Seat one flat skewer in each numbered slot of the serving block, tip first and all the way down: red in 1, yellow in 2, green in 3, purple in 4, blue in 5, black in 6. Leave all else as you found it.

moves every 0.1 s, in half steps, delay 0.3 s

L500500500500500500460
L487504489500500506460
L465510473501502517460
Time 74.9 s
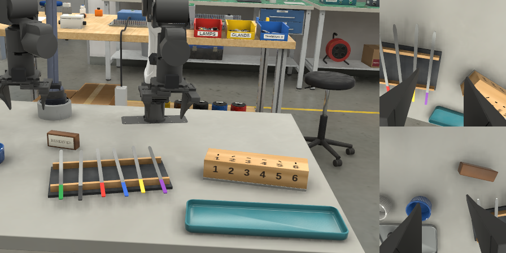C520 R408595523499600502598500518075 L493594511498600503598501518075

L443520451500502530478
L423526436500504538500
L407532424500504544500
L396534416500504551500
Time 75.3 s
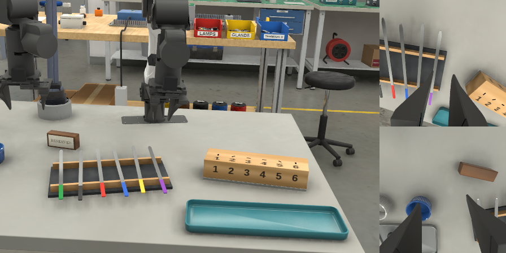C520 R408595523499600502598500518075 L488595507489599503598511517027

L396534414497504552500
L404530421497504547500
L421526435495502539500
L436522446495502532500
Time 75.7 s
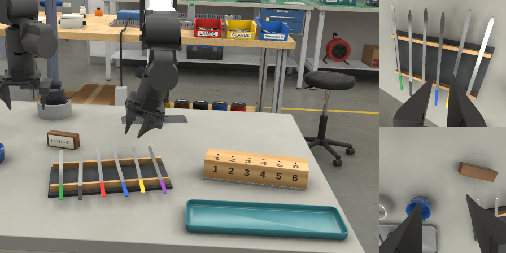C520 R408595523499600502598500518075 L470601491458591502590541513027

L456518462497502522500
L474514476
hold
hold
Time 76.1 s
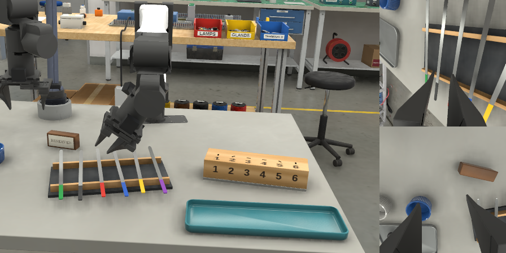C520 R408595523499600502598500518075 L458604482440580501579560511027

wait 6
L485524495503498503500
L470548496507500504500
L459566503513500505500
L466556505
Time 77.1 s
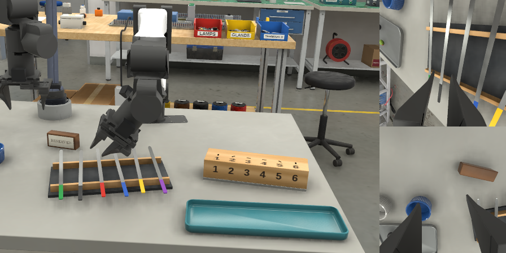C520 R408595523499600502598500518075 L457604481439579501579560510027

L481532506
hold
hold
L485520507512500502500
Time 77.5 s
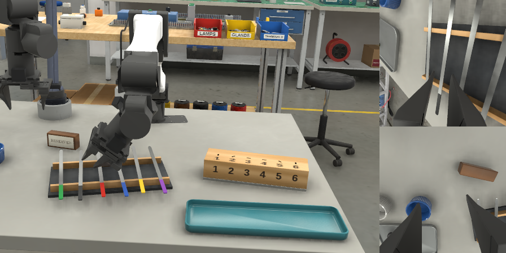C520 R408595523499600502598500518075 L452611480438579503578561512027

L475526511520500505497
L473530510521498505500
L479524506518498504494
L484514503
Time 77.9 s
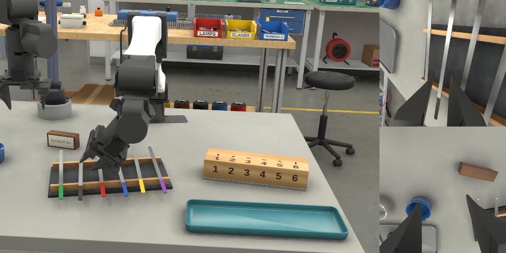C520 R408595523499600502598500518075 L451613481438578508578561515024

L488506498503500503482
L489506501
L496510501503500499500
hold
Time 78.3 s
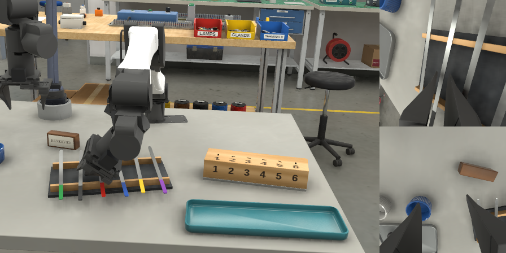C520 R408595523499600502598500518075 L448615482436576512576562520001

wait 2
L521484507499498497500
L547460512493498496500
L571438516487496495500
L589422511479496493500
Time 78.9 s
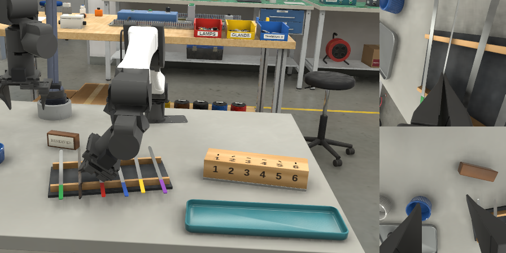C520 R408595523499600502598500518075 L450614483436576512577561520001

L609414514473494491500
L621416518468496489500
L631424525467498487500
L636432529465500484500
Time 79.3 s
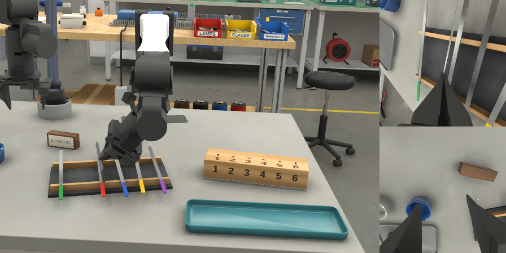C520 R408595523499600502598500518075 L468603484440580499579560514001

L638438530464500481500
L638442528460498480500
L636442529458498480500
L632440528458498481500
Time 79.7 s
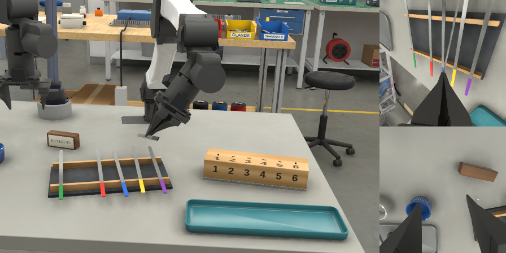C520 R408595523499600502598500518075 L494592487449583477585552501001

L620442526458498481500
L607448522460496482500
L585454516466498482500
L567462514473498487500
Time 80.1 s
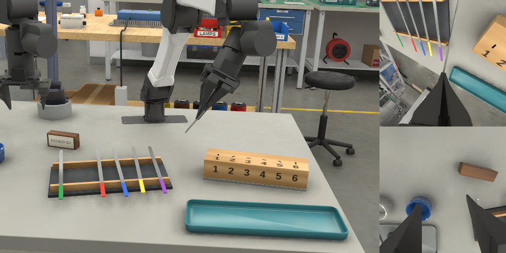C520 R408595523499600502598500518075 L517585491459580457590542492001

L539472509482500492500
L516480503
L506484502492500497500
L500484500
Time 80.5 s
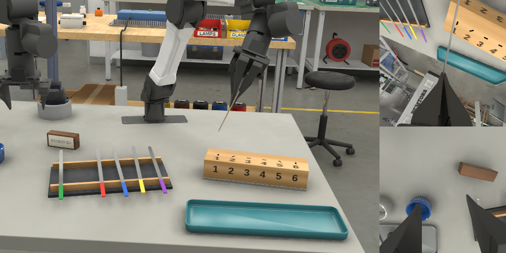C520 R408595523499600502598500518075 L530580494466576444594532487001

hold
hold
L524480491480500495500
L548474483465500492500
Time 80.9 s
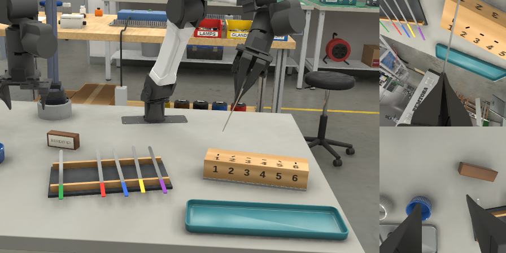C520 R408595523499600502598500518075 L531580494467576444594532487001

L571468478449498489500
L579466478443498487500
L581468479441496486500
L580476483443494487500
L573490489451494488500
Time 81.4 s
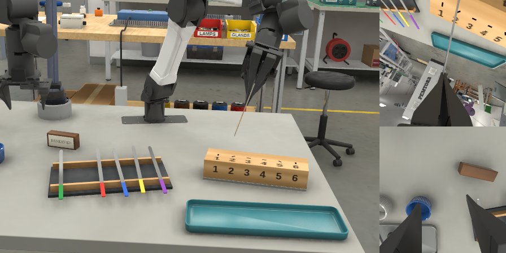C520 R408595523499600502598500518075 L543577490472560425596522482001

L566502493459496490500
L552508497469498492500
L543516498477500494500
L532522498484500499500
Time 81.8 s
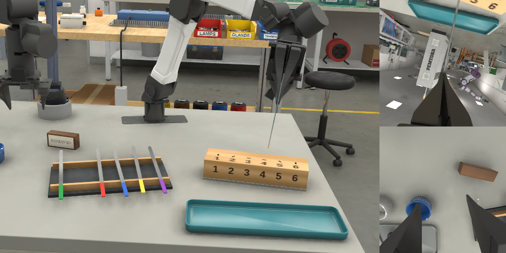C520 R408595523499600502598500518075 L557577487479538410598510481001

L523526500489500501500
hold
hold
hold
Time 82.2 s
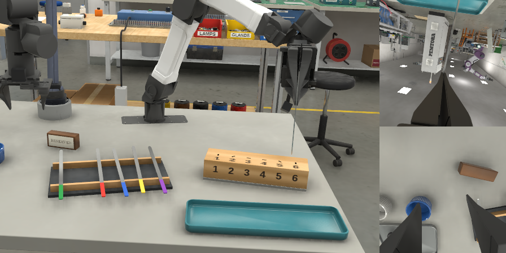C520 R408595523499600502598500518075 L565577486482524405598500481001

L503524503502500507500
L505534504504500508500
L505534504
L505528504502500505500
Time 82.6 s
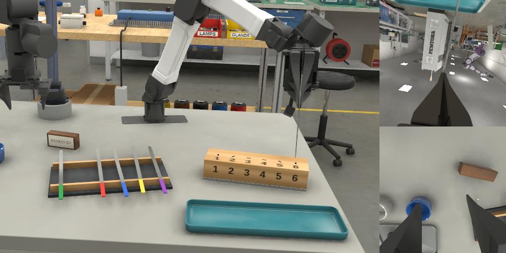C520 R408595523499600502598500518075 L566579486482524405598500481001

L508516503
L511510499499500502500
L513512500
L513514500
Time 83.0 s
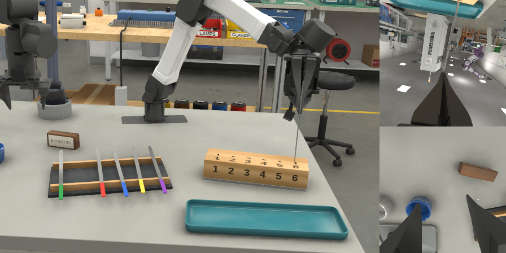C520 R408595523499600502598500518075 L566582487482525405598502482001

L511518498
L511522498504498501500
hold
hold
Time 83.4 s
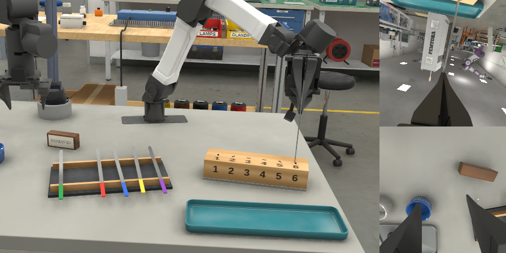C520 R408595523499600502598500518075 L567582487481524405598503481001

hold
L504530495
L501550492
L501560496
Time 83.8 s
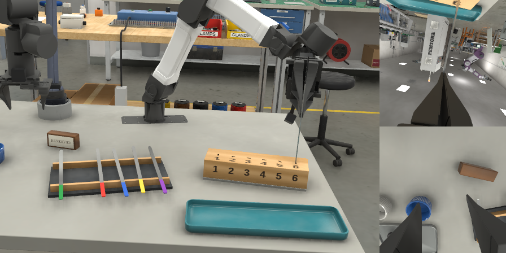C520 R408595523499600502598500518075 L567584486481524405598503481001

L498558499
L497544501
L497534503
hold
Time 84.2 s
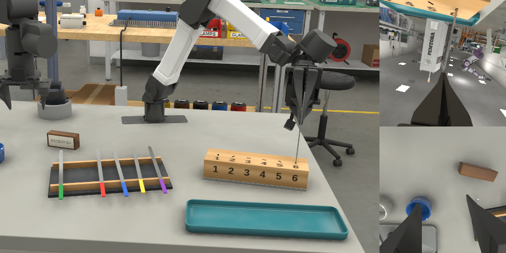C520 R408595523499600502598500518075 L567590486481524405598504481001

L496526501503498503500
hold
hold
L498516499502500501512
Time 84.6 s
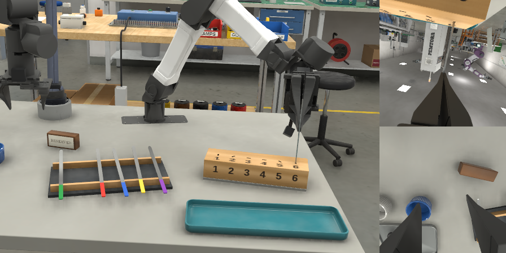C520 R408595523499600502598500518075 L567592486481523405598502481001

L501508498500500500500
L501506496
hold
hold
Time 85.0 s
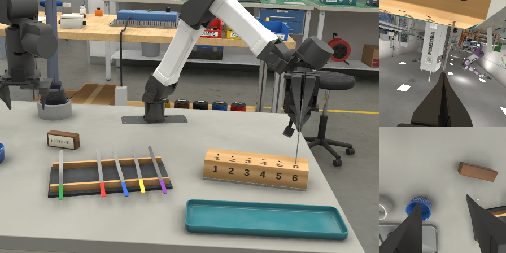C520 R408595523499600502598500518075 L567592486481523404598502481013

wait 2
L506490515503500497500
L508474532506500496500
L504470546512500496500
L497468547516500495514
L464472536532502498500
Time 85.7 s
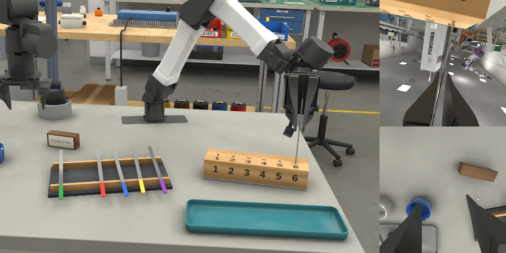C520 R408595523499600502598500518075 L567592488481525405598502481013

L421480522548504502500
L385492516559506505500
L362502508564508511500
L355512504565508514500
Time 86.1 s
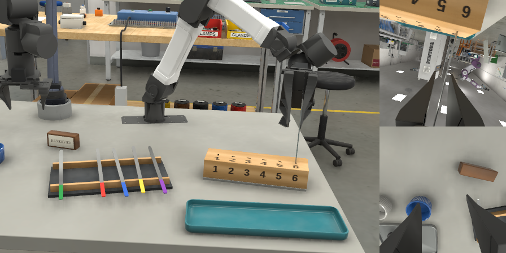C520 R408595523499600502598500518075 L562592495479541411598509481027

L357518498563506515500
L358516494559504518500
L359518486556504523500
L360528478556504528500
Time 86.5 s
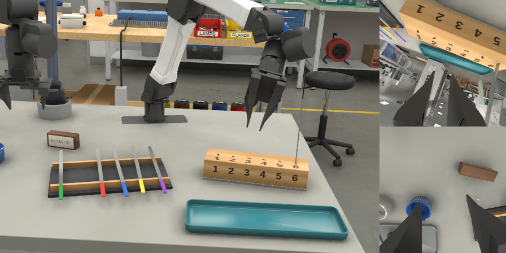C520 R408595523499600502598500518075 L535596496468572439595528484027

L358540475556504528500
L357544473552502526500
L361544474547500524500
L375540476542498520500
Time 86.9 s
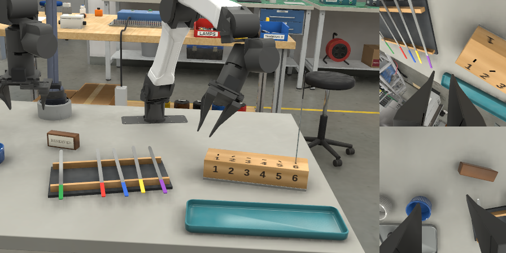C520 R408595523499600502598500518075 L504600492451583472587550496027

L393540480535498516500
L412536485528498512500
L432530488521498507500
L458520492513498505500
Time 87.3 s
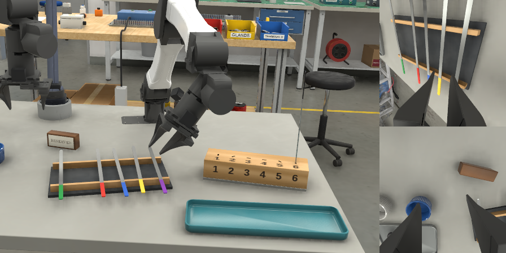C520 R408595523499600502598500518075 L483607488441580493580560510027

hold
L488506498503500503500
L494506498
L494508498503500503500
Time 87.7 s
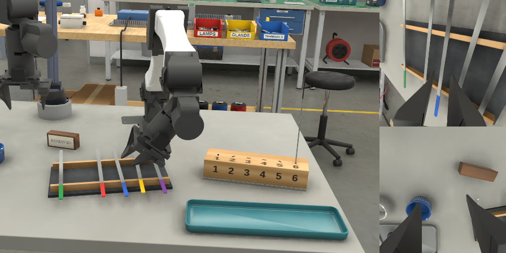C520 R408595523499600502598500518075 L472611487438579501577561517027

L484518499509500503500
L477528500515500505497
L474530502517500506500
L478526503517500506494
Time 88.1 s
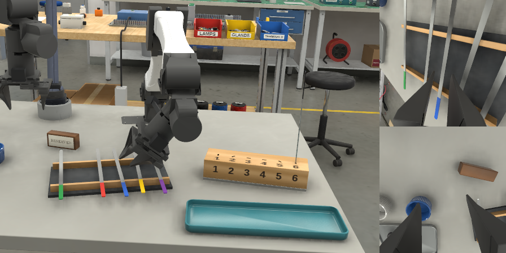C520 R408595523499600502598500518075 L472611487438578502577561518027

L483516501
L488508498506498502482
hold
hold
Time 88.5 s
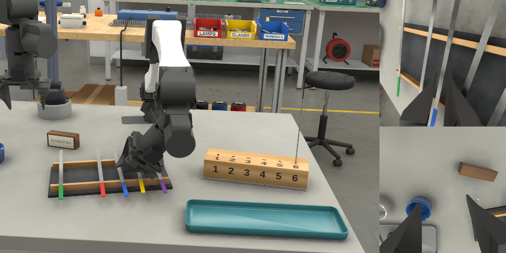C520 R408595523499600502598500518075 L468616487436576510576561523018

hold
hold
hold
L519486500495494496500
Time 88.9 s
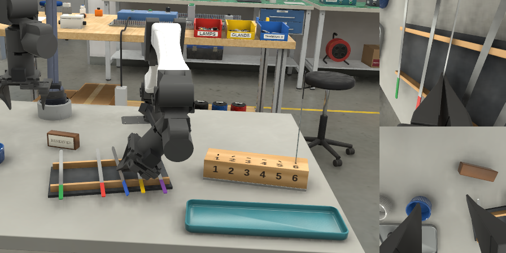C520 R408595523499600502598500518075 L468616487435575510575561524001

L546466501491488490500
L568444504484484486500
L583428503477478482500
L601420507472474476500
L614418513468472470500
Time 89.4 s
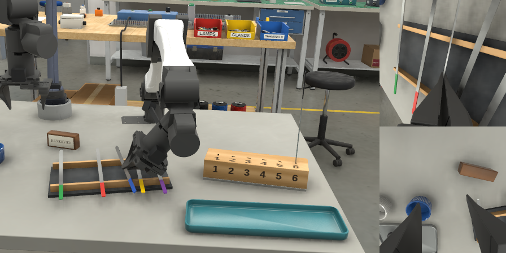C520 R408595523499600502598500518075 L474613487438579503576559526002

L625426517465472467500
L628434520464472464500
L633438520460474461500
L630438521460476463500
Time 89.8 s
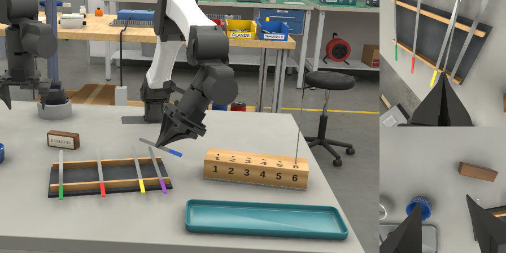C520 R408595523499600502598500518075 L496600489455586476582550529001

L617440523461476466500
L604444525462478468500
L583454522469482475500
L568462519474486478500
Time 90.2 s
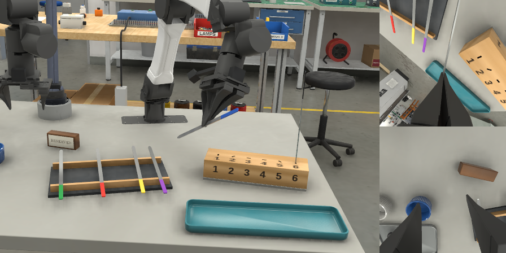C520 R408595523499600502598500518075 L523588493486583446587536533001

L542474514484490486500
hold
hold
hold
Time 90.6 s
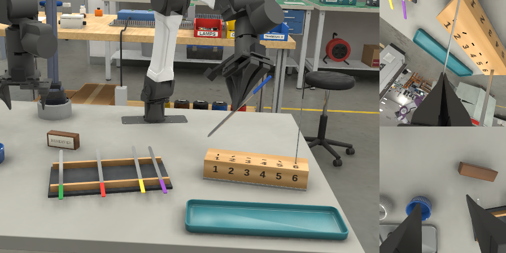C520 R408595523499600502598500518075 L533583495500576435588531536001

L522482499486496487500
L543472498477490475500
L561462502467484466500
L568456500465478461500
L570460494462476457500
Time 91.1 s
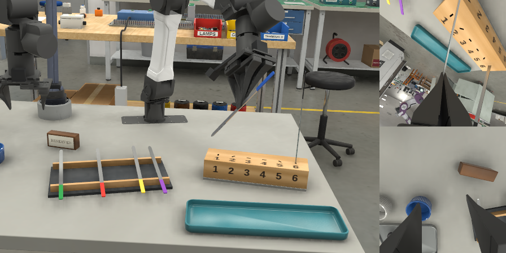C520 R408595523499600502598500518075 L537582495506571430589528537001

L567472483462474455500
L555494474469476462500
L546512471476478466500
L529512470482484473500
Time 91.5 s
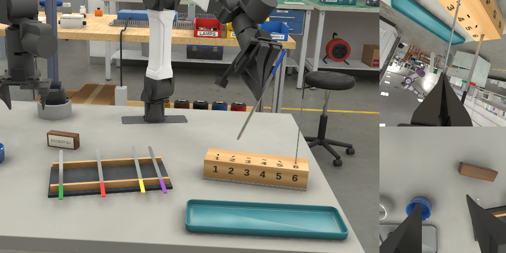C520 R408595523499600502598500518075 L548577494530552420589515543001

L520514471484486478500
L515518482488490485500
L510522489493492489500
hold
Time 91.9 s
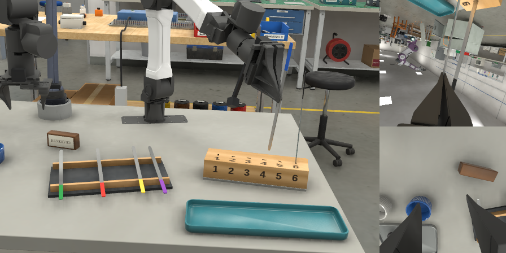C520 R408595523499600502598500518075 L557578489550531419585503553001

L500510494499498497500
hold
L499508497
hold
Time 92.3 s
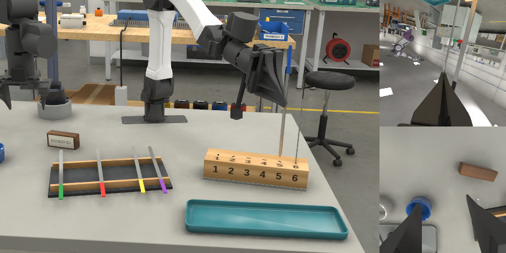C520 R408595523499600502598500518075 L559579487555524420582500557001

L499520497504500501500
L499530497505500504500
L496532499505500504500
L497528501505500504500
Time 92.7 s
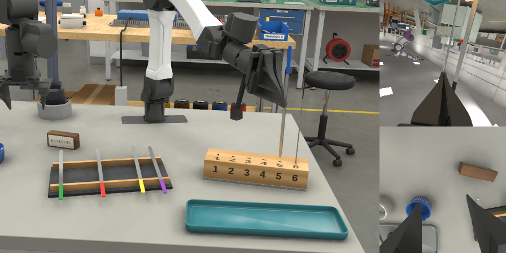C520 R408595523499600502598500518075 L559580487555523420582500557001

L506522506503498503500
L513526513505496504500
L512528515505494504500
L514530515
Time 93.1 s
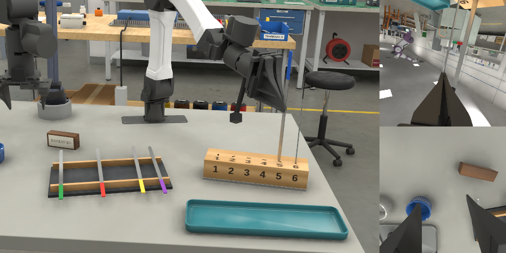C520 R408595523499600502598500518075 L559582487555526421582500557001

L514526509
L514514503502496501500
L514510503
hold
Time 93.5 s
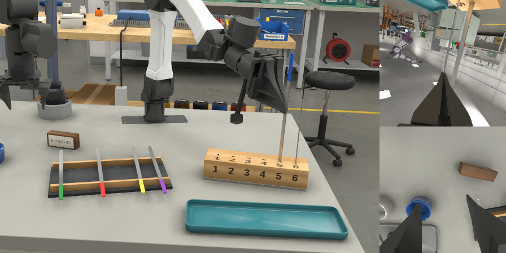C520 R408595523499600502598500518075 L560584488556526421582500558001

hold
hold
L504524499501498498500
L498542495501500498500
L498554499501500498500
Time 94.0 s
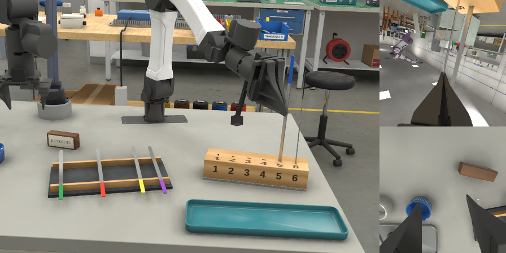C520 R408595523499600502598500518075 L560585488556527421582500558001

L499552504
L498540506
L498528506
L496526505
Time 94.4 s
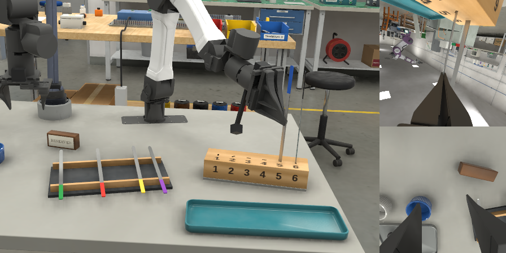C520 R408595523499600502598500518075 L560592487555526421582500557001

hold
hold
L499516502504500501512
L500506500500500500500
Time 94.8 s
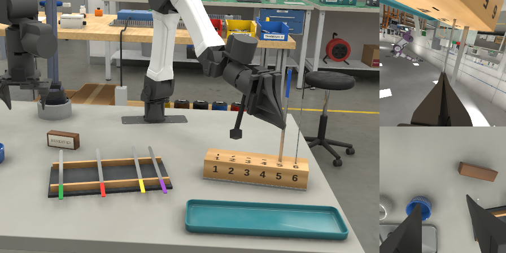C520 R408595523499600502598500518075 L559592488556524420582500557001

L499506497
L499506497
hold
hold
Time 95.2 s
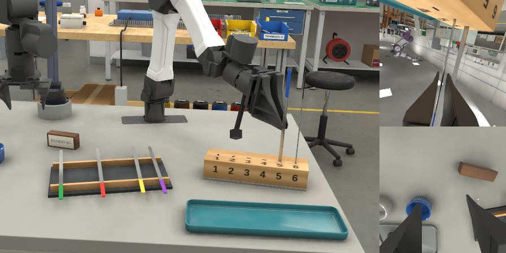C520 R408595523499600502598500518075 L560592487555524420582500557013

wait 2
L488496517504500501500
L473488535509500505500
L452488549518502508500
L440490547526502511514
L423498527538506513500
L410510505549508517500
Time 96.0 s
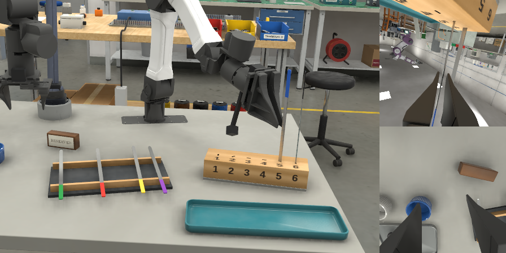C520 R408595523499600502598500518075 L554591493554532422582500557015

L398520489559510520500
L391530484565512520500
L383542483569512519500
L375548487574512519500
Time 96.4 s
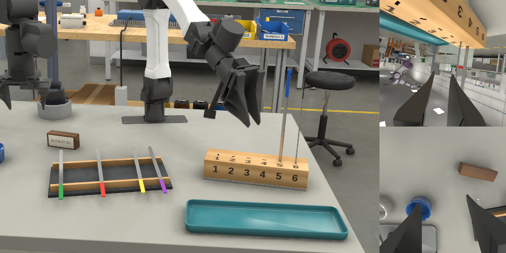C520 R408595523499600502598500518075 L538594495545560433585494552027

L370546492576514519500
L373544495575514517500
L379542497567512514500
L388542500559510512500
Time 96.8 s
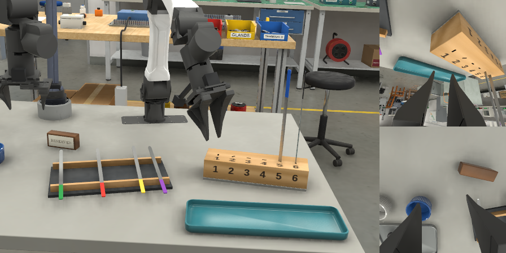C520 R408595523499600502598500518075 L515602492529590466591485538027

L410536503545508509500
L432530502535506508500
L457520502520504505500
hold
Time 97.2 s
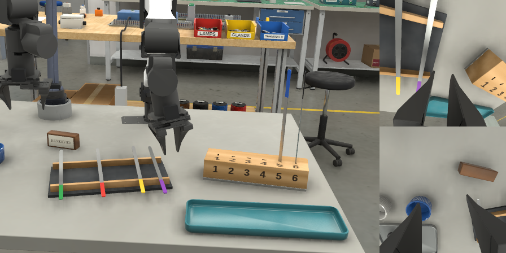C520 R408595523499600502598500518075 L494609492519598502595481524027

hold
L494508498502498501500
hold
hold
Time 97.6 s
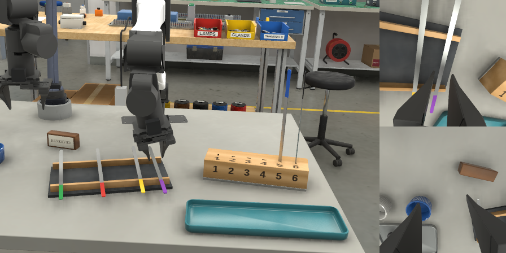C520 R408595523499600502598500518075 L490611492518598509596481520027

L500518500508500503500
L506532502513500505500
L506540502
L506538500506498502495
L504530499
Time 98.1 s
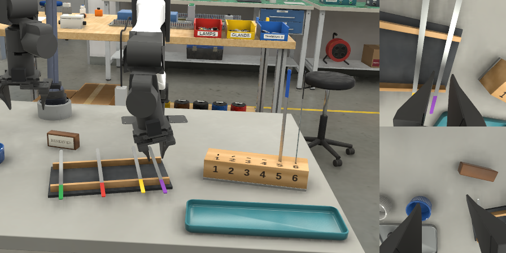C520 R408595523499600502598500518075 L490612492518598512596480520027

L503526503
L502522505
L502520505504500501500
hold
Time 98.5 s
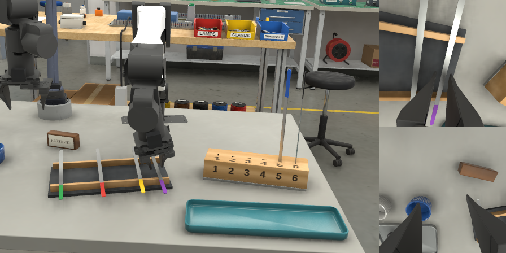C520 R408595523499600502598500518075 L490617491517598513596481520022

L502516505503500503478
L501512503
hold
L501512503502500501500
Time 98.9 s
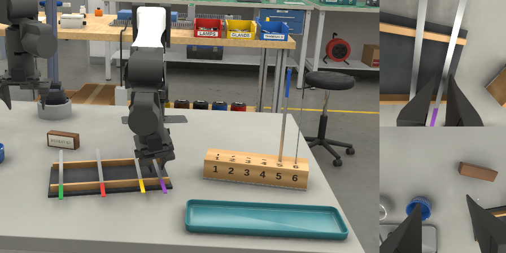C520 R408595523499600502598500518075 L491618492517598514596481520021

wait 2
L513486500492500504500
L527460496480502508500
L544436496467504510500
L554416495458506511500
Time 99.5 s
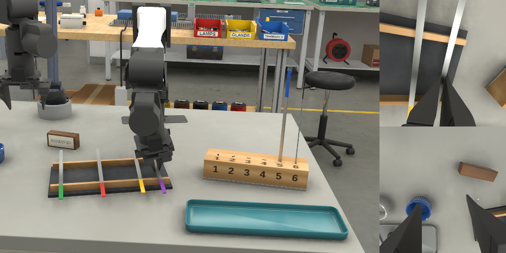C520 R408595523499600502598500518075 L491618492516598513596482520007

L565404497447506512500
L574400500440508514500
L580408506435510512500
L578422507434510509500
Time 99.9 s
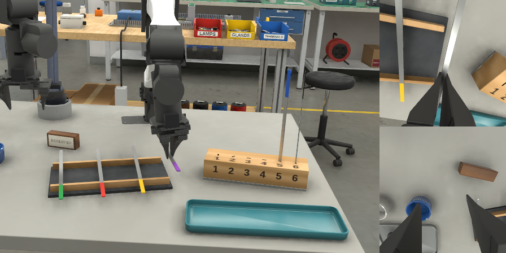C520 R408595523499600502598500518075 L501606491509599489598493520007

L568436511439510507500
L558446509446510505500
L546454507454508504500
L533460507464506500500
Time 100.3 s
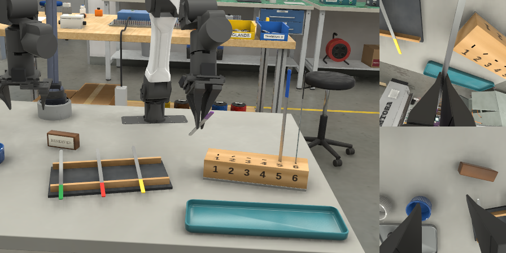C520 R408595523499600502598500518075 L516591491502585448599507515007

L521472505477504499500
hold
hold
L500490500494502498500
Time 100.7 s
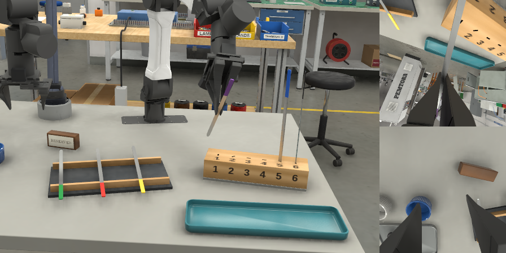C520 R408595523499600502598500518075 L524585493499571430599511509007

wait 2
L525480502478502497500
L548468502461500495500
L570458507448500493500
L573452508440502490500
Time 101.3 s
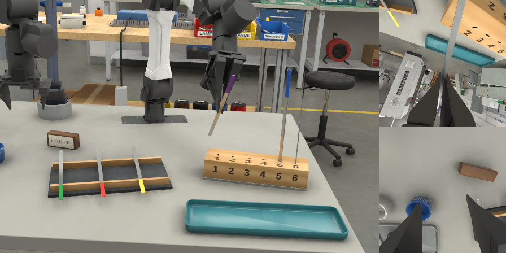C520 R408595523499600502598500518075 L526584493498565424599512508007

L568466504442504491500
L562484498448504491500
L548496489456504492500
L539508484467504493500
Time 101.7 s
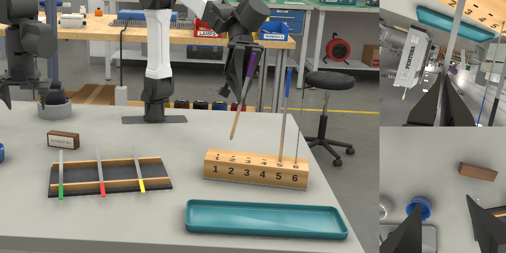C520 R408595523499600502598500518075 L539579493501539408599510505007

L529516482474504495500
L522518484480502497500
L517516487484502497500
L511512491488502498500
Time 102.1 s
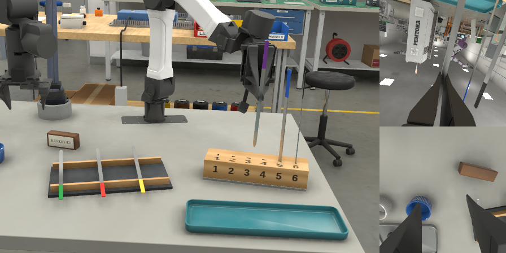C520 R408595523499600502598500518075 L547577490501515401600503501007

L508510496
hold
hold
hold
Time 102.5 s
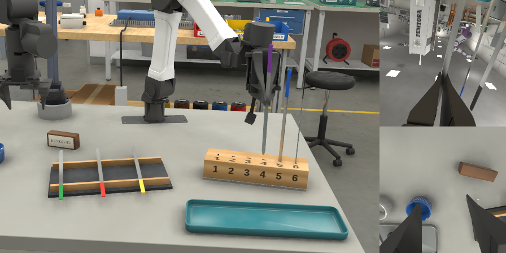C520 R408595523499600502598500518075 L550579488500506400600501500007

L502518501501500503500
L502528501504500506500
L496532499504502506500
L491526497504504506500
L494516492501502503500
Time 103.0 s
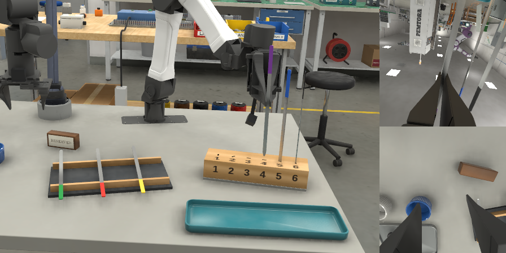C520 R408595523499600502598500518075 L550580488500507400600502501007

L496512488501504503500
L494514485
L494514487
L494512487503504503500
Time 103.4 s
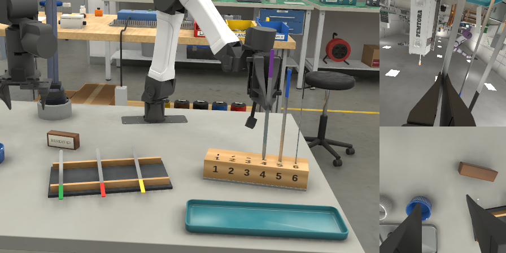C520 R408595523499600502598500518075 L549582487499507400600502499007

L493512489
L493512489
hold
hold
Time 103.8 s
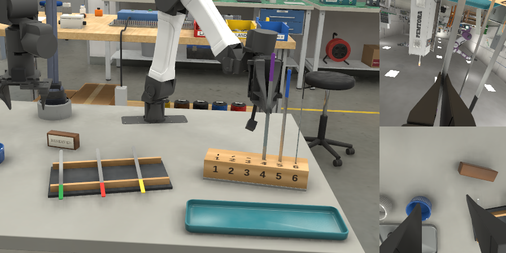C520 R408595523499600502598500518075 L550584486499509400600503499007

hold
L494524498499502502500
L497542503
L494554504499502502500
L492550504
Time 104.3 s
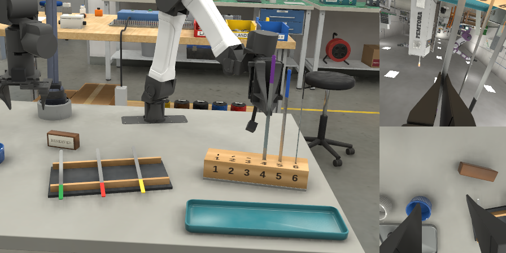C520 R408595523499600502598500518075 L550586487500508400600503500007

L490540505
L488530504
L488528504
hold
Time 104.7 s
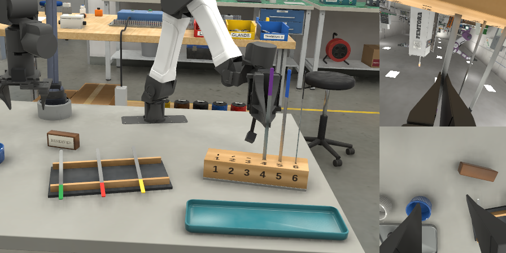C520 R408595523499600502598500518075 L550591487500507400600502500007

hold
L495516502501502503511
L498504499500502500500
L496504499500502500500
hold
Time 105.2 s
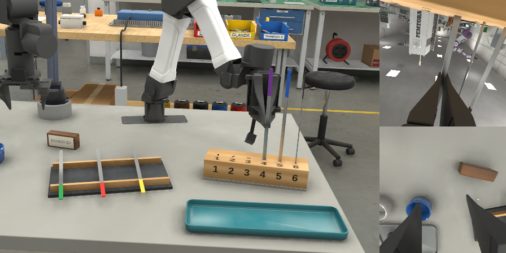C520 R408595523499600502598500518075 L551591487500506400600501500014

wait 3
L497496520504502501500
L495488540508502501500
L486486554515502501500
L473488550520504505509
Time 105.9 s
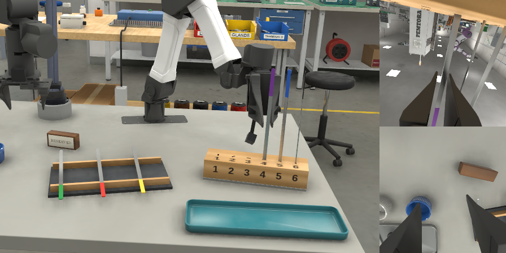C520 R408595523499600502598500518075 L551591488500507400600501500018

L444500527528508512500
L417512501536512519500
L391524484547514522500
L376528475553518524500
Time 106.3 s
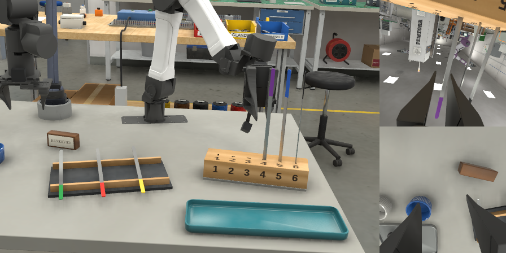C520 R408595523499600502598500518075 L545590496497520402600506498027

L362534472559520526500
L359536473561520525500
L361542474563518526500
L362546478564518524500
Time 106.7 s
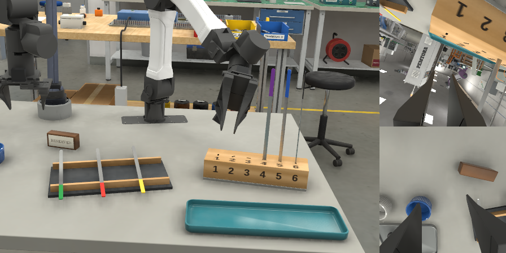C520 R408595523499600502598500518075 L522598492480550416596527493027

L357540479564518522500
L351528479564518522500
L350512481561514521500
L351502485559514518500
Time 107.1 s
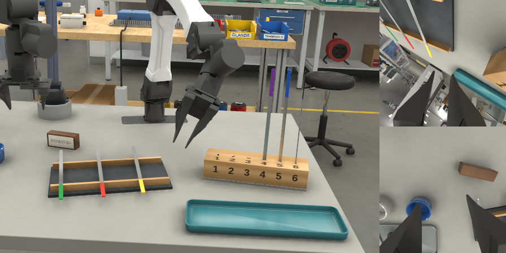C520 R408595523499600502598500518075 L495605487460574446589545495027

L355504491556514517500
L355512493554512516500
L370524498550510515500
L388532500542508512500
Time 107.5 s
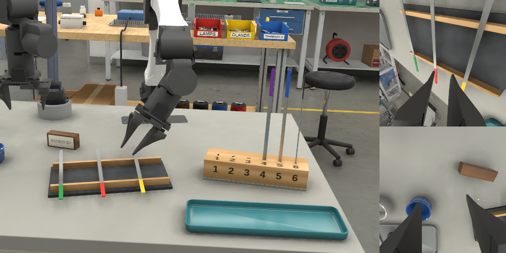C520 R408595523499600502598500518075 L467605483445581481582557506027

L411532499533506509500
L432528500523504508500
L458518498513502505500
hold
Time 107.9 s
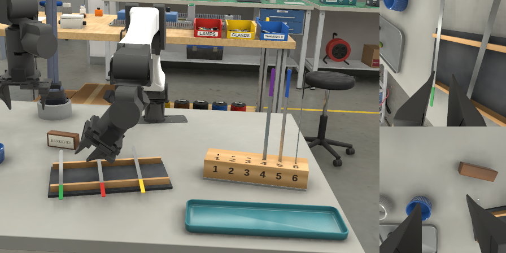C520 R408595523499600502598500518075 L445610483438579507578560518027

L489510501
hold
hold
L494524506506500500500
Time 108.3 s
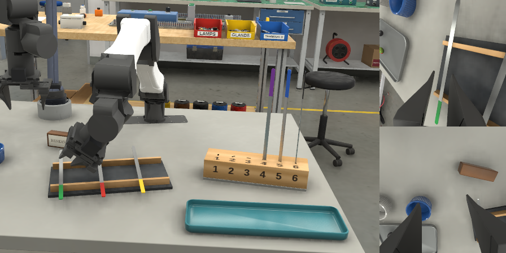C520 R408595523499600502598500518075 L441610482437577510578560519027

L489534507507500498500
L485528507512500502500
L479518506513498505497
L480522504511498504500
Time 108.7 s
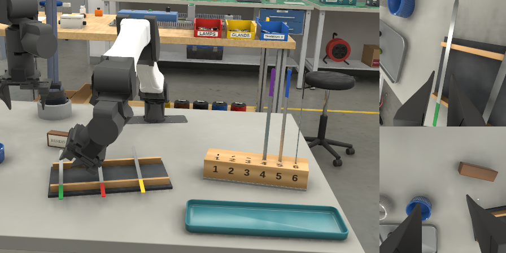C520 R408595523499600502598500518075 L440612483438577511578560519027

L480530502506500502494
L483530501
L487524502
L490520505
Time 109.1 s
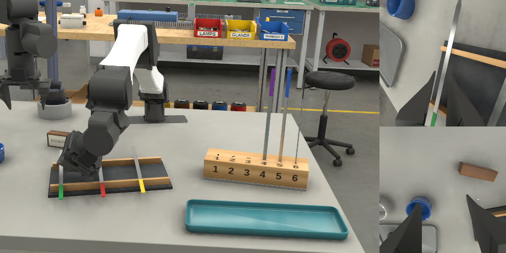C520 R408595523499600502598500518075 L437616483436576515577560522018

hold
hold
L494514504506500502482
hold
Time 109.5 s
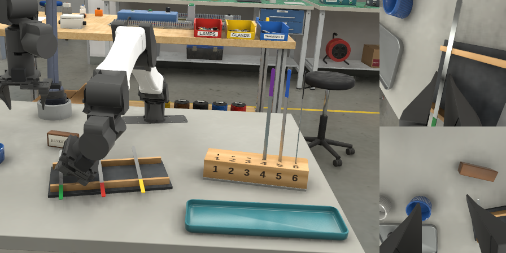C520 R408595523499600502598500518075 L436617483436576514577560522018

hold
hold
hold
hold
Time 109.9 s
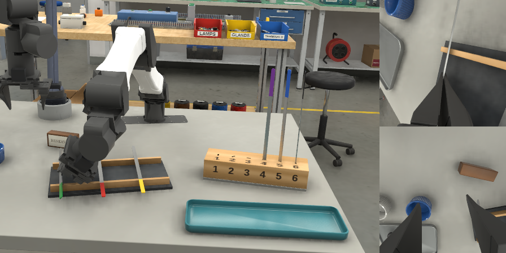C520 R408595523499600502598500518075 L436617483436575515576561522001

L520490498499492491500
L546464496493486483500
L570444500491478471500
L589426499486472466500
L612418500480464459500
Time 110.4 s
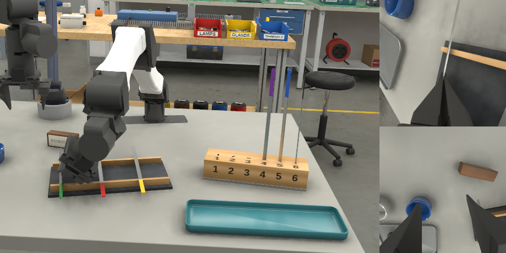C520 R408595523499600502598500518075 L439616483439578512578557525001

L626418503476458454500
L636426510473454449500
L642434512471452444500
L642438519469452443500
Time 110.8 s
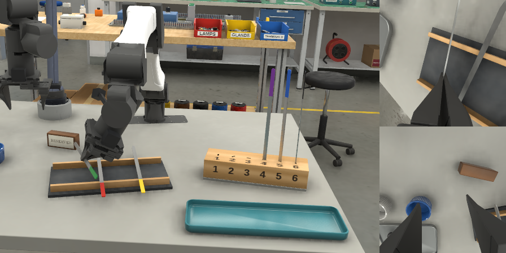C520 R408595523499600502598500518075 L456606483457590495584542535001

L645438522465450442500
L644434524464450443500
L636434521464452445500
L622438520466454450500
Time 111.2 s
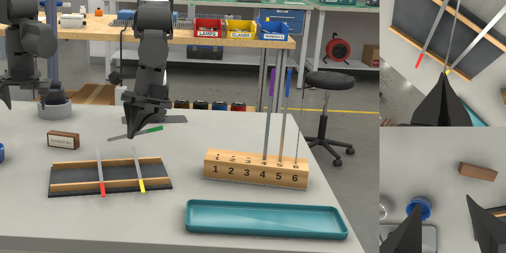C520 R408595523499600502598500518075 L483595485499595469581519555001

L606448523471460456500
L588456521476466464500
L568462517480472472500
L543472510484482484500
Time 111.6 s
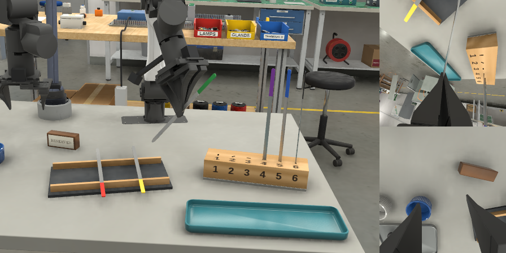C520 R408595523499600502598500518075 L508584489543579456565507576001

hold
hold
hold
L527486503492488487500
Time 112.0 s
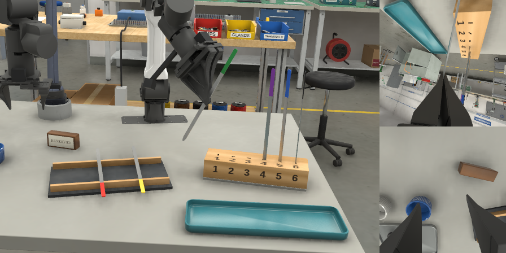C520 R408595523499600502598500518075 L519579492560567457555505584001

L547482503489480477500
L564486505488474468500
L572492505489470465500
L573502508489466463500
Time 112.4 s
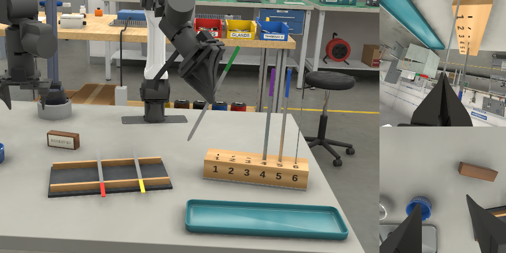C520 R408595523499600502598500518075 L523578492567562459550503586001

L572514505493466464500
L563526507496468467500
L554528510499472472500
L540522512498478480500
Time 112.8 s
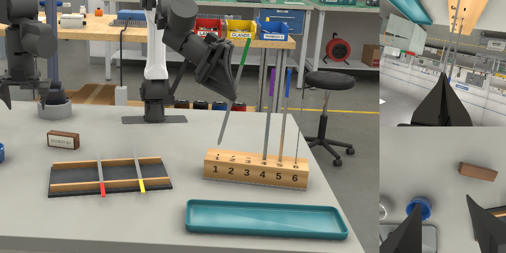C520 R408595523499600502598500518075 L536577492587541471532500595001

L531514508499484485500
L520510505501490492500
L511508504
hold
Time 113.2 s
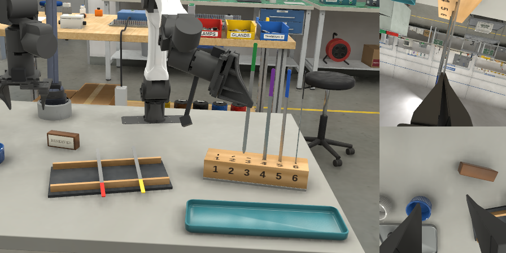C520 R408595523499600502598500518075 L544580494595527484517499599001

hold
L504516501504498499500
L502524501506498500500
L501526498506500500500
L497522497506500500500
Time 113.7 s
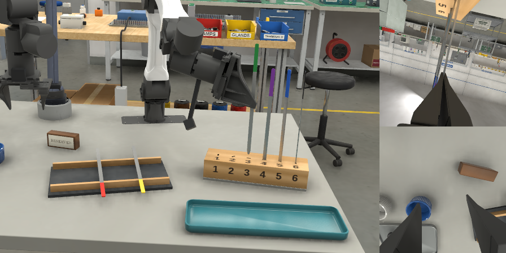C520 R408595523499600502598500518075 L544581494595527484516499599001

L497520497
L497522497506500500500
L495526496
L494526494508502503500
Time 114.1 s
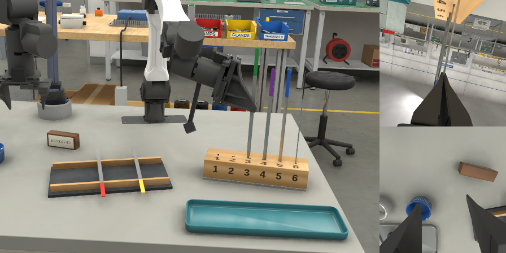C520 R408595523499600502598500518075 L544583493595527485517497599001

L495526490
L498524487
L498518489506502502500
hold
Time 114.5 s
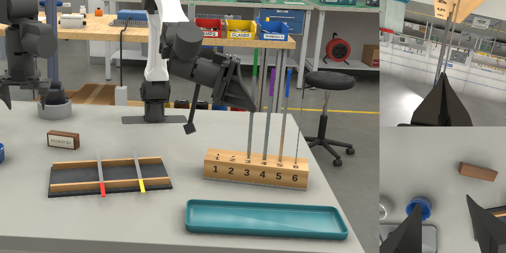C520 R408595523499600502598500518075 L543583493595526485516497599001

hold
L501524498499502502500
L504546501
L501558503
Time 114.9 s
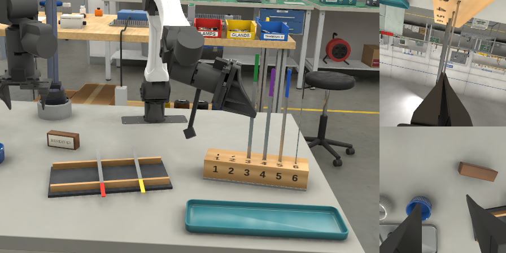C520 R408595523499600502598500518075 L544585492595527486516495599001

L499556502
L499542504
L498532506
L497530508
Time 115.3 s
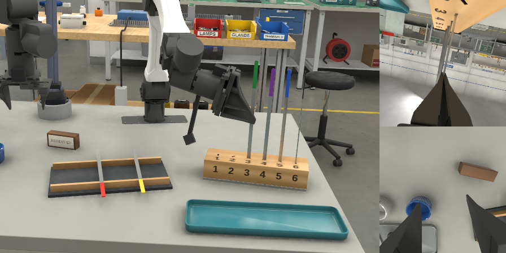C520 R408595523499600502598500518075 L544591492595527485516496599001

hold
hold
L501516503501500503512
L503506499499500502500
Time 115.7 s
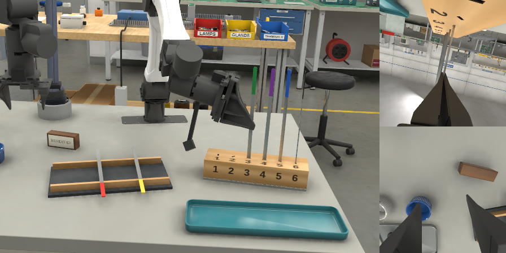C520 R408595523499600502598500518075 L544593492595526485516497599001

L503504499498500499500
hold
hold
L502506501
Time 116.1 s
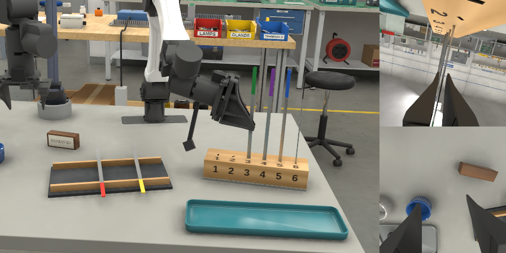C520 R408595523499600502598500518075 L544593492595526485516497599013

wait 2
L489490501499500502500
L472476501499500504500
L462468506498498506500
L456464504496500505500
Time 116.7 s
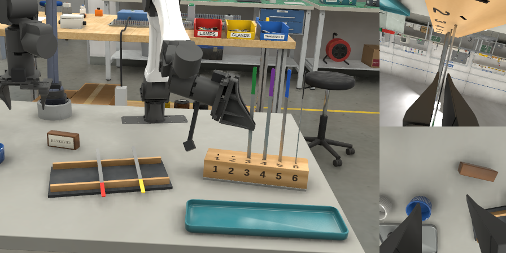C520 R408595523499600502598500518075 L543593492595526484517498599013

L444468498501508511500
L430478493510516520514
L422500486525528532500
L419518485542538539500
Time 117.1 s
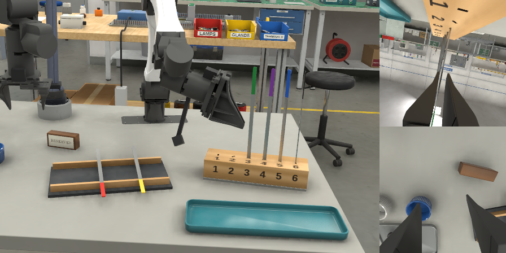C520 R408595523499600502598500518075 L535591493593532484518495598013

L421528484547544541500
L419534483548546544500
L415540488550546545500
L414540492550546546500
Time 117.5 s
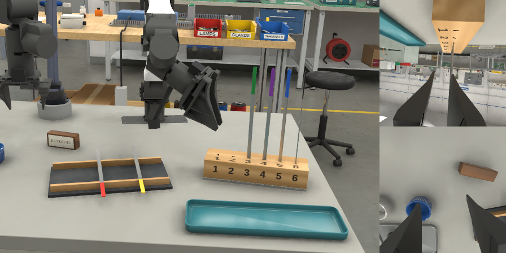C520 R408595523499600502598500518075 L521593491578558475543480588027

L413536496550544546500
L411534499547544548500
L411536501545544547500
L410538505545544547500
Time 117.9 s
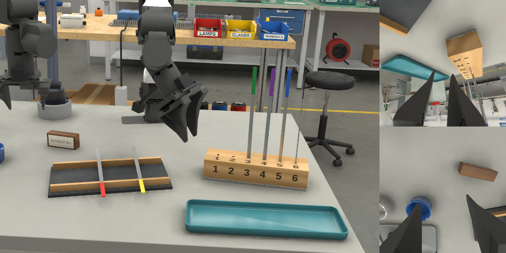C520 R408595523499600502598500518075 L505600489548585480573474563027

L416540505542538544500
L424538506535532539500
L439534507528526531500
L454528505521522524500
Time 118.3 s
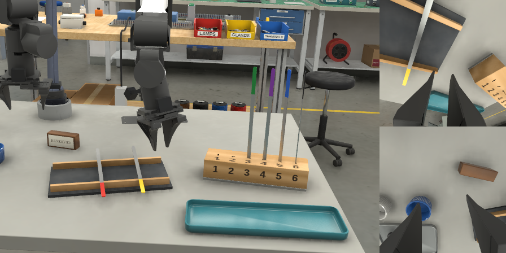C520 R408595523499600502598500518075 L489606490516599498593486534027

L470520500
hold
hold
L494506498
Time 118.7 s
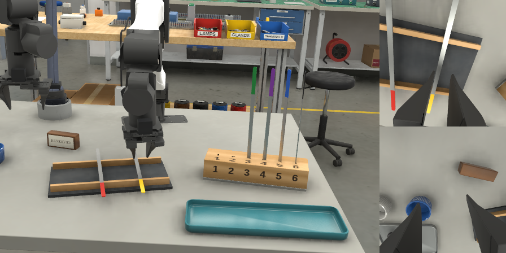C520 R408595523499600502598500518075 L480611491500599511598498520027

L494508498
L494516498499504504500
L494526498
L496534505508502503500
L499532510516500503495
L497534508
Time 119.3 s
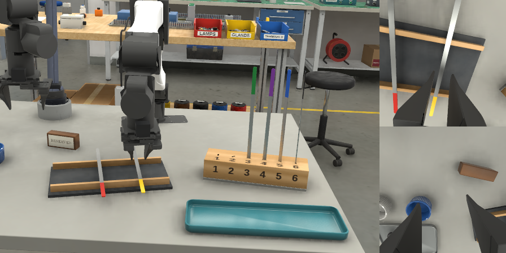C520 R408595523499600502598500518075 L480612491499600510598499519027

L498530499506500502478
L499520497
hold
hold
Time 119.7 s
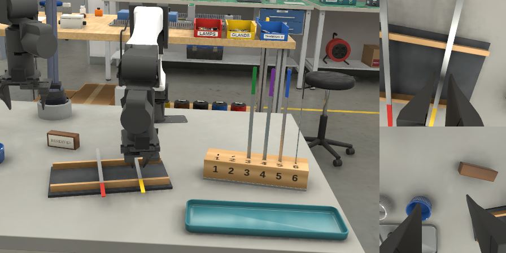C520 R408595523499600502598500518075 L480617492499599516598498519008

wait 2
L516488501492500497500
L533460503482498492500
L549434504470496488500
L558414503461494485500
L571400507451494481500
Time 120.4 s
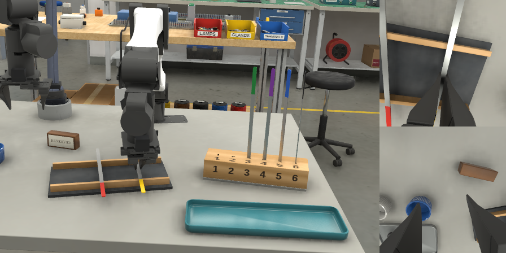C520 R408595523499600502598500518075 L482616493501599513598497520007

L584398514444494477500
L592408516439492473500
L591424518438490472500
L580438519444492472500
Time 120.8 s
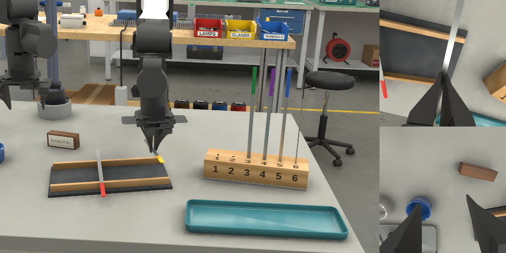C520 R408595523499600502598500518075 L494600493512598483596493526007

L569448519451492475500
L556456517458494480500
L545464515465494484500
L528474510480496489500
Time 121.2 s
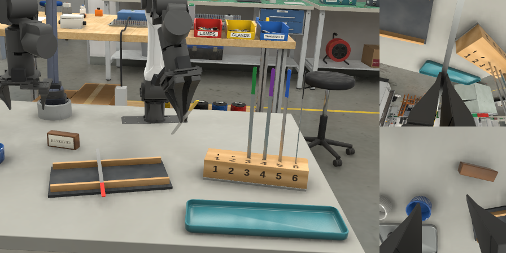C520 R408595523499600502598500518075 L509588495530581449593488535007

L515486505492498493500
hold
hold
hold
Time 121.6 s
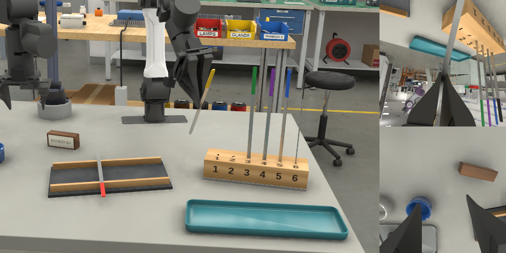C520 R408595523499600502598500518075 L515584497536571439591487539007

L522480499482496490500
L537468496467494485500
L551458498456490479500
L556458498451490477500
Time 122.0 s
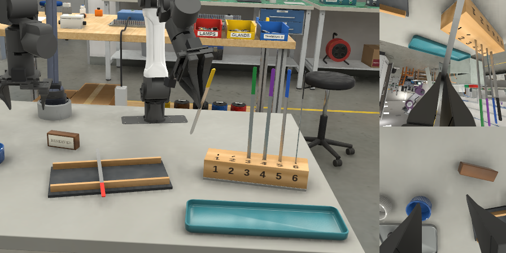C520 R408595523499600502598500518075 L516584497537569438591487540007

L554468497450490479500
L547482493453490484500
L537500489460492488500
L531512489467494493500
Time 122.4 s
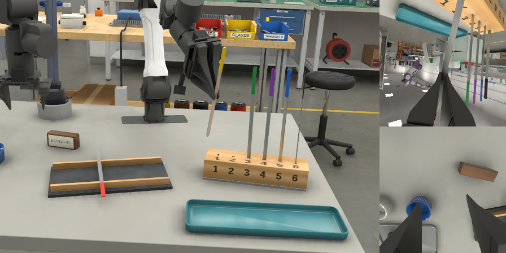C520 R408595523499600502598500518075 L525578496549542424586489549007

L527512490470494494500
L522512491474496495500
L515512494480498497500
L511512498485498499500
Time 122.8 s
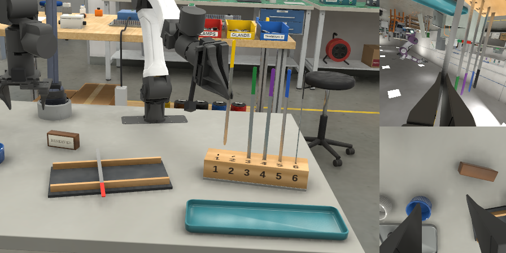C520 R408595523499600502598500518075 L532578494556518419583496556007

L507508498
hold
hold
hold
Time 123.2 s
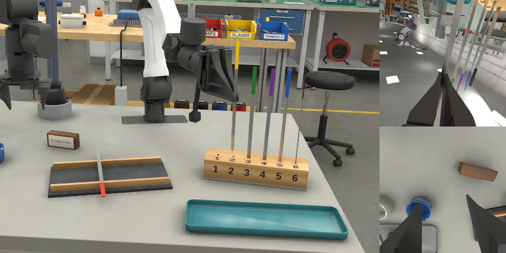C520 R408595523499600502598500518075 L534580493557511418582499557007

L503514499501500503500
L503522497503500503500
L506516494
L510506491
L508500490
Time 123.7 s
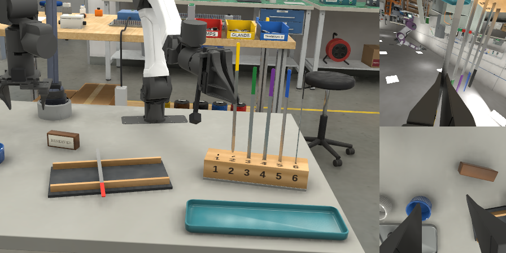C520 R408595523499600502598500518075 L534581493557513419582499557007

L508502490500498500500
L505504491
L507502492502500501500
L509500492
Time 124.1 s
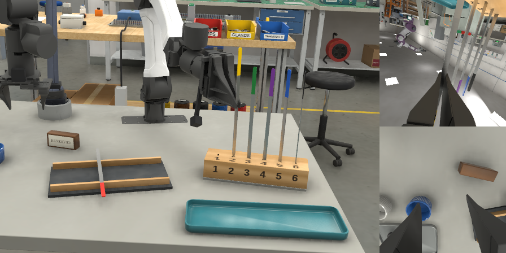C520 R408595523499600502598500518075 L535583492557514419582499557007

L507502492500500500500
L506500494500498500500
hold
hold
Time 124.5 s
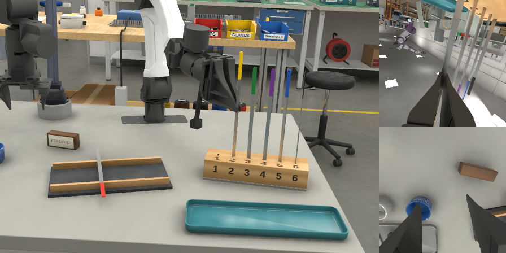C520 R408595523499600502598500518075 L535585492557516419582499557007

L503514499496498499500
L496534501
L496544505
L496542507
L496534507
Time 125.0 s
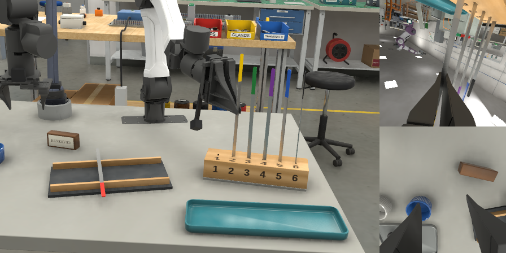C520 R408595523499600502598500518075 L535587491557516419582499557007

L496528507
L496522507
hold
hold
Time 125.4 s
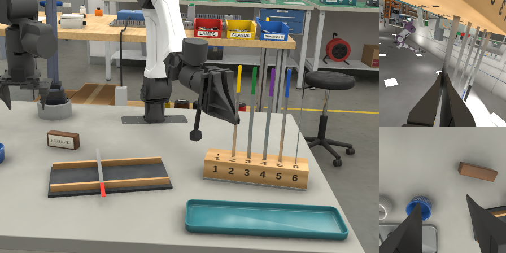C520 R408595523499600502598500518075 L534592492557513419582499558007

L499510502502500501511
L500500500500500500500
L499500497
L499500497500500500500
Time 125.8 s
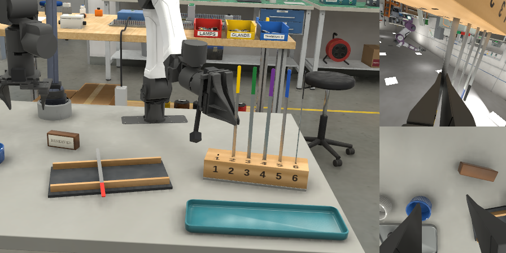C520 R408595523499600502598500518075 L534592492557512419582499557016

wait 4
L487494521503500503500
L472490539508500507500
L455484540515506511500
L442488521520514517509
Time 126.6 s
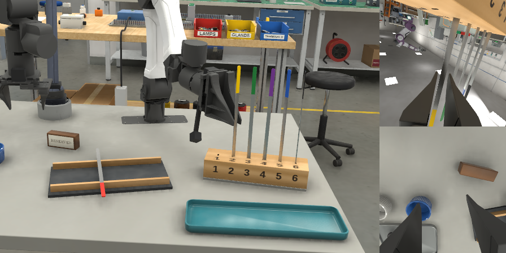C520 R408595523499600502598500518075 L534592492557513419582499557018

L428510501535522529500
L415522484544530538500
L401524475552536545500
L394526470553538548500
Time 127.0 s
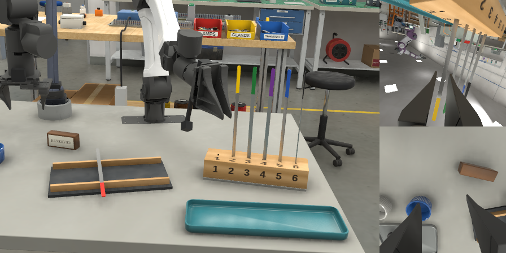C520 R408595523499600502598500518075 L526591498551527418585500553027

L388532468559538552500
L387534472560538552500
L388534475560538552500
L384532475562538553500
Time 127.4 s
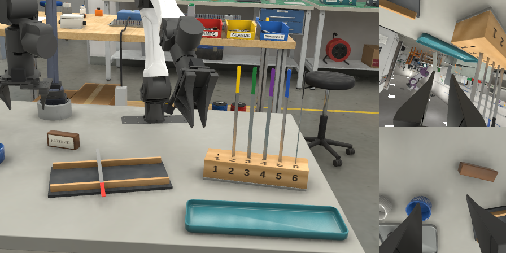C520 R408595523499600502598500518075 L507597493518566427594512533027

L382534479560536552500
L381536483560536552500
L392538489553532548500
L402538490547528543500
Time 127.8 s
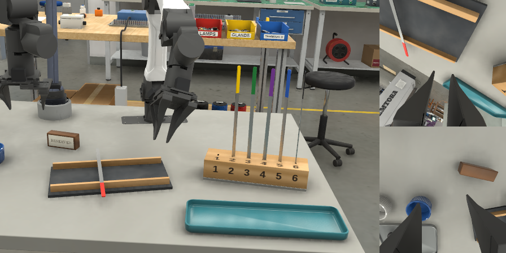C520 R408595523499600502598500518075 L486603488475588460592535519027

L422534494536522536500
L442530495527516526500
L467520497514508515500
hold
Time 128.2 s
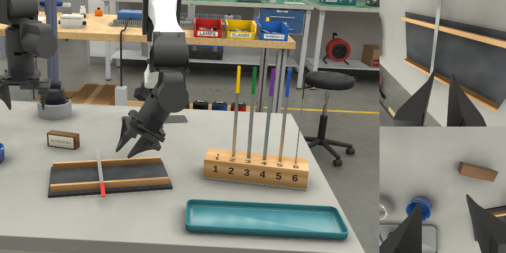C520 R408595523499600502598500518075 L465609486442581501580557518027

L492508499
hold
L492514504
L490522503504502501500
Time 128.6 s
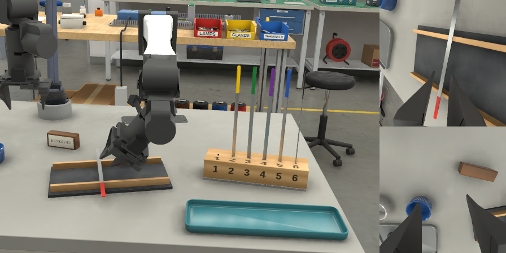C520 R408595523499600502598500518075 L462610485437577506577561519027

L489532502504502499500
L484526505508502501500
L479518506513500505497
L480522502
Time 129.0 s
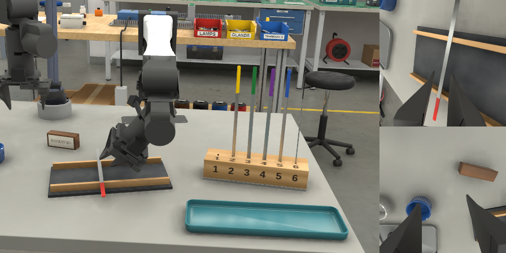C520 R408595523499600502598500518075 L461612485437578507577561518027

L484530499505500504494
L486528497
L487522502
hold
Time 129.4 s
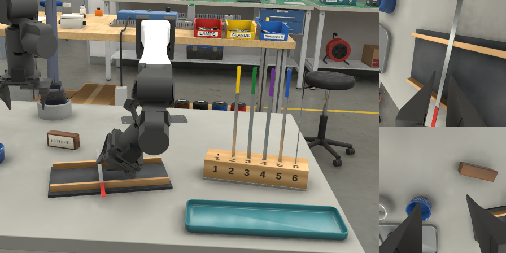C520 R408595523499600502598500518075 L458615486436576511576561521018

L492516506
hold
L492512504506498502482
hold
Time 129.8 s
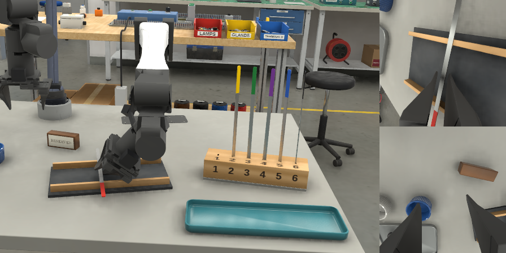C520 R408595523499600502598500518075 L458617485436576510576561520018

hold
hold
hold
hold
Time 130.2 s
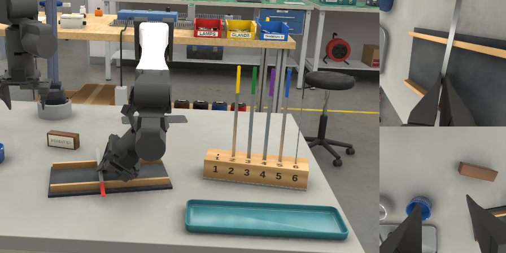C520 R408595523499600502598500518075 L457617485436576510576561521001

L516484503492500497500
L538454507479500493500
L557422513466500488500
L575400511455500485500
L596392516441500480500
L610398525434500477500
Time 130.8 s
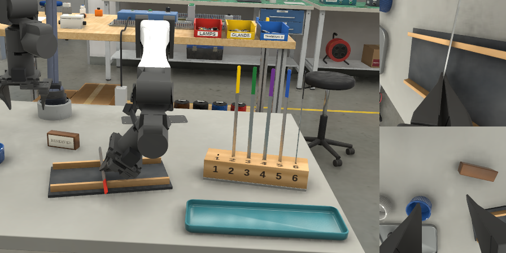C520 R408595523499600502598500518075 L461614487438578506578561517001

L614412532427500473500
L609424533423500472500
L605434534421498471500
L598438529420496473500
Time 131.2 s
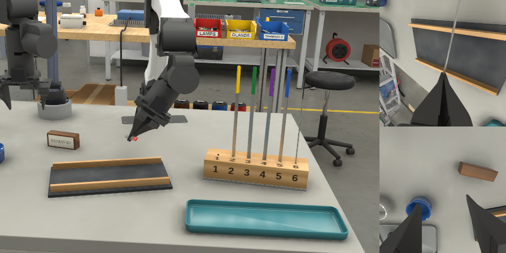C520 R408595523499600502598500518075 L480595489449581473585552495001

L591444525419492472500
L582448519420490475500
L571462514430488482500
L564474505443490489500
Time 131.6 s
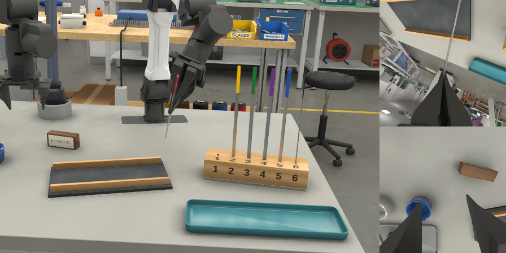C520 R408595523499600502598500518075 L501583494465565432594526477001

L554492495460492495500
L548506489473496499500
L537510489480498502500
L528516493487498502500
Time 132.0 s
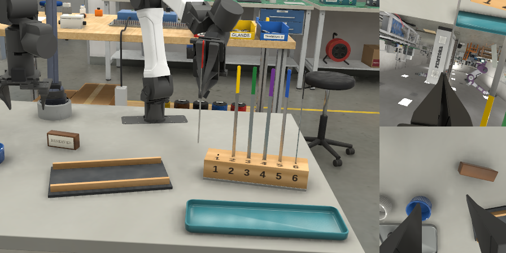C520 R408595523499600502598500518075 L517578495480531407598503480001

L514514496
hold
hold
hold
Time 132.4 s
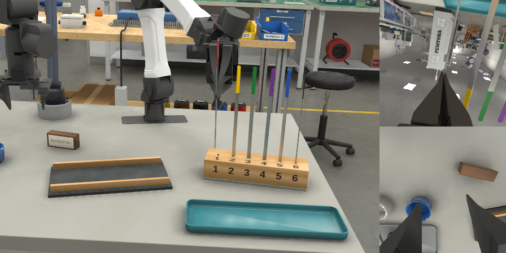C520 R408595523499600502598500518075 L522578493481521404598500481001

L501516503502500505500
L503526503504500506500
L503530503506500506500
L504524501
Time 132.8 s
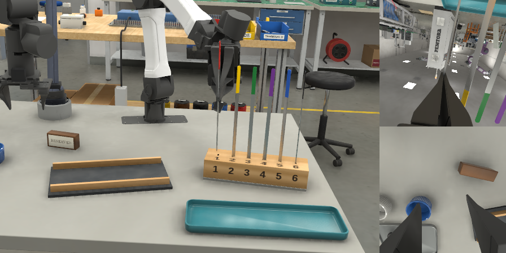C520 R408595523499600502598500518075 L523580493482522404598501481001

L506520502505500504500
L506522502504498506500
L508526503
L508526503
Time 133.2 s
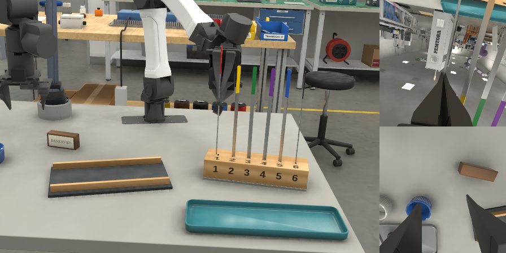C520 R408595523499600502598500518075 L523581493481522404598502481001

L508524503507498504500
L511524499
L511522499
hold
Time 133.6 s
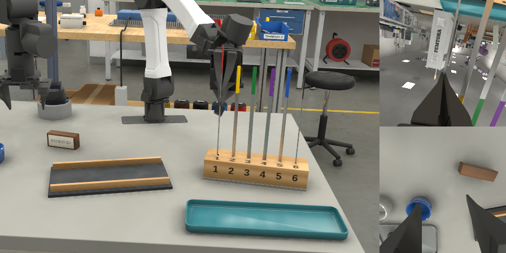C520 R408595523499600502598500518075 L524581493481522404598502481001

hold
hold
L503516497502498501500
L500520494
hold
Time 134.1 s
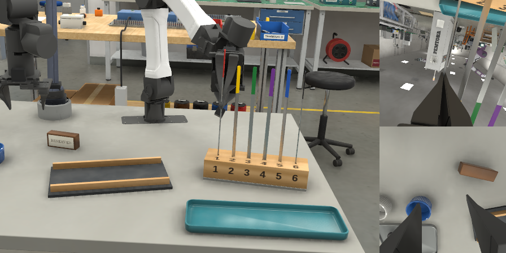C520 R408595523499600502598500518075 L524583493481523404598504482001

L499512496501498498500
hold
hold
L501522498
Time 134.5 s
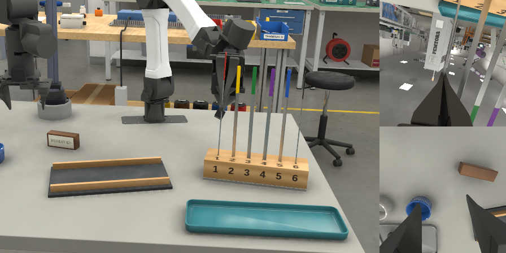C520 R408595523499600502598500518075 L524584492482523405598504482001

L501538498499500497500
L497546501
L495542502
L494532504
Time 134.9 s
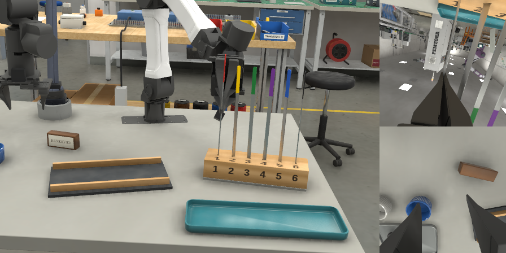C520 R408595523499600502598500518075 L524588492482524405598504482001

L494526504
L494526506
hold
hold
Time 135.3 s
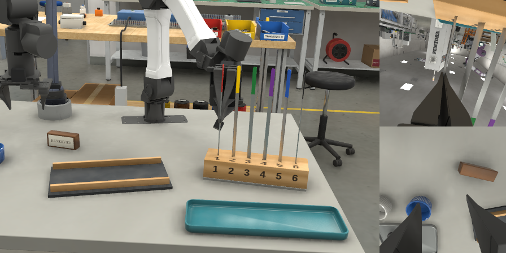C520 R408595523499600502598500518075 L524591492482522404598502482001

L497516501504500501512
L498506499502500501500
L499504497
hold
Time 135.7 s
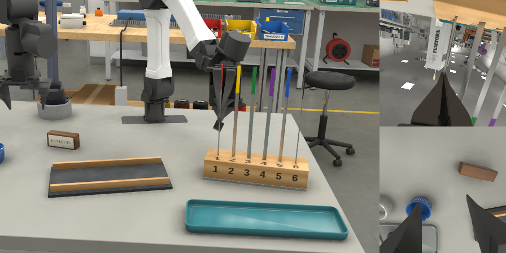C520 R408595523499600502598500518075 L524591492482521404598501482001

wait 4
L501496515503500499500
L504488533504502499500
L506478544505502498500
L514472547506500496540
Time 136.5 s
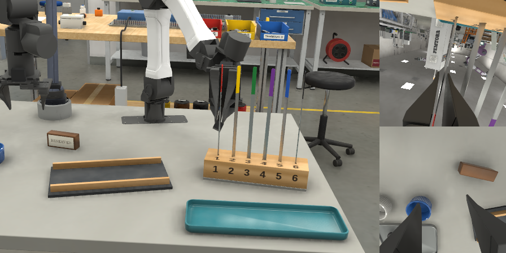C520 R408595523499600502598500518075 L524591493482521404598502482013

L517470550506500494540
L518474553508498496536
L513488549505492504500
L509500541503488510500
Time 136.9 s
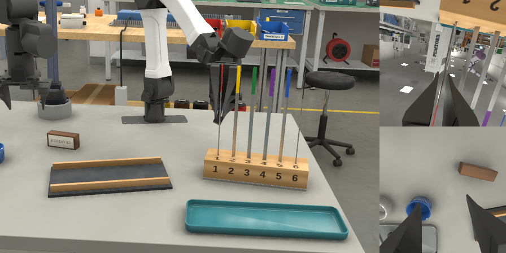C520 R408595523499600502598500518075 L525590501482527405598503482035

L504502527502492507500
hold
hold
hold
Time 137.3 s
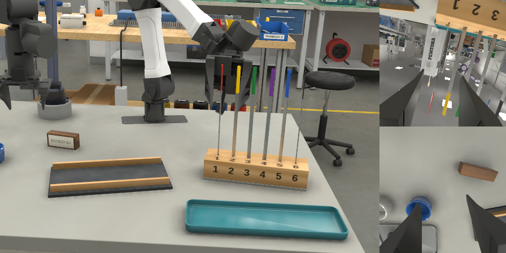C520 R408595523499600502598500518075 L528589509487530405599506489060

hold
hold
hold
hold
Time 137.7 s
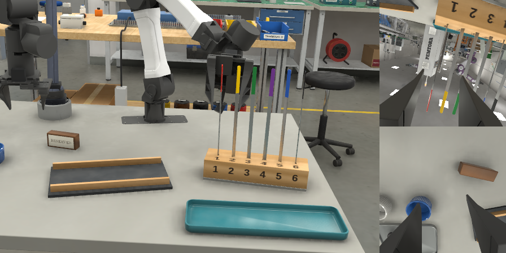C520 R408595523499600502598500518075 L528589510487530406599507489060

hold
hold
hold
hold
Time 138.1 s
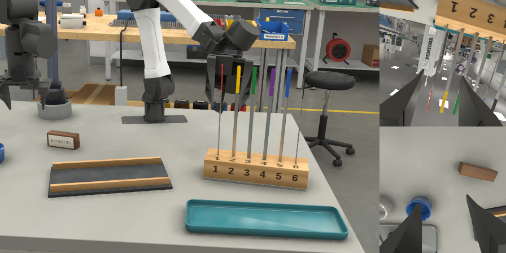C520 R408595523499600502598500518075 L528589510487530406599507489060

hold
hold
hold
hold
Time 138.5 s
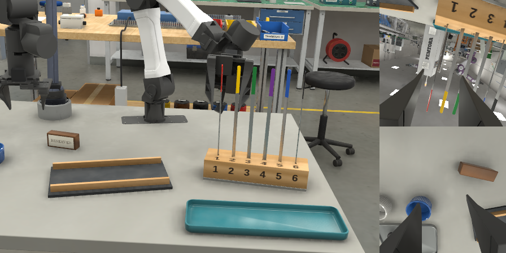C520 R408595523499600502598500518075 L528589510487530406599507489060

done
